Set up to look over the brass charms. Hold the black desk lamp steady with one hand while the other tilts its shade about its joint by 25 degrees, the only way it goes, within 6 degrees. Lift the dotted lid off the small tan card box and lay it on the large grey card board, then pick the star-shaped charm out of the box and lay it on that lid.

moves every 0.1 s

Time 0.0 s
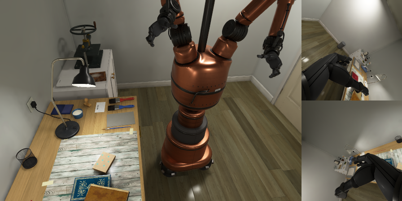C540 R507561418531497405411535470081t513490603i518589604m503590605r489590602e515529540 L624601433415492448454462580081t513510603i518411604m503411605r489410602e658534517

Rt500501500i500499500m500499500r500499500
R497499502501501500500t500512501i500488501m500488500r500488500 L497500500501500501500
R492499505501503500500t500511501i500488501 L493501500503500502500
R484499511502506500500t500507501i500494501m500490500r500490500 L486502501506501504500
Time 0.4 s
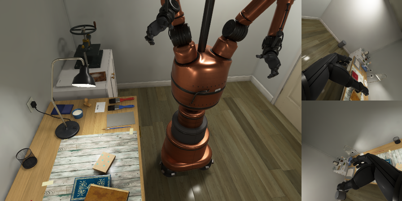C540 R505561419528498404411536473066t513500604i518578605m503579605r489579602e515528541 L622601433415492447455459579081t513510603i518411604m503411605r489410602e658534517

R476498516504509500500t500504500i500497500 L478503501509502506500
R467497521506511501500t500510500i500495500m500498500 L470504500511502508500
R462497524507513501500t500502500i500498500 L465505500513502510500
R459498526507515500500t500512500i500495500m500496500 L462505501515502511500
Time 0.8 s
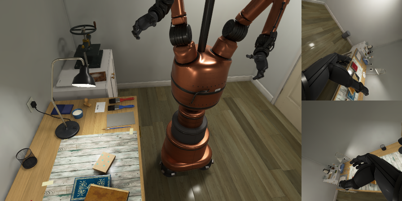C540 R489560429510507401407537493058t513505605i518575606m503577605r490577602e525527546 L608603433415489448464439571081t513510603i518411604m503411605r489410602e655533516

R458498526507516500500t500497500i500502500m500499500 L461505501515503511500
R458497526507515501500m500501500 L459505501515503511500
R458497526507515501500m500502500e541493478 L456505502515502511500
R461498523507514500500e540493469 L458504503514502510500
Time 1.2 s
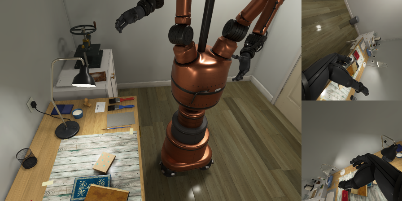C540 R470559441487517402408535518060t513503605i518576606m503576605r490577602e541525542 L589605434415487449479420556081t513510603i518411604m503411605r489410602e650533511

R465498521506513500500e524496474 L462503503512502508500
R467498520505512501500t500499500e501498489 L464503503511502508500
R464498523506513500500e486499499 L458503505513503509500
R460498525507515500500 L452502507514503510500
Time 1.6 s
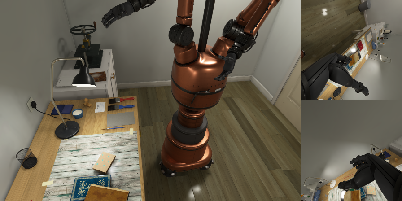C540 R457559448471524407413533536061t512503605i518576606m503576605r490577602e544523536 L574607435415485449491410543081t513510603i518411604m503411605r489410602e645534505

R458499525508515500500 L449503510514502510500
R458498525508515501500 L448503510514502511500e476506482
R459497524507515501500 L448502510514502511500
R458497525507516501500 L447502512514503510500e481513478
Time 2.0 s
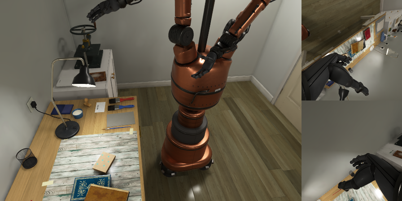C540 R438558460451534420423527558062t512502605i518576606m503576605r490577602e536523532 L551608439416482449508403522081t513510603i518411604m503411605r489410602e635537497

R458498526507516501500 L447502514514503510500e486517474
R458498525507515501500 L448502516514502510500e483518475
R458497524507515500500 L448501517514502510500e480519476
R458497525507515500500 L448500519514503510500e478521478
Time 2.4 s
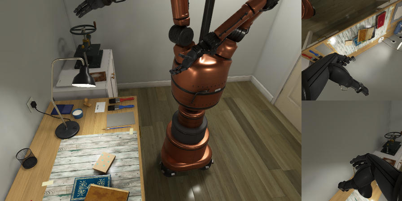C540 R416557473432542440441518579062t512502605i518576606m503576605r490577602e526524524 L525608447417480447525403498081t513510603i518411604m503411605r489410602e627544486

R458498525507515501500 L449500519513503510500e478523478
R458498524507515501500 L450500520513502510500e475525479
R457498524507515501500 L450500521513502510500e474529479
R458498524507515501500 L450499523514503511500
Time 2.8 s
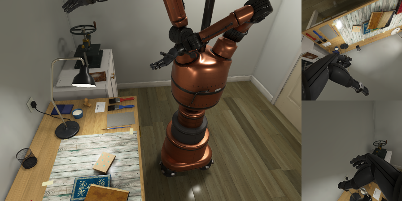C540 R397556485420547462461508592062t512502605i518576606m503576605r490577602e512528516 L502608456419478446539411477081t513510603i518411604m503411605r489410602e616556477

R462499521506514501500 L451499524514503511500
R468499518505512501500 L452498524514502510500e469534487
R477498514504508501500 L453498525514502510500
R486498509503505501500 L454498526514503511500
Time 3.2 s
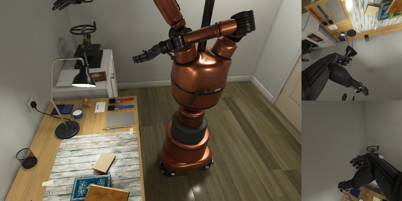C540 R384556492415549478476501597062t512502605i518576606m503576605r490577602e499535510 L480608467420477444551426457081t513510603i518411604m503411605r489410602e602570471

R494499505 L455497526514503511500e466545496
R498499502500501500500 L455497525514502511500e466544501
L456497525514502511500e464547506
L457496526514503511500e465546511
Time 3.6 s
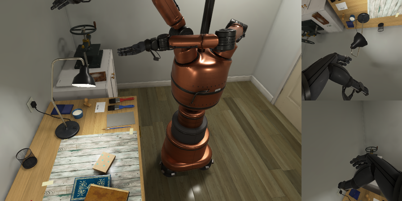C540 R383556493415549480477500597062t512502605i518576606m503576605r490577602e497536509 L460606478422477442560446441081t513510603i518411604m503411605r489410602e586590472

L462497522513503510500
L468497519511502509500
L478497514508501507500
L486499509505501504500
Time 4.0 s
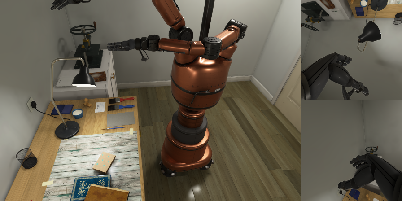C540 R383556493415549480477500597062t512502605i518576606m503576605r490577602e497537509 L448605484423477440564462433081t513510603i518411604m503411605r489410602e574604479

L493499505502501502500
hold
hold
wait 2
R501500500
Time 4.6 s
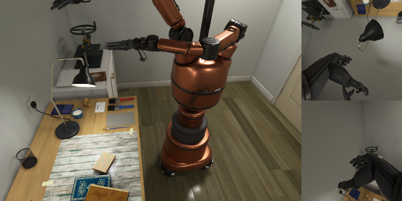C540 R383556493415549480477500597062t512502605i518576606m503576605r490577602e497537509 L446605486423476440564465432081t513510603i518411604m503411605r489410602e572605480

R501502500 L500502500
R501506500e500506500 L500506500e500507500
R500511500e500513500 L501511500e500512500
R500516500e499518500 L501516500e500517500
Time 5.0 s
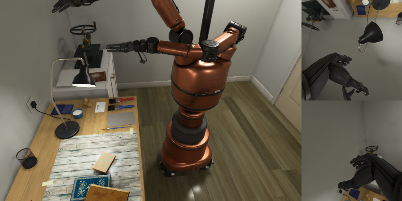C540 R383560493415549480477501597062t512502605i518576606m503576605r490577602e497539509 L446609486423477440564465432081t513510603i518411604m503411605r489410602e572608480

R500519500e500519500 L500519500e500520500
R500523501e500520500 L500524500e500524500
R501524500e500520500 L500524500e500524500
R501522500e500520500 L500521500e500521500
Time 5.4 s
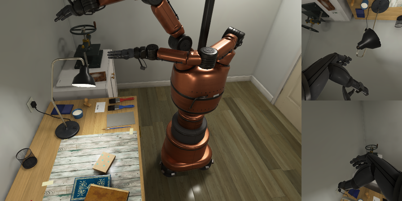C540 R383570493415549480477500597062t512502605i518576606m503576605r490577602e497548509 L446619485423477440564465431081t513510603i518411604m503411605r489410602e572618480

R500520500e500520500 L501519501e500520500
R500519500e500520500 L501520501e500520500
R501520501e500520500 L500520500e500520500
R501521501e500521500 L500521500e500521500
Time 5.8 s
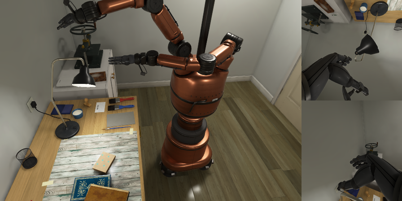C540 R383579493415549480477500597062t512502605i518576606m503576605r490577602e497557509 L446629486423477440564465432081t513510603i518411604m503411605r489410602e572627480

R500520500e500521500 L500521500e500521500
R500519500e499521500 L500520500e500520500
R500520500e500521500 L500520500e500520500
R501519500e500521500 L501519501e500520500
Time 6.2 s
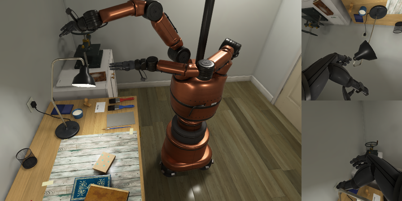C540 R383588493415549480477500597062t512502605i518576606m503576605r490577602e497566509 L446638486423477441564465432081t513510603i518411604m503411605r489410602e572637480

R501519500e500521500 L501519501e500520500
R500521501e500521500 L500521500e500522500
R500521501e500520500 L500521500e500521500
R500520500e500520500 L500520500e500520500
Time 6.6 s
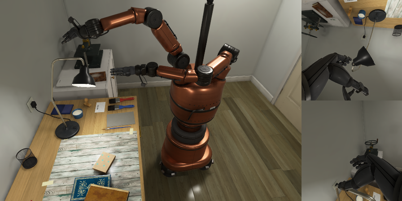C540 R383598493415549480477500597062t512502605i518576606m503576605r490577602e497575509 L446647486423476441564465431081t513510603i518411604m503411605r489410602e572646480

R501519500e500520500 L501518500e500519500
R501519500e500521500 L501518500e500520500
R500520500e500521500 L500520500e500521500
R500521500e500521500 L500521500e500521500
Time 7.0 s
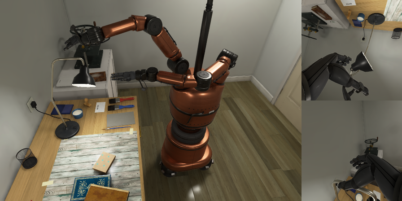C540 R383607493415549480477500597062t512502605i518576606m503576605r490577602e497585509 L446656485423477440564465431081t513510603i518411604m503411605r489410602e572655480

R500519500e500520500 L500520501e500519500
R501516500e500520500 L500516500e500517500
R501511501e500518500 L500511500e500512500
R500506501e500511500 L501506500
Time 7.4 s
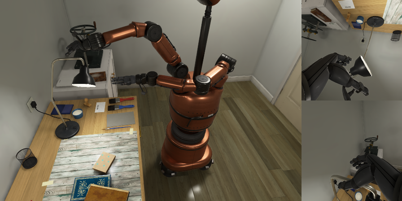C540 R383613493415549480477501597062t512502605i518576606m503576605r490577602e497593509 L446663485423476441564465432081t513510603i518411604m503411605r489410602e572662480

hold
hold
hold
hold
hold
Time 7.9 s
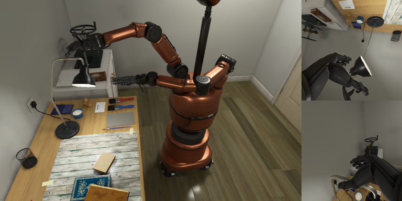C540 R383613493415549480477500597062t512502605i518576606m503576605r490577602e497594509 L446663485423476441564465432081t513510603i518411604m503411605r489410602e572663480

R499503500t500504500i500497500m500495500r500496500
R498506500501500500500
R496511500i500496500m500495500r500496500
R496515500t500504500i500496500m500495500r500495500
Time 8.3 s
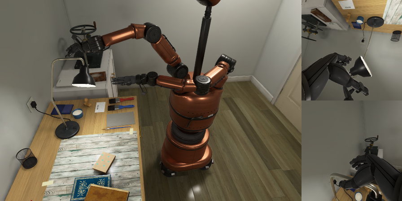C540 R381617493415549480477500597054t513506605i518573606m503571605r490573602e496595509 L446663485423476441564465432081t513510603i518411604m503411605r489410602e572663480

R497518500i500496500m500495500r500495500
R498520500t500504500i500496500m500495500r500495500
R499519500t500504500i500496500m500495500r500495500
R500517501t500504500i500496500m500495500r500495500
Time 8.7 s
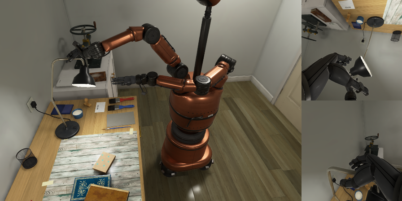C540 R380625493415549480477500597044t513510605i518568606m503565605r490567602e495596508 L446663485423477441564465432081t513510603i518411604m503411605r489410602e572663480

R500512501t500504500i500495500m500495500r500495500
R500508500t500504500i500495500m500495500r500495500
R501505500t500504500i500494500m500495500r500494500
Rt500504500i500494500m500495500r500494500
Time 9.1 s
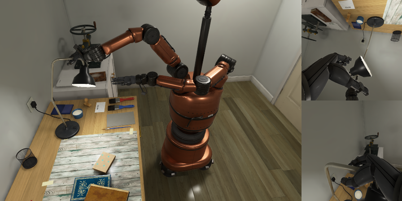C540 R380629493415549480477500597033t513515605i518562606m503559605r490560602e494596508 L446663485423476441564465432081t513510603i518411604m503411605r489410602e572663480

Rt500505500i500494500m500495500r500494500
Rt500505500i500494500m500495500r500494500
R500500500t500505500i500494500m500495500r500494500
Rt500505500i500494500m500495500r500494500
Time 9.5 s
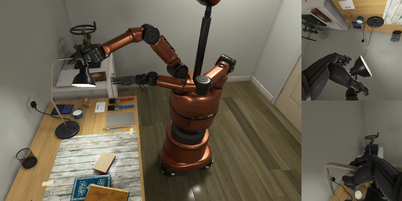C540 R380629493415549480477500597023t513519605i518555606m504554605r490554602e494596508 L446663485423476441564465432081t513510603i518411604m503411605r489410602e572663480

Rt500506500i500493500m500494500r500494500
Rt500506500i500493500m500494500r500494500
Rt500506500i500493500m500494500r500494500
Rt500506500i500493500m500494500r500494500
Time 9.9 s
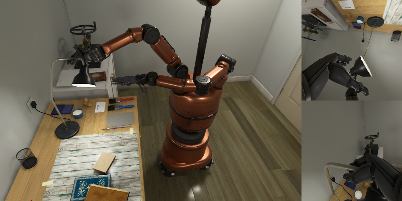C540 R380629493415549480477500597009t513526605i518548606m504547606r490547603e494596508 L446663485423476441564465432081t513510603i518411604m503411605r489410602e572663480

Rt500506499i500494499m500495499
Rt500506499
Rt500506500m500498500
hold
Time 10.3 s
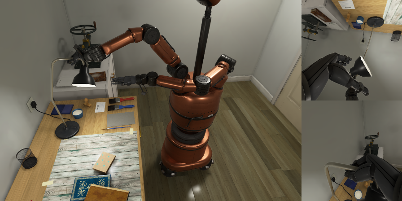C540 R380629493415549480477500597000t513533605i518542605m504542605r490542603e494596508 L446663485423476441564465432081t513510603i518411604m503411605r489410602e572663480

Rt500504500
Rt500506498i500496499m500498499
Rt502519492i499488495m500494497r500496500
R500498500t503523489i498485493m501493496
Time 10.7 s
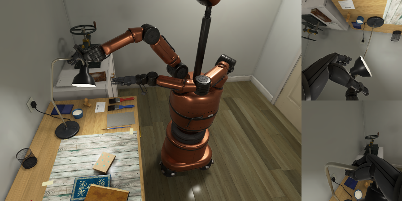C540 R380629493415549480477500597000t512536604i519541605m503540605r489541603e494596508 L446663485423476441564465432081t513510603i518411604m503411605r489410602e572663480

R500497501t502513494i498491496m500496498
R501496501t504521489i497487494m501494497
R502494501t504525486i497483492m500492496
R505494502t506529483i498480490m501491495
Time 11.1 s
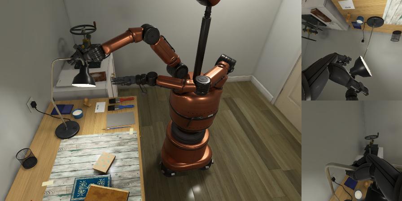C540 R380628493415549480477500597000t512538603i517542605m505540605r490539603e494596508 L446663485423477441564465431081t513510603i518411604m503411605r489410602e572663480

R508494502t506531480i498478488m500490494
R511493502t507534477i498477486m500490493
R514493502500500501500
R516492503i497478487m502490494
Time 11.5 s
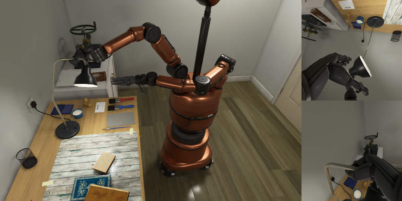C540 R384629493415549480477499597000t510540602i517539604m503539604r490539603e497594509 L446663485423477440564465431081t513510603i518411604m503411605r489410602e572663480

R516492504
R516491504
R517491503
R516490503
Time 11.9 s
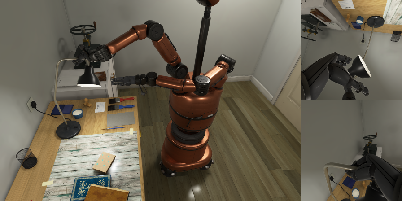C540 R388629493415549480477500597000t511540602i518540605m503540605r490539603e500592511 L446663485423477440564465432081t513510603i518411604m503411605r489410602e572663480

R514489503
R512486503
R510486503
hold
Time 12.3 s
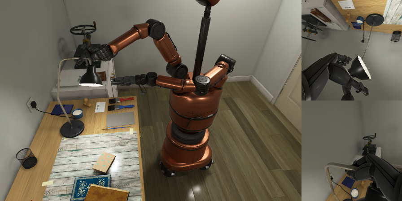C540 R390628494415549481477500597000t511540602i518540605m503539604r490539603e502590512 L446663485423477441564465431081t513510603i518411604m503411605r489410602e572663480

R507489502 L503498501
R506490501
hold
hold
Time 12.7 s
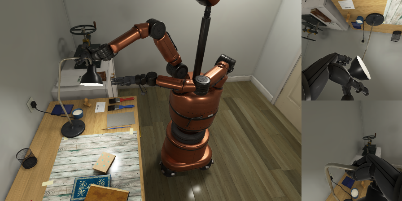C540 R391628494415549481477499597000t511540602i518540605m503539605r490539603e503590512 L446663485423477441564465431081t513510603i518411604m503411605r489410602e572663480

hold
hold
R505491502 L501499501
R506491503500499501500 L498499502
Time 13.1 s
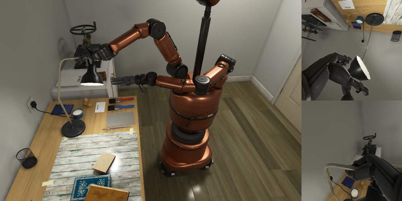C540 R391628494415549480477499597000t511540602i518540605m503539605r490539603e503590512 L445663485423477440564465431081t513510603i518411604m503411605r489410602e572663480

R506492504500498501500 L495498503
R506492504 L493498503500499500500
R505493505499499500500 L492499503
R503494505 L491500503
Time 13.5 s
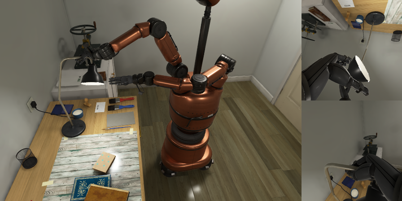C540 R391628496416549478475500597000t511540602i518540605m503539605r490539603e504589513 L441663487424477440564465432081t513510603i518411604m503411605r489410602e568662484

R502494505 L490499504
R502496504 L490499504
R502497504 L490499503500499500500
R502497503 L491499503
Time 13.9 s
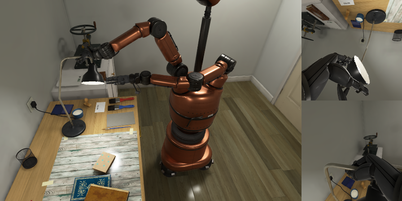C540 R391629497416549478475500597000t511540602i518540605m503539605r490539603e504589513 L436663488424477439565465433081t513510603i518411604m503411605r489410602e563662489

R501498501 L493499502
L496499501
R502498500
R502498500500500501500
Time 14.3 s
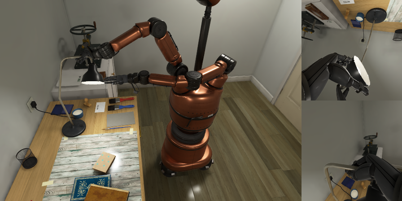C540 R391629498416549478475500597000t511540602i518539605m503539605r490539603e504589513 L434663489424477439565465433081t513510603i518411604m503411605r489410602e561662492

hold
hold
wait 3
L502499499
hold
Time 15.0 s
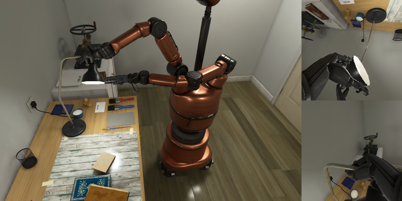C540 R391629498416549478474500597000t511540602i518539605m503539605r490539603e504589513 L434663489424477439565465433081t513510603i518411604m503411605r489410602e561662492

L501499500
hold
R501499499t507531478
hold
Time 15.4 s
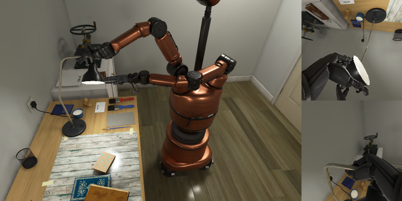C540 R391628498416549478474500597000t511541602i518539605m503539605r490539603e504589513 L434663489424477439565465433081t513510603i518411604m503411605r489410602e561662492

R501500499500502501500
R501501498
R501502498500503500500
R501503498
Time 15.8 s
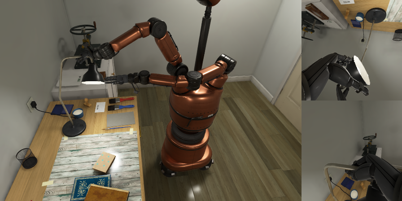C540 R391629498415549480477499597000t511541602i518539604m503539605r490539603e504590513 L434663489424477439565465433081t513510603i518411604m503411605r489410602e561662492

hold
R500502498
hold
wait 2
L499499500
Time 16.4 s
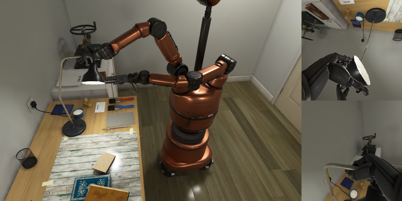C540 R391629498415549480477499597000t511541602i518539604m503539605r490539603e504590513 L434663489424477439565465433081t513510603i518411604m503411605r489410602e561662492

L497499500500501500500
L495499501501502500500
L493499501
L492499501500502500500
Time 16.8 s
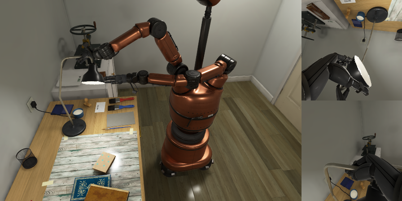C540 R391629498415549480477499597000t511541602i518539604m503539605r490539603e504590513 L432662489423477441563465431081t513510603i518411604m503411605r489410602e559661494

L492499500
L494497497496501500500
L497495494493500500500
L499494493490499500500
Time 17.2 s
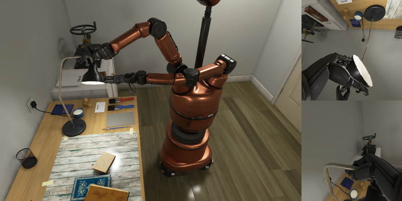C540 R391629498415549481477499597000t511541602i518539604m503539605r490539603e504590513 L429661488422473443563460433081t513510603i518410604m503410605r489410602e557660497

Rt507530479 L500493491488498500500
L501492489488498501500
L501491488487497501500
L501490488487497501500i500503501m500503501
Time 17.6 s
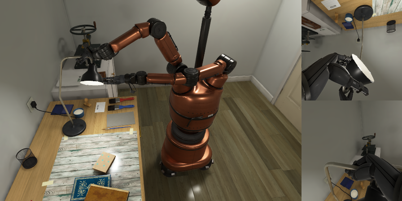C540 R391629498415549481478499598000t511541602i518539604m503539605r490539603e503590512 L430658485423463448564448443081t513510603i518408603m504408604r489410602e557659497

Rt506530479 L501489489487497501500i500504502
L501488490487497501500m499505501
L501488491488497501500i499506502
L501489492490497501500i499506502m499506501
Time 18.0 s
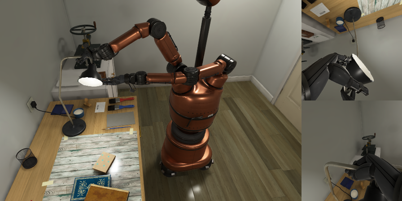C540 R391629498415549481478499597000t511541602i518538604m503540605r490539603e503590512 L430655482424454454565438456081t513510603i518410604m504408605r489410602e557658497

L501490493492498501500
L501492495494498501500i499503501m499506502
L501494496
L501496497499499501500i499500500
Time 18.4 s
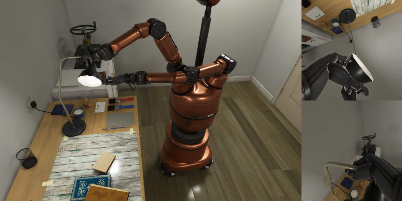C540 R391630498415549481478499597000t511541602i518538604m503540605r490539603e503590512 L430653481425451456565435461081t513510603i517415605m503408605r489410602e557656498

Ri497480488 Li500499499m499507501
Li500498499m500508501
Li501497499
Lm500508501
L501496498499499501500i501495498m500508501
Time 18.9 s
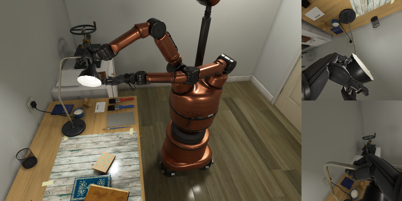C540 R391630497415549481478499597000t511541602i518538604m503540605r490539603e503590512 L430653481425450457565435461081t513511603i517414605m503409605r489410602e557656498

L501495498497499501500i500497499
L501494497496499501500m500509501
L501493496496498501500
L502493496495498501500
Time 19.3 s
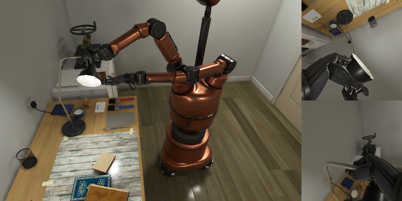C540 R391630497415549481478499598000t511541602i518538604m503540605r490539603e503590512 L430652481425448459566432466081t513511603i517411604m503409605r489410602e557656498

L502493497495498502500m501510502
L502493496496499502500
L501495497497499501500
L500496498
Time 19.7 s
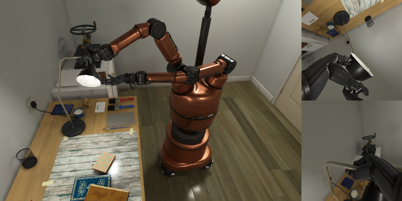C540 R391630497415549481478499597000t511541602i518538604m503540605r490539603e503590512 L430650480426445462566431471081t513511603i517411604m503415606r489410602e557656498

Lm500502501
Lm500501500
Lm500499500
Lm500499500
L502499501m500498500
L504501502m500497500
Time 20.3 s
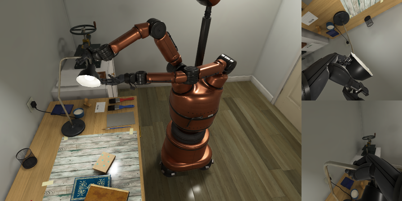C540 R391630497415549481478499598000t511541602i518538604m503540605r490539603e503590512 L431650480426445461567431471081t513511603i517411604m504414606r489410602e557656497

L508504503m500497500
L513505504m500497500e510497484
L518504505
L521503505
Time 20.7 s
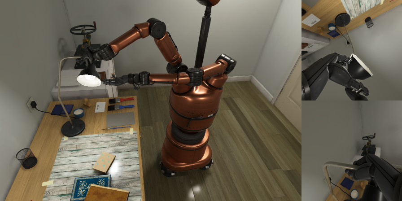C540 R391630498415549481478499598000t511542602i518538604m503540605r490539603e503590512 L435652482426445461567431471081t513511603i517411604m504411606r489410602e562655491

L519502504
L514501502m500500499
R501498499 L507501501
hold
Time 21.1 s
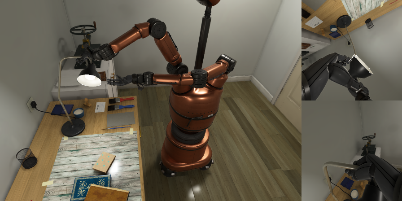C540 R391630498415549481478499598000t511542602i518538604m503540605r490539603e503590512 L441653483426445461567431471081t513511603i517411604m504411605r489410602e567654485

Rt505529479
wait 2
R500502498t504527482i497483490m501492495
Rt504526484i498489495m501493496
R501501498500500500500t501506498i500509502m500505501r499506501
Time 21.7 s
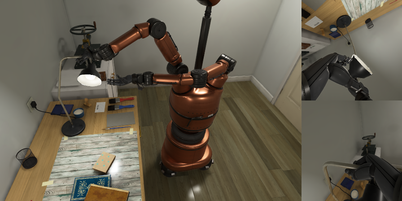C540 R391630498415549481478499598000t512542602i518539604m504541605r490539603e503590512 L441653483426445461567432471081t513511603i517411604m504411605r489410602e567654485

Rt498471505i501536502m498533503r496527504
Rt499439497i501559492m497558494r496552498
Rt501434491i500561483m501562485r498559488
Rt501456488i498540483r501546482
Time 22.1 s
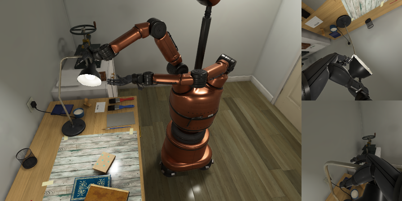C540 R391630498415549481478500597063t510506606i520582605m501582606r485574606e503590512 L441653483426445461567432471081t513511603i517411604m504411605r489410602e567654486

Rt504475485i498517489r504525486
Rt502488491i499506495m501506495
Rt502494495i500502498m500502498r502504496
Rt501497498r501502498
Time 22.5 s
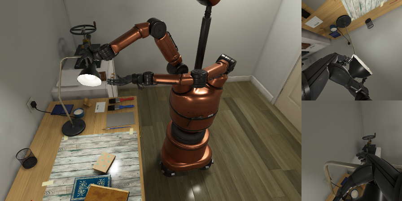C540 R391630498415548481478500597081t513469591i518610590m504610591r489610589e503590512 L441653483426445461567432471081t513511603i517411604m504411605r489410602e567654486

Rt501499498
Rt499500498
Rt498500499
hold
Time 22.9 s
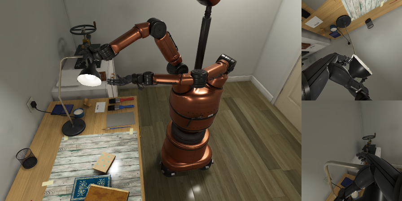C540 R391630498415548481478500597081t513469589i518610590m504611591r489611588e503590513 L441653483426445461567432471081t513511603i517411604m504411605r489410602e567654486

hold
R500498497t500502502i500495504m500495504r500495504 L506500500
R500494497t501509508m500490508r500490508 L513501501
R502488498t501510508i500495504m500495504r500495504 L521501502
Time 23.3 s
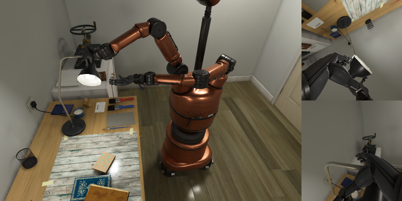C540 R391628498415548481478500597081t513473594i518606593m504604596r490605593e503590513 L445654483426445461567431471081t513511603i517411604m504411605r489410602e569654483

R505483499t500504504i500495504m500495504r500495504 L528501502
R509478501t500499499i500495503m500497502r500497502 L536502501
R513476503500499500500t500498498i500496503 L540502499500499500500e531496478
R521481505502498499500t500501500 L539501490500497500500e530495481
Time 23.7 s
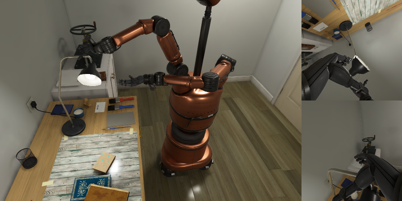C540 R396619498415549480477499597081t513475595i518601597m504601598r490601595e508587515 L461655483427445460567431472081t513511603i517411604m504411605r489410602e581652474

R529491507503496498500t500503502i500499501 L537501481500495500500e530497483
R535504509504494498500 L535501471500493500500e532498484
R541514511505493497500t500501500i500497501m500499500 L533500464500492500500e531498486
R543519511506492496500t500508503i500493503m500496501 L532499460500491501500e531498488
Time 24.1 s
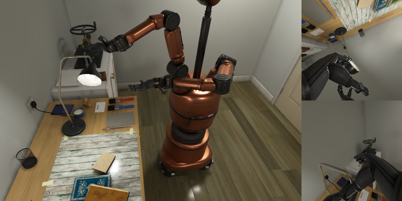C540 R410621502418553477469494595081t513478597i518600598m504600599r490601595e522582522 L475656471431445453569431478081t513511603i517411604m504411605r489410602e595651467

R542522511506491496500t500501500i500499500m499500500e538494515 L531499459499491501500
R535526510506490496500t500506503i500498501m500499501 L532500460500491500500
R526530507507489495500t500497499i500504498m500502500 L534499461500491500500
R513535505508488495500i500503499 L535499464500491500500
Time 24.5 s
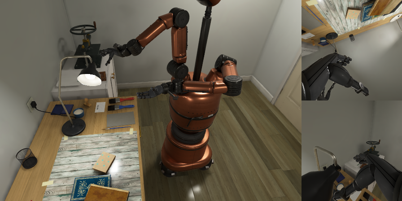C540 R426635506427561469452486587081t513482598i518598598m503599599r490601595e535580528 L492656451439444444572432490081t513511603i517411604m504411605r489410602e609651463

R502539502508488495500 L537499465500490500500
R494543501509487494500 L539500467500490500500
R489544499509486494500 L540500468500491500500e531495499
R486545499509486494500 L541499468500491500500e533495500
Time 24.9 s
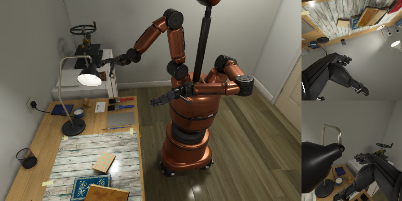C540 R424654506440572465434480573081t513479597i518600598m503600599r490601595e527581525 L510656436448444435573431500081t513511603i517411604m504411605r489410602e623650461

R486545499509486495500 L541498470500491500500e532499501
R486545498509485495500 L543499471500490500500e532497503
R487545498509486495500 L544500473500490500500
R487545498510486495500 L545499476500490500500
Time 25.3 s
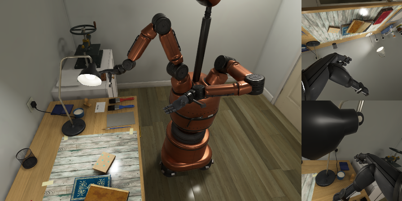C540 R418675505454581464419478554081t513479597i518600598m503600599r490601595e511586519 L529655423458445428572431511081t513511603i517411604m504411605r489410602e638648463

R486544497510485495500 L546499479500490500500
R486544498509486495500 L547499480500490501500
R486545498509486494500 L548499481500490501500
R487545498509486494500 L543499484500491500500e526496510
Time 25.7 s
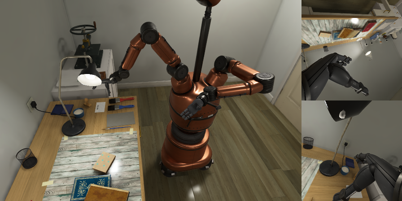C540 R412695504469590468408479532081t513479597i518600598m503600599r490601595e494596511 L550655414469445423570432521081t513511603i517411604m504411605r489410602e652648466

R487546498509485495500 L536499486499492500500e521494509
R486546497509485495500 L525500490499494500500e515497507
R487545497509486494500 L516500493500496500500e508501504
R487545497509486495500 L508499496
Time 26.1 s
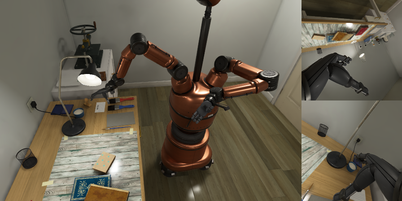C540 R407716503483596476402484508081t513479597i518600598m503600599r490601595e479610507 L561655410475444421568432527081t513511603i517411604m504411605r489410602e660647470

R487545497509486495500
R487546497509486495500
R486545498509486495500
R487545497509486495500
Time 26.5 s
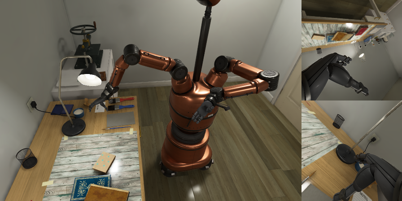C540 R401737502495599488401493484081t513479597i518600598m503600599r490601595e468627507 L561655410475444421568432527081t513511603i517411604m504411605r489410602e660647470

R488544497509486495500
R489540497508488495500
R491533498507490496500
R494524498505492497500
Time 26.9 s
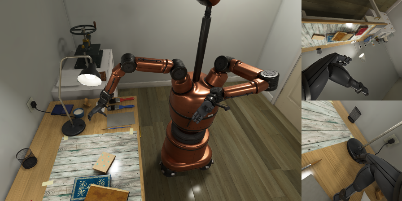C540 R397753501503600499406503467081t513479597i518600598m503600599r490601595e462643512 L561655410475444421568432527081t513511603i517411604m504411605r489410602e660647470

R495515499503495498500
R497506500
hold
hold
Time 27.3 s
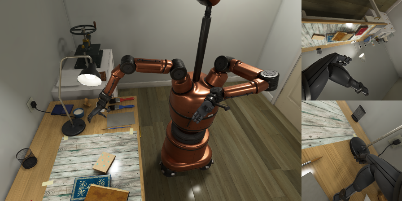C540 R396756501504600501407505465081t513479597i518600598m503600599r490601595e461648515 L561655410475444421568432527081t513511603i517411604m504411605r489410602e660647470

hold
R500500500
L500500501
hold
hold
L500500500
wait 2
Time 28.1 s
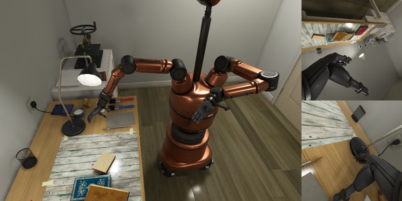C540 R396756501504600501407505465081t513479597i518600598m503600599r490601595e461648515 L560655410475444421568432527081t513511603i517411604m504411605r489410602e660647470

R498502500e500502505
R495505501e498508508
R492509501501499500500e497514512
R490513500e497520519
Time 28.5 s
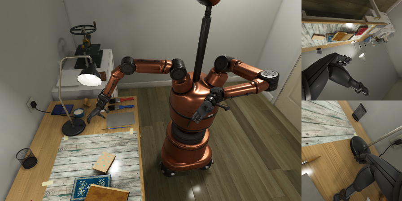C540 R393759501504600502407505464081t513479597i518600598m503600599r490601595e460651518 L560655410475444421568432527081t513511603i517411604m504411605r489410602e660647470

R491513497500499500500e497524529
R489506497e501525536
R488500498499500501500e501520529
R489498497e501516516 Le500499500
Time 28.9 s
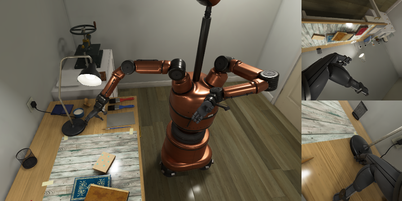C540 R389762500504600502407504463081t513479597i518600598m503599600r490600596e460661531 L561655410475444421568432527081t513511603i517411604m504411605r489410602e660647470

R491499494e501515508 L500500500
R492500494500500500500e501511502
R493501494m500506498r500504499e502508501
R494501494m500508497r500506498
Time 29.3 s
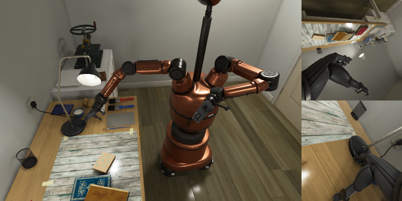C540 R386761500503600502407504464081t513479597i518596599m503593601r490596598e460665533 L561655411475444421568432527081t513511603i517411604m504411605r489410602e660647470

Ri500505498m500510497r500507497
Ri500506497m500512496r500508496
Rm500512496r500508496
R499501496i500505497m500512495r500508496
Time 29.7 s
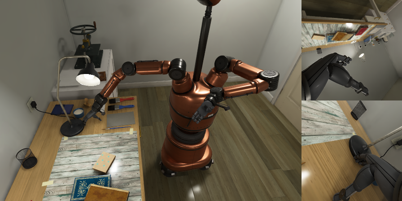C540 R386762499503600502407504464081t513479597i517599598m503597600r489599596e460666533 L561655410475444421568432527081t513511603i517411604m504411605r489410602e660647469

Ri500505497m500512495r500508496
Rm500512496
Ri501502499
Ri501500500
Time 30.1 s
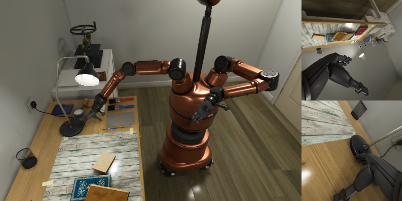C540 R386762499504600502407504464081t513479597i518603596m503602599r489603594e460667534 L561655410475444421568432527081t513511603i517411604m504411605r489410602e660647470

Ri500498502
Ri500497502m501507497r501502499
Rr501500500
Rm501505497
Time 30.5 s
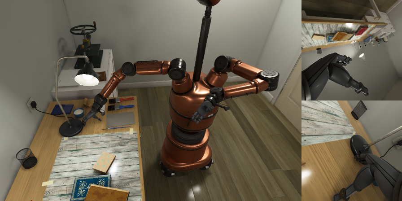C540 R386762499504600502407505464081t513479597i518600598m503604598r489605594e460667534 L560655410475444421568432527081t513511603i517411604m504411605r489410602e660647470

Rr500498501
Rm502503498r500497502
Rm502502499r500497502
hold
Rm501501499
R500499499m501500500
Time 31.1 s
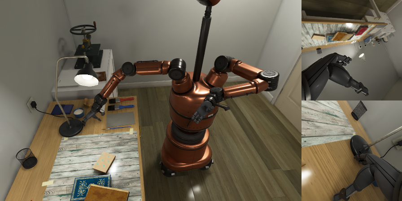C540 R385762498504600502407504464081t513479597i518600598m504604597r490601596e460667534 L560655410475444421568432527081t513511603i517411604m504411605r489410602e660647470

R499500498m501499500
R497500497m500498501
R496500495
R494501494
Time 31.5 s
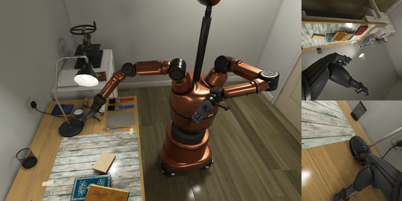C540 R384761497503600502407504464081t513479597i518600598m504600599r490600596e460668533 L561655410475444421568432527081t513511603i517411604m504411605r489410602e660647470

R493501493m500502500
R493502492
R493502491i500502499m500506498r500504497
R494503491i500504498m501509498r500507496
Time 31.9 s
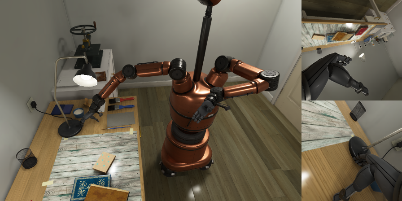C540 R382761496503600502407503465081t513479597i517596600m503594601r489595598e460672531 L561655411475444421568432527081t513511603i517411604m504411605r489410602e660647470

R495503491i500506497m501511497r500509496
R496503492i501507496m502513496r501511495
Ri501508496m502514496r501512495
Ri501509496m502515495r501513494
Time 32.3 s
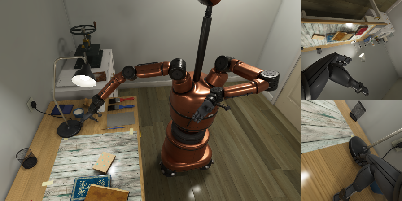C540 R381761495503600502406503465081t513479597i517597599m503595600r489596598e460673530 L561655411475444421568432527081t513511603i517411604m504411605r489410602e660647470

Ri501508496m502515495r501513494
Ri501507496m502515495r501512494
Ri501506496m502514495r501511494
Rr501511494
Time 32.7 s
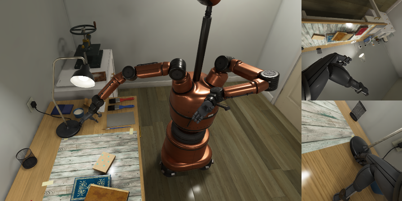C540 R381762495503600502406503465081t513479597i518602596m503601599r489601596e460673530 L561655411475444421568432527081t513511603i517411604m504411605r489410602e660647470

Ri500503498m503512495
R499501496i500502499
Ri500500501m503509496r501507495
Ri500496502
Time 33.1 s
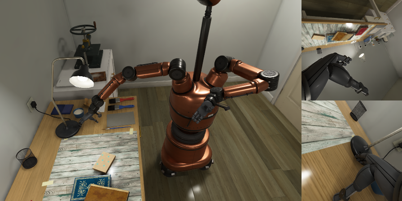C540 R380762494503600502407504465081t513479597i518605595m503604598r490604594e461674530 L561655410475444421568432527081t513511603i517411604m504411605r489410602e660647470

Ri500495503m503506497r501504496
Rm502505497r501503498
Rm502503498r500502499
Rm502502499r500501500
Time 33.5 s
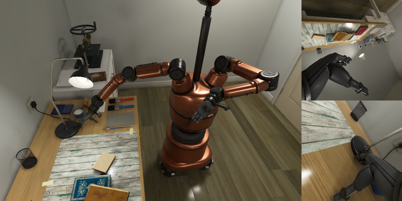C540 R380762494504600502407504464081t513479597i518600598m504606597r490606593e461674530 L561655410475444421568432527081t513511603i517411604m504411605r489410602e660647470

Rm502501499r500499500
Rm501500500r500498501
Rm500499500r500497502
Rm500498501r499496502
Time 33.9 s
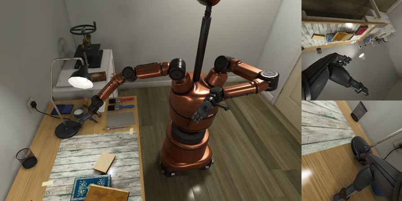C540 R380762493504600502407504464081t513479597i518600598m505605597r490603594e461674529 L560655410475444421568432527081t513511603i517411604m504411605r489410602e660647470

Rm499496502r499497502
R503498501
R506496502m498497501
R510490503
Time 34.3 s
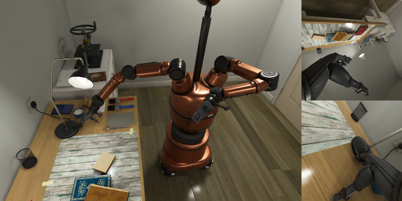C540 R382761494504600502407504464081t513479597i518600598m504601599r489601596e460672530 L560655410475444421568432527081t513511603i517411604m504411605r489410602e660647470

R514486503500501500500
R516485499500502500500
R516487494499503500500e499466484
R515488491499503500500e501470480
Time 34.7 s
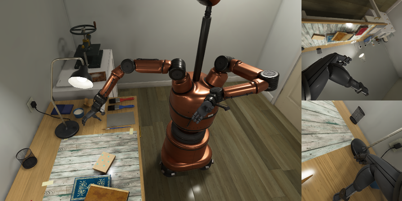C540 R389755493503600501406503466081t513479597i518600598m503601599r489601596e459657527 L560655410475444421568432527081t513511603i517411604m504411605r489410602e660647470

R515490486499505500500
R515492481499507500500
R513492478498507500500
R514493471497508501500
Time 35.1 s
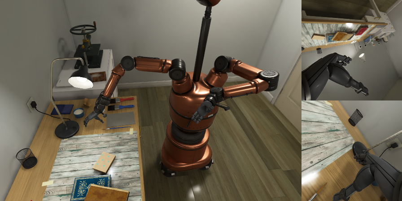C540 R394752486503600499404503474081t513479597i518600598m503601599r489601596e460650525 L560655410475444421568432527081t513511603i517411604m504411605r489410602e660647470

R518494460497510501500e500498486
R521494454497512501500
R522494451497513501500
R522495452497513501500
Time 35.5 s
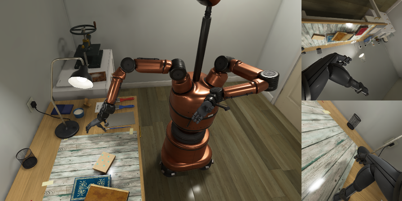C540 R402749466500600494400500491081t513479597i518600598m503601599r489601596e460650517 L560655410475444421568432527081t513511603i517411604m504411605r489410602e660647470

R521495452497513501500
R522494451497513502500
R521494452498513502500
R522495452497513501500
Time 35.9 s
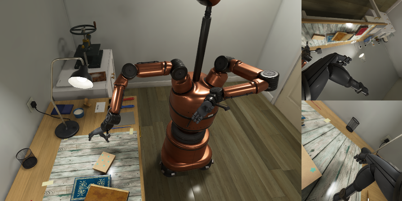C540 R413746441495599489401497514081t513479597i518600598m503601599r489601596e462653502 L560655410475444421568432527081t513511603i517411604m504411605r489410602e660647470

R522495452497513501500e511515465
R521496453497511501500e513517465
R520498455498510501500e516519463
R517500461498508501500
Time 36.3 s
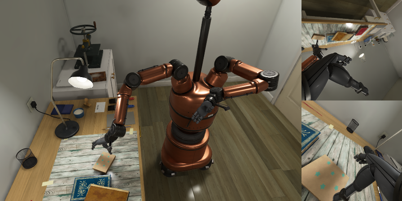C540 R422745421492599486405497530081t513479597i518600598m503601599r489601596e468660486 L560655410475444421568432527081t513511603i517411604m504411605r489410602e660647470

R513502469499505501500
R510503478
R506503487
R503502494
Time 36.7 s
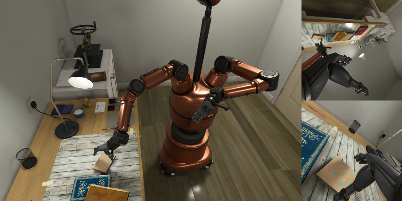C540 R425746413491599485406496533081t513479597i518600598m503601599r489601596e474666477 L560655410475444421568432527081t513511603i517411604m504411605r489410602e660647470

hold
hold
R500499500500501500500
hold
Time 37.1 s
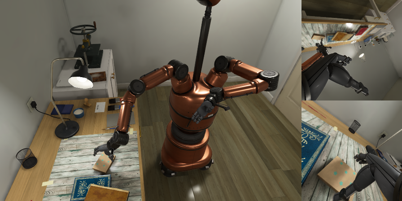C540 R426746412491599486406496534081t513479597i518600598m503601599r489601596e475666476 L560655410475444421568432527081t513511603i517411604m504411605r489410602e660647470

hold
R499503500
R498507501499500500500
R497512501
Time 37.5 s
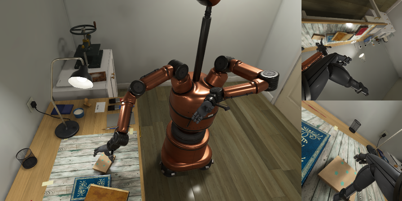C540 R425748412491598485406497534081t513479597i518600598m503601599r489601596e475667476 L560655410475444421568432527081t513511603i517411604m504411605r489410602e660647470

R496516501
R497516501
R497515501
R498512500
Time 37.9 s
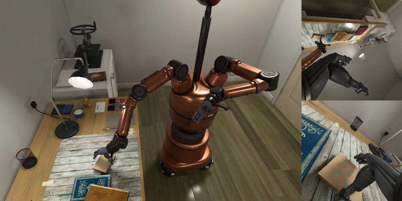C540 R423755412491598485406497534081t513479597i518600598m503601599r489601596e477673474 L560655410475444421568432527081t513511603i517411604m504411605r489410602e660647470

R500510500
R501507500
R500504500
hold
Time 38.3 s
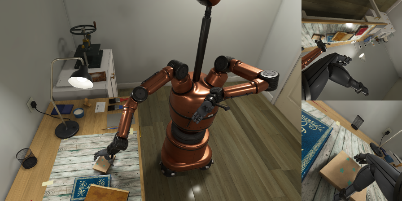C540 R424758412491598485406497534081t513479597i518600598m503601599r489601596e478676473 L560655410475444421568432527081t513511603i517411604m504411605r489410602e660647470

hold
hold
Rt500507505i500489507m500488507r500488506
Rt500511506i500488507
Ri500486506m500488505r500488505
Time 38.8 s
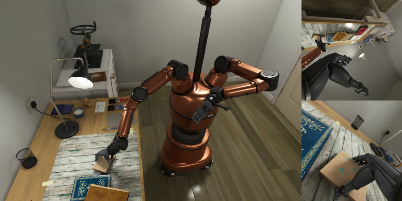C540 R424758412491598485406497534081t513484601i518593603m503593604r489593600e478676473 L560655410475444421568432527081t513511603i517411604m504411605r489410602e660647470

Rt500509504i500492503
R500500501t500502501i500499500m500495500r500495501
Rt500505502i500499500m500500501
Rt500510503i499496502m500499501r500498501
R500500500t500515504i499494502m500498501
Rm500497500
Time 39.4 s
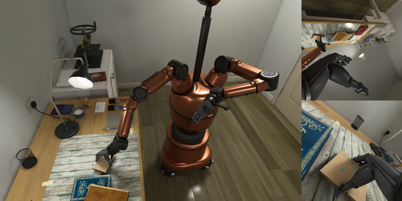C540 R424758412491598485406497534081t513489603i518589604m503588606r489588602e478676473 L561655410475444421568432527081t513511603i517411604m504411605r489410602e660647470

Rt500512503m500496500
Ri500493502
hold
R499499501
R499496501
R500491501
R500486501e494490506
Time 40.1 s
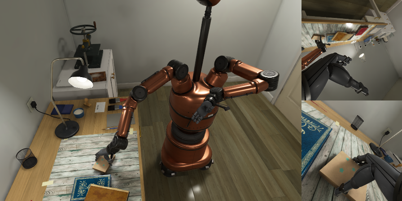C540 R423756413491598485406497534081t513489603i518588604m503588605r489588602e477674474 L560655410475444421568432527081t513511603i517411604m504411605r489410602e660647470

R500481503e491487508
R501477505
R501478506
R501484505
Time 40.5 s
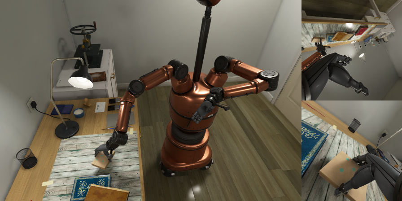C540 R424748414491598485406496534081t513489603i518588604m503588605r489588602e473667478 L560655410475444421568432527081t513511603i517411604m504411605r489410602e660647470

R500490503t498511503i500494502
R500495501
hold
hold
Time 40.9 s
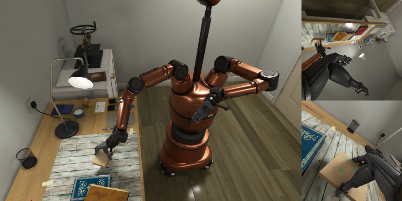C540 R424745415491598485406497534081t512488603i518588604m503587605r489588602e472664479 L560655410475444421568432527081t513511603i517411604m504411605r489410602e660647470

hold
R500503499t501511503
R500507498
R500513496
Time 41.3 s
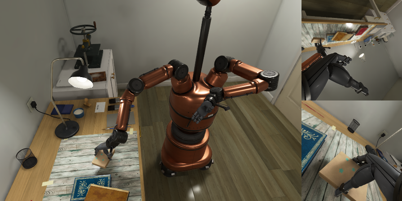C540 R424747415491598485406497534081t513488603i518588604m503587605r489588602e473666478 L560655410475444421568432527081t513511603i517411604m504411605r489410602e660647470

R500516495
R500518495
R500516496
R500512498
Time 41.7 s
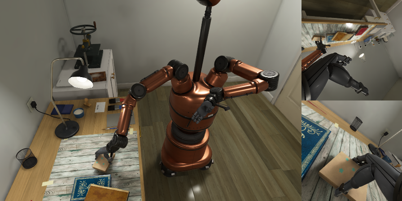C540 R424754413491598485406497534081t513488603i518588604m503587605r489588602e476673475 L560655410475444421568432527081t513511603i517411604m504411605r489410602e660647470

R500509499
R500506500
R500503500
R500501500
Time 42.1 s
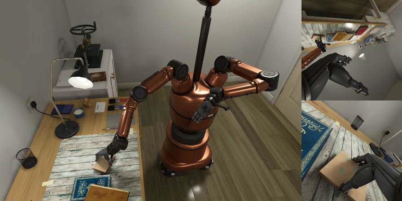C540 R423758412491598485406497534081t513488603i518589604m503587605r489588602e478676474 L560655410475444421568432527081t513511603i517411604m504411605r489410602e660647470

hold
hold
hold
Rt499509502i500495501r500499500
Rt499507502i500496501m501498501
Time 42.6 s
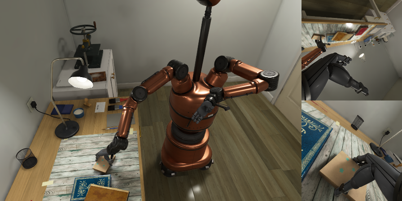C540 R423758412491598485406497534081t512488603i518588604m503587605r489588602e478676474 L560655410475444421568432527081t513511603i517411604m504411605r489410602e660647470

Rt499506502i500497501
Rt500505502
R500497500t500505501i500498501m500498500
R500496500
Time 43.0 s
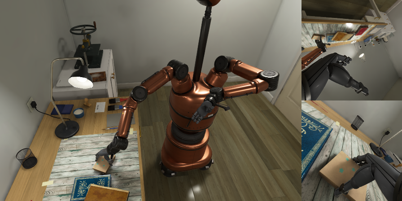C540 R424757412491598485406497534081t512488603i518589604m503588606r489588602e478676474 L560655410475444421568432527081t513511603i517411604m504411605r489410602e660647470

R500495501t500504501
R500493501m500499500
R500492500
R500492500
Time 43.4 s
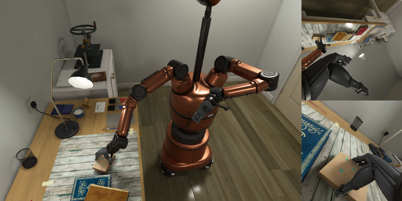C540 R424755412491598485406497534081t513488602i518589604m503588606r489588602e477673474 L560655410475444421568432527081t513511603i517411604m504411605r489410602e660647470

R500492500
R500494500
hold
hold
hold
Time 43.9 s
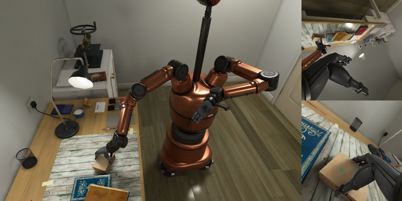C540 R423753412491598485406497534081t513488602i518589604m503588606r489588602e476672475 L560655410475444421568432527081t513511603i517411604m504411605r489410602e660647470

R500496501t500507502i499496501m500498500r501499500
R501492503t500508502
R501488509499502500500t500512504i499493502m500494500e490489512
R502487517500504500500i500493502r500498500e488484516
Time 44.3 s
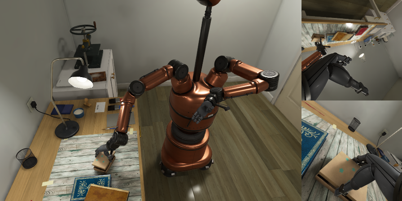C540 R424749415491598484407497536081t513489603i518588605m503587606r490588602e474669477 L560655410475444421568432527081t513511603i517411604m504411605r489410602e660647470

R503488527500506500500e486480518
R505491536500509500500
R506495545500512500500
R507500550500513499500
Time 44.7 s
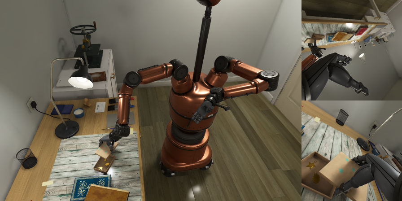C540 R426746432488598486413497549081t513489603i518587605m503586605r490587602e468659487 L560655410475444421568432527081t513511603i517411604m504411605r489410602e660647470

R507502551500514499500e489486525
R507502551501515500500e490490526
R507502552501515500500r500497501
R507502552500515500500
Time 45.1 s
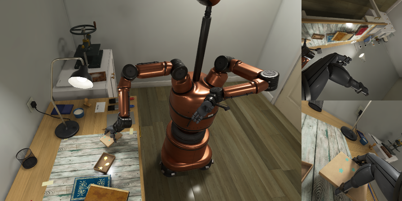C540 R429747455485598489426497567081t513489603i518587605m503586605r489587602e464653498 L560655410475444421568432527081t513511603i517411604m504411605r489410602e660647470

R508503552500515499500
R507502551501515499500e495491526
R507503551501515500500e495495528
R507503551500515500500t500510503r500499500e496495529
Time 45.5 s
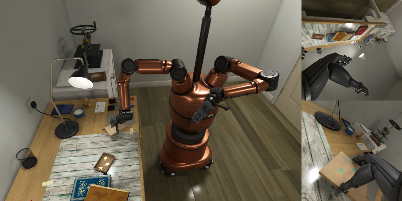C540 R432749478483598492444497582081t513489603i518587605m503586605r489586602e461649510 L560655410475444421568432527081t513511603i517411604m504411605r489410602e660647470

R507503551500514499500e494510547
R507503550500514499500e495529565
R505504549500513500500e501533566
R505506543500510500500e505528552
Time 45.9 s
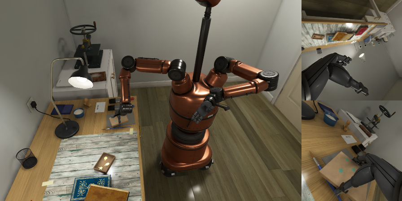C540 R435751500483598495461498592081t513489603i518587605m503586605r489586602e460658534 L560656411475444421568432527081t513511603i517411604m504411605r489410602e660647470

R505508535500507500500e507520537
R503508527500505501500e507514527
R503509517e505512516
R502506509e502504506
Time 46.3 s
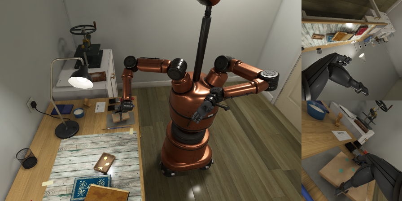C540 R437754510482598496467497594081t513489603i518587605m503586605r489586602e463665547 L560655410475444421568432527081t513511603i517411604m504411605r489410602e660647470

R501503504e500500500
hold
hold
hold
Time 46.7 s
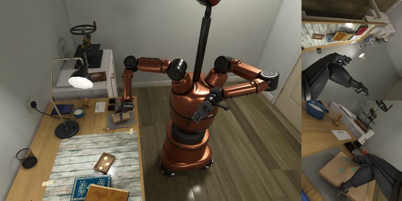C540 R437755511482598497467497594081t513489603i518587605m503586605r489586602e463665548 L560655410475444421568432527081t513511603i517411604m504411605r489410602e660647470

R499502501
R498505502501500499500
R497509502
R497510502
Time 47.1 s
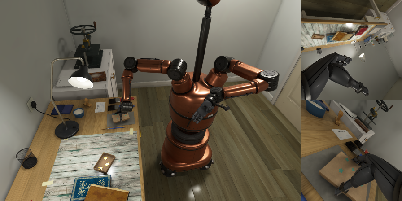C540 R436758512483598498467497594081t513489603i518587605m503586605r489586602e463666547 L560655410475444421568432527081t513511603i517411604m504411605r489410602e660647470

R498509502t499510503i500495502r500498501
R500507501
R500505500
R500503500
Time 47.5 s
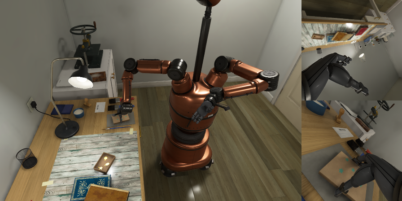C540 R435761512483598497467497594081t512488603i518587605m503585606r489586603e463668546 L560655410475444421568432527081t513511603i517411604m504411605r489410602e660647470

Ri500496501r500500499
hold
hold
Rt500505502i500498501m500498500r500500501
Rt500499500i500501500m500501500
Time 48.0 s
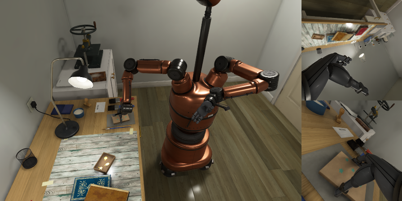C540 R435761512483598497467497594081t512488603i518586605m503585606r489586602e463668546 L560655410475444421568432527081t513511603i517411604m504411605r489410602e660647470

Rt500498499i500503499m500502500r500502501
Rt500496498i500505498m500505499r500504499
Rt500493496i500510495m500511496r500510496
Rt500493496i500508495
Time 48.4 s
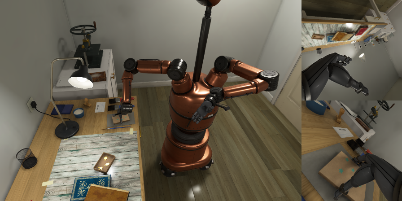C540 R435761512483598497467497594081t512483600i518590604m503591604r489591601e463668546 L560655410475444421568432527081t513511603i517411604m504411605r489410602e660647470

Rt500497498i500507496r500507497
Ri500505497r500503498
Rt500501501i500505497
hold
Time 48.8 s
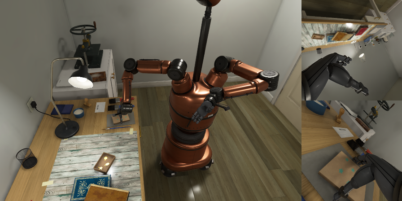C540 R435761512483598497467497594081t513481599i518594602m503597602r489597598e463668546 L560655410475444421568432527081t513511603i517411604m504411605r489410602e660647470

Rt500501500
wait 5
R500499500
R500497500
R500492500e501497504
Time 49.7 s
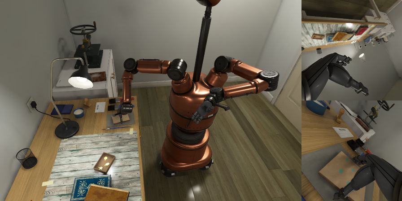C540 R435760512483598497467497594081t513482599i518595602m503597602r489598598e463668546 L560655410475444421568432527081t513511603i517411604m504411605r489410602e660647470

R499487499
R499482497
R500479494
R500481494
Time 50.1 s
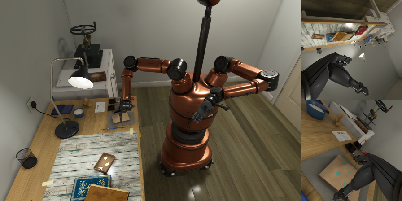C540 R435753510483598497467497594081t513482599i518595602m503597602r489598598e463663547 L560655410475444421568432527081t513511603i517411604m504411605r489410602e660647470

R499485495
R499491497
hold
hold
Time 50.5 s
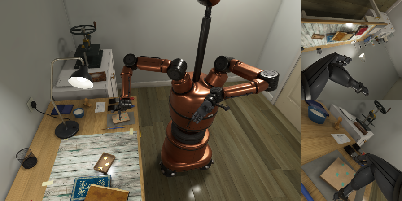C540 R435749509483598498467497594081t513482599i518595602m503597602r489598598e463660546 L560655410475444421568432527081t513511603i517411604m504411605r489410602e660647470

hold
Ri500503498m500499500
Rt500502501i498501499m500485500r500492502
Rt500504503i497497501m500460493r500470501
Rt500506504i496495502m502445471r502441479
Rt500506503i497496501m502458464r502446463
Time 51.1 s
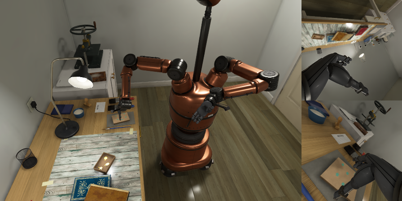C540 R435749509483598498467497594077t513485602i515591603m503558594r488565598e463660546 L560655410475444421568432527081t513511603i517411604m504411605r489410602e660647470

Rm502478468r503468462
hold
Rr500498492
Rr500500495
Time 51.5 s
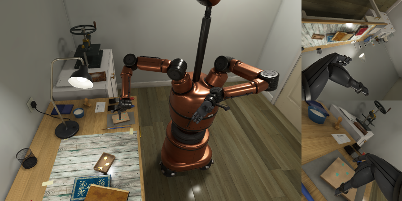C540 R435749509483598498467497594061t513489603i513589604m505537563r491533560e463660546 L560655410475444421568432527081t513511603i517411604m504411605r489410602e660647470

R500499500t500501501i500499501r500500496
R500499498500498500500i500500501r500501496
R499498494501496501500
R498496488501493502500e498501493
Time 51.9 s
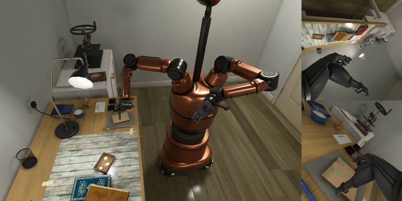C540 R435749508483598497465496594060t513490603i513589604m505536562r491534556e462660545 L560655410475444421568432527081t513511603i517411604m504411605r489410602e660647470

R497495482501490502500e497501491
R496494477501486503500t500499500
R495493473502483504500
R495493471502483504500
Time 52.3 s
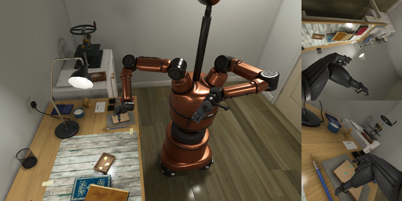C540 R433746498479598496446492584060t513489603i513587605m505536562r491534555e461659540 L560655410475444421568432527081t513511603i517411604m504411605r489410602e660647469

R495492470502483504500
R495492471502482503500
R495492471502482503500e499497487
R495493471502482504500
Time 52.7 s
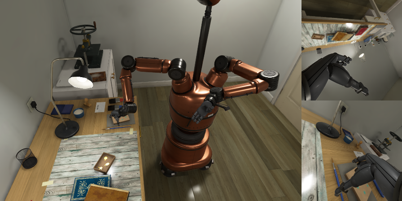C540 R430743484475597493426486566060t513489603i513587605m505536562r491534555e460657532 L560655410475444421568432527081t513511603i517411604m504411605r489410602e660647470

R495492471502482504500
R495491470501482504500
R495493471501483504500
R494493472502483503500
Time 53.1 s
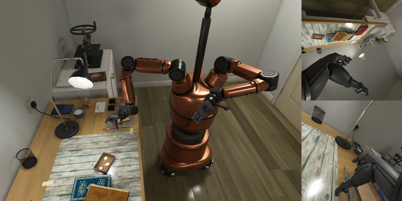C540 R428739471472595489412479544060t513489603i513587605m505536562r491534555e460654526 L560655410475444421568432527081t513511603i517411604m504411605r489410602e660647470

R494492471502482503500
R495492471501482504500
R495493471501482504500
R494493471502483504500e500497492
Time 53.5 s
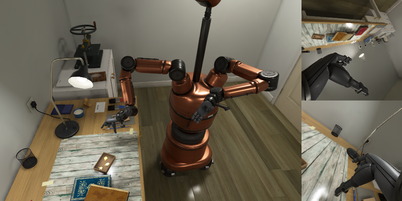C540 R426736458471594484405474517060t513489603i513587605m505536562r491534555e460652521 L560655410475444421568432527081t513511603i517411604m504411605r489410602e660647470

R494492471502483504500e500497492
R495492471502482503500e500498494
R495493471501482503500e501496493
R494492471501483504500e501498492
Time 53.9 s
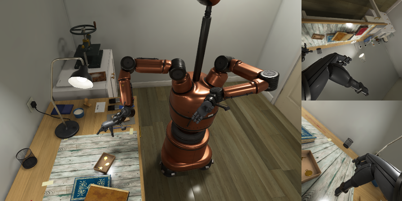C540 R423733445471593479406468491060t513489603i513587605m505536562r491534555e460650518 L560655410475444421568432527081t513511603i517411604m504411605r489410602e660647470

R494492471502482504500e501498493
R495492471502482503500
R495492471501482503500
R494492471501482504500
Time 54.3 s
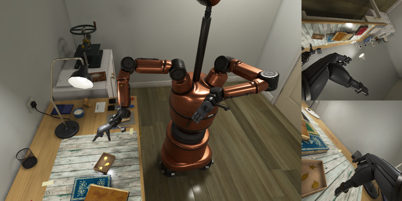C540 R421730431472592474414464465060t513489603i513587605m505536562r491534555e461650514 L560655410475444421568432527081t513511603i517411604m504411605r489410602e660647470

R494492471501483504500
R495492471501483503500e499510495
R494492471502482503500e498516497
R493492472502482504500e500512495
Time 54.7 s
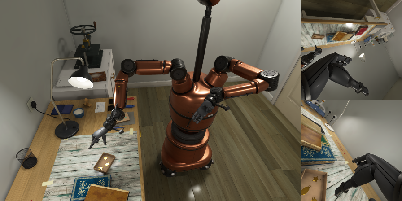C540 R418726418475592470428461442060t513489603i513587605m505536562r491534555e461653511 L560655410475444421568432527081t513511603i517411604m504411605r489410602e660647470

R494492471501482504500e501510488
R495492470501484503500e502510484
R495493470501485503500e504508480
R495494473501488503500e505506476
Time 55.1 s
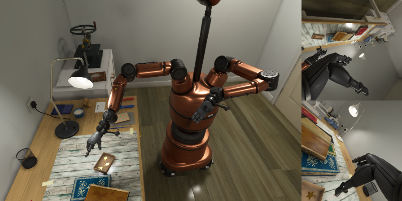C540 R416723405478592466447460425060t513489603i513587605m505536562r491534555e462657504 L560655410475444421568432527081t513511603i517411604m504411605r489410602e660647470

R495493476501492502500e507502477
R497494482500496501500
R498496488
R499498494
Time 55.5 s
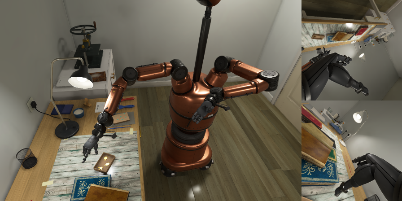C540 R414721397479591465454460421060t513489603i513587605m505536562r491534555e464657496 L560655410475444421568432527081t513511603i517411604m504411605r489410602e660647470

R499499498500500500500
hold
R500499501
hold
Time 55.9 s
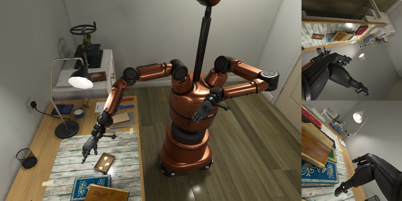C540 R414721396479591465454460421060t513489603i513587605m505536562r491534555e465657495 L560655410475444421568432527081t513511603i517411604m504411605r489410602e660647470

hold
hold
R500501500 L500501500
R500505500e500506500 L500505500e499505500
R501512500e500513501 L500512500e500512500
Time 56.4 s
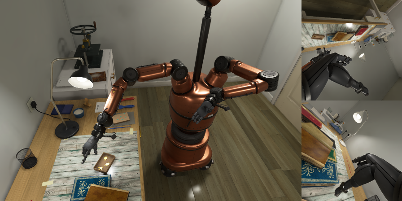C540 R414722396479591465454459421060t513489603i513587605m505536562r491534555e465658495 L560656410475444421568432527081t513511603i517411604m504411605r489410602e660648470

R501519501e500519501 L500518500e500519500
R500523500e500524500 L500523501e500523499
R500524500e500524500 L500524501e500523499
R500520500e500521500 L500520500e500520500
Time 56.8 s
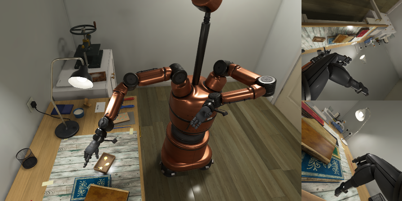C540 R414730396479591465454460421060t513489603i513587605m505536562r491534555e464668495 L560665410475444421568432527081t513511603i517411604m504411605r489410602e660657469

R500520500e500520500 L501520500e500521500
R500517501e500518500 L501518500e500518500
R500516500e500517500 L500517500e500517500
R500517500e500518500 L500517501e500518500
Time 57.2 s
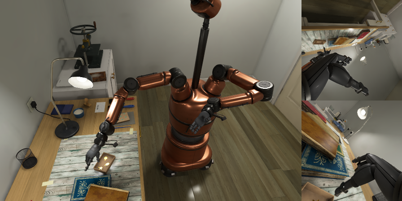C540 R414740396479591465454460421060t513489603i513587605m505536562r491534555e464676495 L560675410475444421568432527081t513511603i517411604m504411605r489410602e660666469

R500518500e500518500 L500517501e500518500
R500517500e500517500 L500517500e500517500
R500514500e500515500 L500515500e499515501
R501509500e500510500 L500509500e500510501
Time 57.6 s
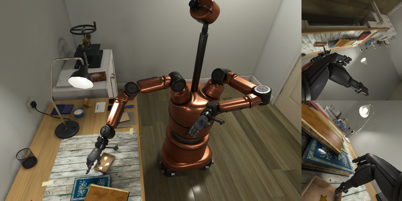C540 R414747396479591465454459421060t513489603i513587605m505536562r491534555e464684495 L560682410475444421568432527081t513511603i517411604m504411605r489410602e660673469

Le500504501
R500499501
hold
hold
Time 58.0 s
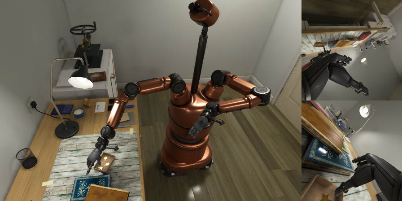C540 R414748396479591465454460421060t513489603i513587605m505536562r491534555e464685495 L560683410475444421568432527081t513511603i517411604m504411605r489410602e660674470

hold
R501508500
R501515501
R500517501
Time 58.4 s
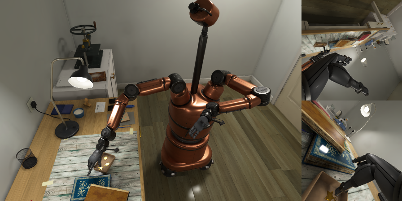C540 R414752396479591465454460421060t513489603i513587605m505536562r491534555e464688495 L560683410475444421568432527081t513511603i517411604m504411605r489410602e660674470

R500514500e500518503
R501510500
R500507501
R500504501
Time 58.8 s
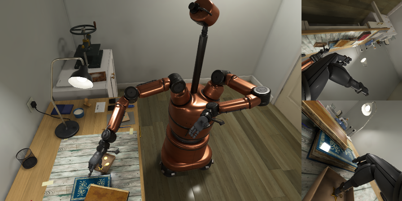C540 R414756396479591465454460421059t513489603i513587605m505536562r491534555e464693496 L560683410475444421568432527081t513511603i517411604m504411605r489410602e660674470

hold
R500503503
R501502505
R501502508
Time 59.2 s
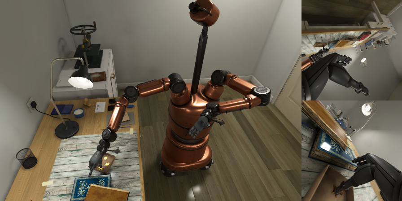C540 R415756398479592466454460421058t513491604i513587605m505536562r491534555e464693497 L560683410475444421568432527081t513511603i517411604m504411605r489410602e660674470

R501502509
R501502510t499498499
R502501510
R501501509t499498499e497507514
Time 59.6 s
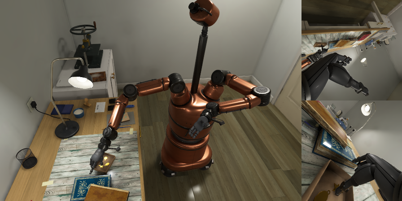C540 R415757402479592465454460421059t512490603i513587605m505536562r491534555e462694502 L560683410475444421568432527081t513511603i517411604m504411605r489410602e660674470

R501501507t500498499e498508513
R501500504
R500500502
R500497500
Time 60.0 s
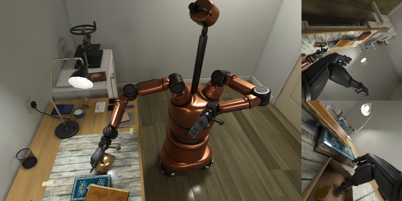C540 R415757403479592466454460421060t512489603i513587605m505536562r491534555e461695506 L560683410475444421568432527081t513511603i517411604m504411605r489410602e660674470

R500494500
R500491500
R500490500t500501501
R500494500
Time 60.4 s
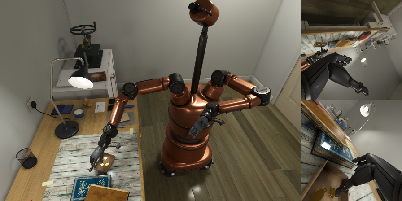C540 R415753403479591465454460421060t512489603i513587605m505536562r491534555e461693506 L560683410475444421568432527081t513511603i517411604m504411605r489410602e660674470

hold
hold
R501500500501498500500t500508501i499492499
R502501501503496499500t500512496i499488493
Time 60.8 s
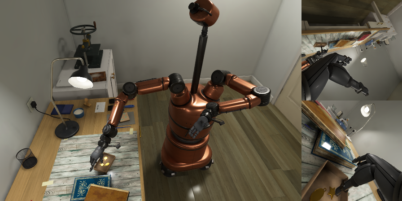C540 R416753403480592466456461419054t512492604i512582605m505536562r491534555e461692506 L560683410475444421568432527081t513511603i517411604m504411605r489410602e660674470

R504502503505493498500t500512494i500487490
R504503505506490498500i501489488
R503503506508488498500i501490492
R502502506509487498500i501490496e517471465
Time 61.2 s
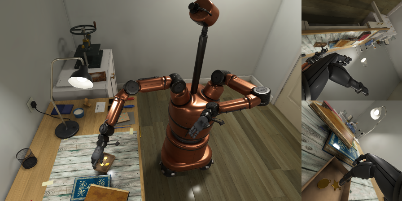C540 R417755405488596473468471410030t513508607i513566592m505536562r491534555e465679496 L560683410475444421568432527081t513511603i517411604m504411605r489410602e660674470

R502500507510486498500t499496491i501491499e515484471
R504503509511485498500t499501488i500495500
R505504508511485497500t500509491i500496500
R505504508511485497500t501510494
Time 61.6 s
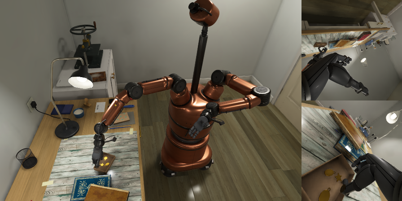C540 R419756409496599487489487402024t513511593i514559592m505536562r491534555e470676485 L560683410475444421568432527081t513511603i517411604m504411605r489410602e659674470

R504504507510487498500t501509497i500499500
R503503506509488498500e507516486
R503502504507491498500e506515488
R503501502504494499500t500502500e505509492
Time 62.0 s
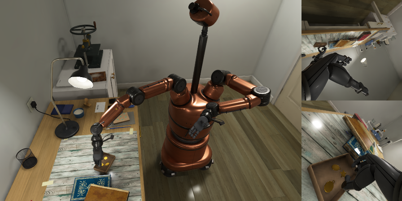C540 R421757412500600499504499400017t514518591i514559592m505536562r491534555e473682479 L560683410475444421568432527081t513511603i517411604m504411605r489410602e660674470

R501501502502497500500t500500499i500499500
Rt500504498i501495498m500500499r500500499
Rt500501499i500499499m500501500r501500500
R500499500t500501500i500501500
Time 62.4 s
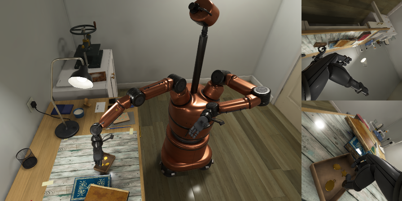C540 R421757412500600500506500400014t514520590i514556591m505537562r492534555e473683478 L560683410475444421568432527081t513511603i517411604m504411605r489410602e660674470

Rm500500501r500500501
R500501500
R500503500
R500507500
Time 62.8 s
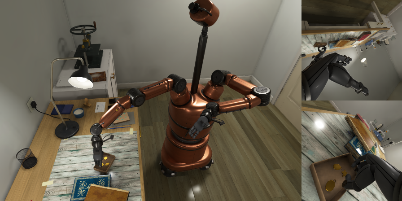C540 R421758412500600500506500400015t514520590i514558591m505536563r492534556e473684478 L560683410475444421568432527081t513511603i517411604m504411605r489410602e660674470

R500510501500501500500
R500511501
R500510501
R500509500
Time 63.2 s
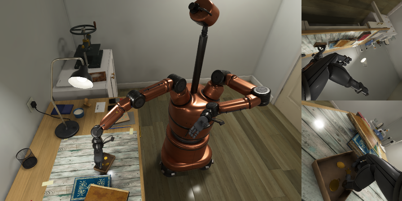C540 R421762412500600500505500400015t514520590i514558591m505536563r492534556e473687478 L560683410475444421568432527081t513511603i517411604m504411605r489410602e660674470

R500508500
R500505500
hold
R500501501
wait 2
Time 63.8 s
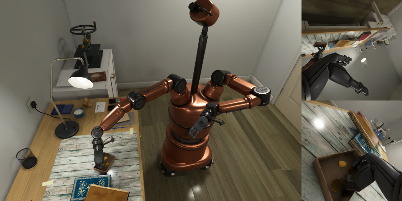C540 R421765412500600500505500400015t514520590i514558591m505536563r492534556e473690478 L560683410475444421568432527081t513511603i517411604m504411605r489410602e660674470

Rt501505500i500496501
hold
Ri501496500
Ri500495500
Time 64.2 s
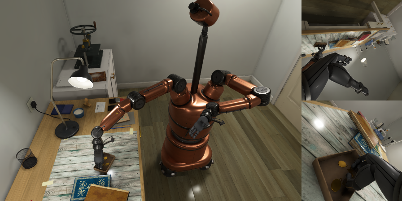C540 R421765412500600500505500400010t514524590i515555591m505536563r492534556e473690478 L560683410475444421568432527081t513511603i517411604m504411605r489410602e660674470

Rt500499500i500499500
Rt500502499i500496499m500500498r500500498
Rt500505497i501495497m500500497
Rt500503499i500497499r500500497
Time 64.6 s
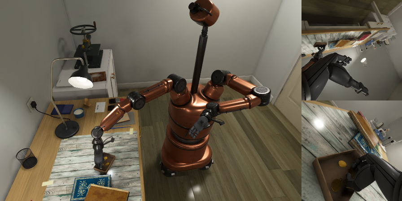C540 R421765412500600500505500400009t514523590i515554591m505536560r492534554e473690478 L560683410475444421568432527081t513511603i517411604m504411605r489410602e660674470

Rt501505498i501495498m500500497
R500499500t500504499i500496499m500500497r500500498
R500497500r500500498
R500495500
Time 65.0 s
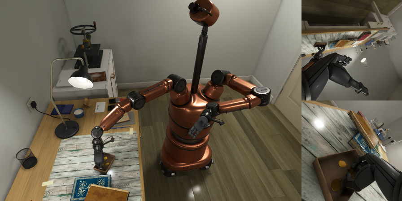C540 R421764412500600500505500400009t514523590i515554591m505536557r492534551e473690478 L560683410475444421568432527081t513511603i517411604m504411605r489410602e660674470

R500492500
R500489500
R500488500
R501486500
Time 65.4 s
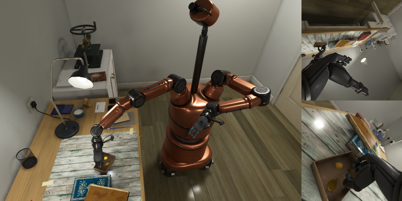C540 R421760412500600500505500400009t514523591i515554591m505536557r492534551e473686478 L560683410475444421568432527081t513511603i517411604m504411605r489410602e660674470

R501485500
R500486500
R500488500
R500492500
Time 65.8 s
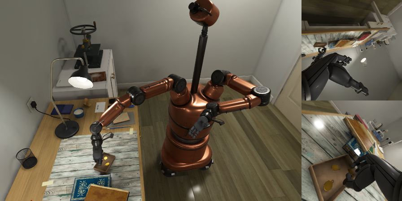C540 R421754412500600500505500400009t514523591i515554591m505536557r492534551e474681478 L560683410475444421568432527081t513511603i517411604m504411605r489410602e660674470

R500495500
R500497500
hold
hold
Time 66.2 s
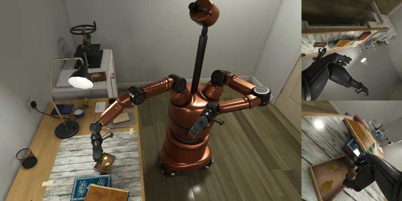C540 R421753412500600500505500400009t514523591i515554591m505536557r492534551e474680478 L560683410475444421568432527081t513511603i517411604m504411605r489410602e660674470

R501500506500502500500
R502500514500504500500
R504499526499507500500e496467517
R505498536499510500500e495461525
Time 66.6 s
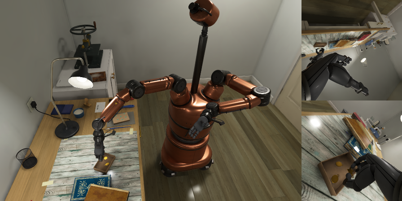C540 R422754420500600499497499400009t514523591i515554591m505536557r492534551e473671482 L560683410475444421568432527081t513511603i517411604m504411605r489410602e660674470

R506498545500512500500e496460531
R508498551501514500500e498462534
R509499554501514499500
R510499554500514499500
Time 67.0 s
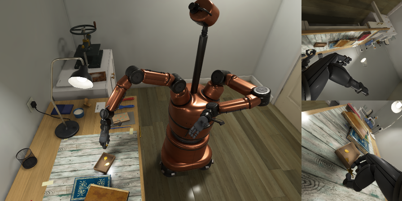C540 R425753442500600499476499403009t514523591i515554591m505536557r492534551e472655497 L560683410475444421568432527081t513511603i517411604m504411605r489410602e660674470

R509499554500515500500
R509499555500515500500e500481545
R509499553500514499500e501485546
R508499554500515499500e505484535
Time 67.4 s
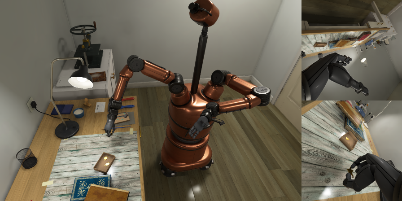C540 R429753466500600499455500411009t514523591i515554591m505536557r492534551e472646516 L560683410475444421568432527081t513511603i517411604m504411605r489410602e660674470

R508499554500515500500e510482517
R508499554501515500500
R507499553500515500500
R507500553500514500500
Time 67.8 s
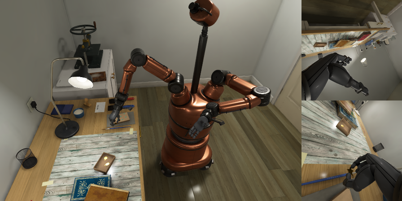C540 R433752490500600499436499423009t514523591i515554591m505536557r492534551e477638522 L560683410475444421568432527081t513511603i517411604m504411605r489410602e660674469

R507501550500512500500e506493505
R507503546500511500500
R506505536500508500500
R504507529501505500500e497504502
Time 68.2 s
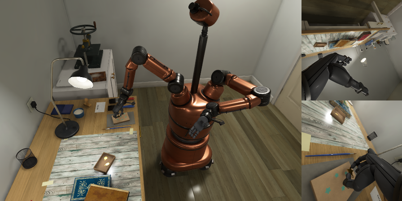C540 R436754508500600499425499434009t514523591i515554591m505536557r492534551e478637525 L560683410475444421568432527081t513511603i517411604m504411605r489410602e660674470

R502506519e497504499
R501504509
R501502505
hold
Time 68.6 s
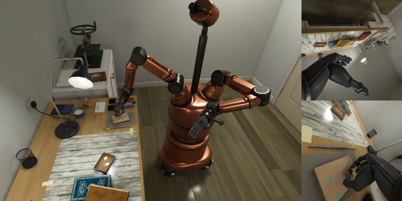C540 R436756512500600500425500434009t514523591i515554591m505536557r492534551e477638525 L560683410475444421568432527081t513511603i517411604m504411605r489410602e660674470

hold
R500500499
hold
hold
R500502500
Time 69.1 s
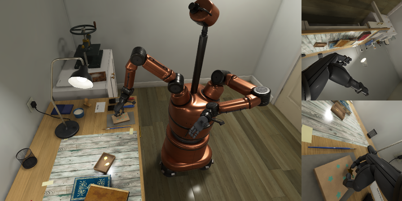C540 R436756512500600500425500434009t514523591i515554591m505536557r492534551e477638525 L560683410475444421568432527081t513511603i517411604m504411605r489410602e660674470

R500505500
R501508499
R501509499
R500508500
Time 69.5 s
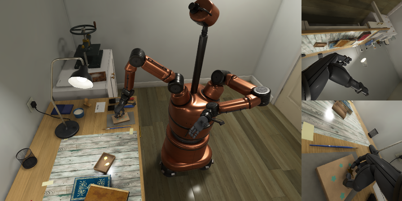C540 R437759512500600500425500434009t514523591i515554591m505536557r492534551e475641525 L560683410475444421568432527081t513511603i517411604m504411605r489410602e660674470

R500506500
R500504500
R501503500
hold
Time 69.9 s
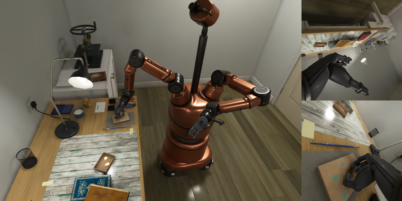C540 R437761512500600500425500434009t514523591i515554591m505536557r492534551e474643525 L560683410475444421568432527081t513511603i517411604m504411605r489410602e660674470

R500500500
hold
hold
Rt501503499i500497500
Rt500501500i500499500
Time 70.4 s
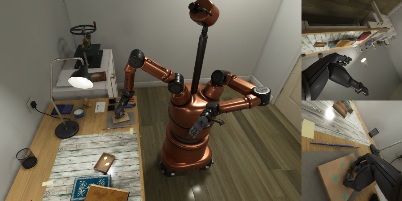C540 R437761512500600500425500434009t515523590i515554592m505536557r492534551e474643525 L560683410475444421568432527081t513511603i517411604m504411605r489410602e660674470

Rt500499500i500501500
Rt499496500i499504499
Rt499494501i499506499
Rt499495500i499506500m500500502r500500502
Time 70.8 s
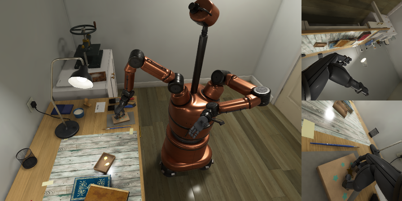C540 R437761512500600500425500434016t514519591i514558591m505536557r492534551e474643525 L560683410475444421568432527081t513511603i517411604m504411605r489410602e660674470

Rm500500504r500500503
Ri500502500m500500504r500500504
Ri500501500m500500503
R500497500
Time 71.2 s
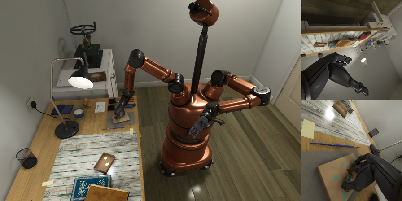C540 R437761512500600500425500434019t513517591i514561591m505536561r492534555e474643525 L560683410475444421568432527081t513511603i517411604m504411605r489410602e660674470

R501494500
R502489500499500501500
R502483501499500503500m500500501
R505476501499500506500
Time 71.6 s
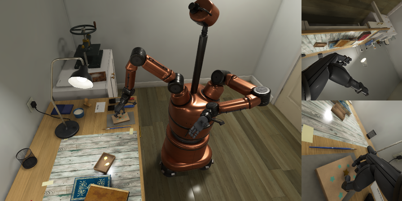C540 R437755512496600499425497434019t513517591i514561591m505536562r492534555e476639525 L560683410475444421568432527081t513511603i517411604m504411605r489410602e660674470

R508471502499500510500
R511468502499500513500
R514469502499500515500
R514471502498500516500
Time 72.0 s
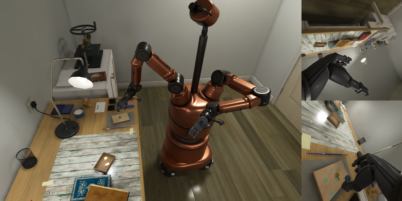C540 R441743512479598497427483434019t513517591i514561591m505536563r492534555e485630523 L560683410475444421568432527081t513511603i517411604m504411605r489410602e660674470

R513474503498501516500
R510481502499501512500
R507487501500500508500
hold
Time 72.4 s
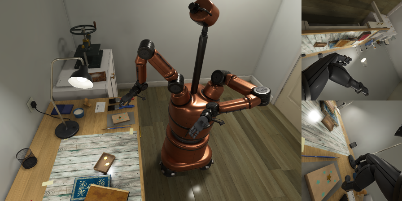C540 R446734513460592496431467435019t513517591i514561591m505536563r492534555e489626523 L560683410475444421568432527081t513511603i517411604m504411605r489410602e660674470

R501498500
R500500500
hold
hold
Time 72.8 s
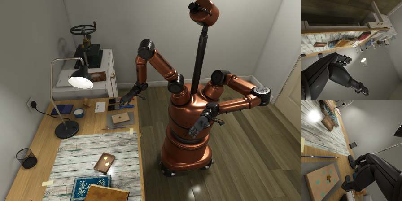C540 R446734513461592496431468435019t513517591i514561591m505536563r492534555e490625523 L560683410475444421568432527081t513511603i517411604m504411605r489410602e660674470

hold
hold
hold
hold
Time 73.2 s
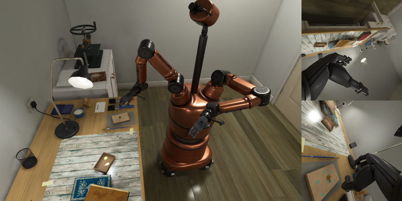C540 R446734513461592496431468435019t513517591i514561591m505536563r492534555e490625523 L560683410475444421568432527081t513511603i517411604m504411605r489410602e660674470

done
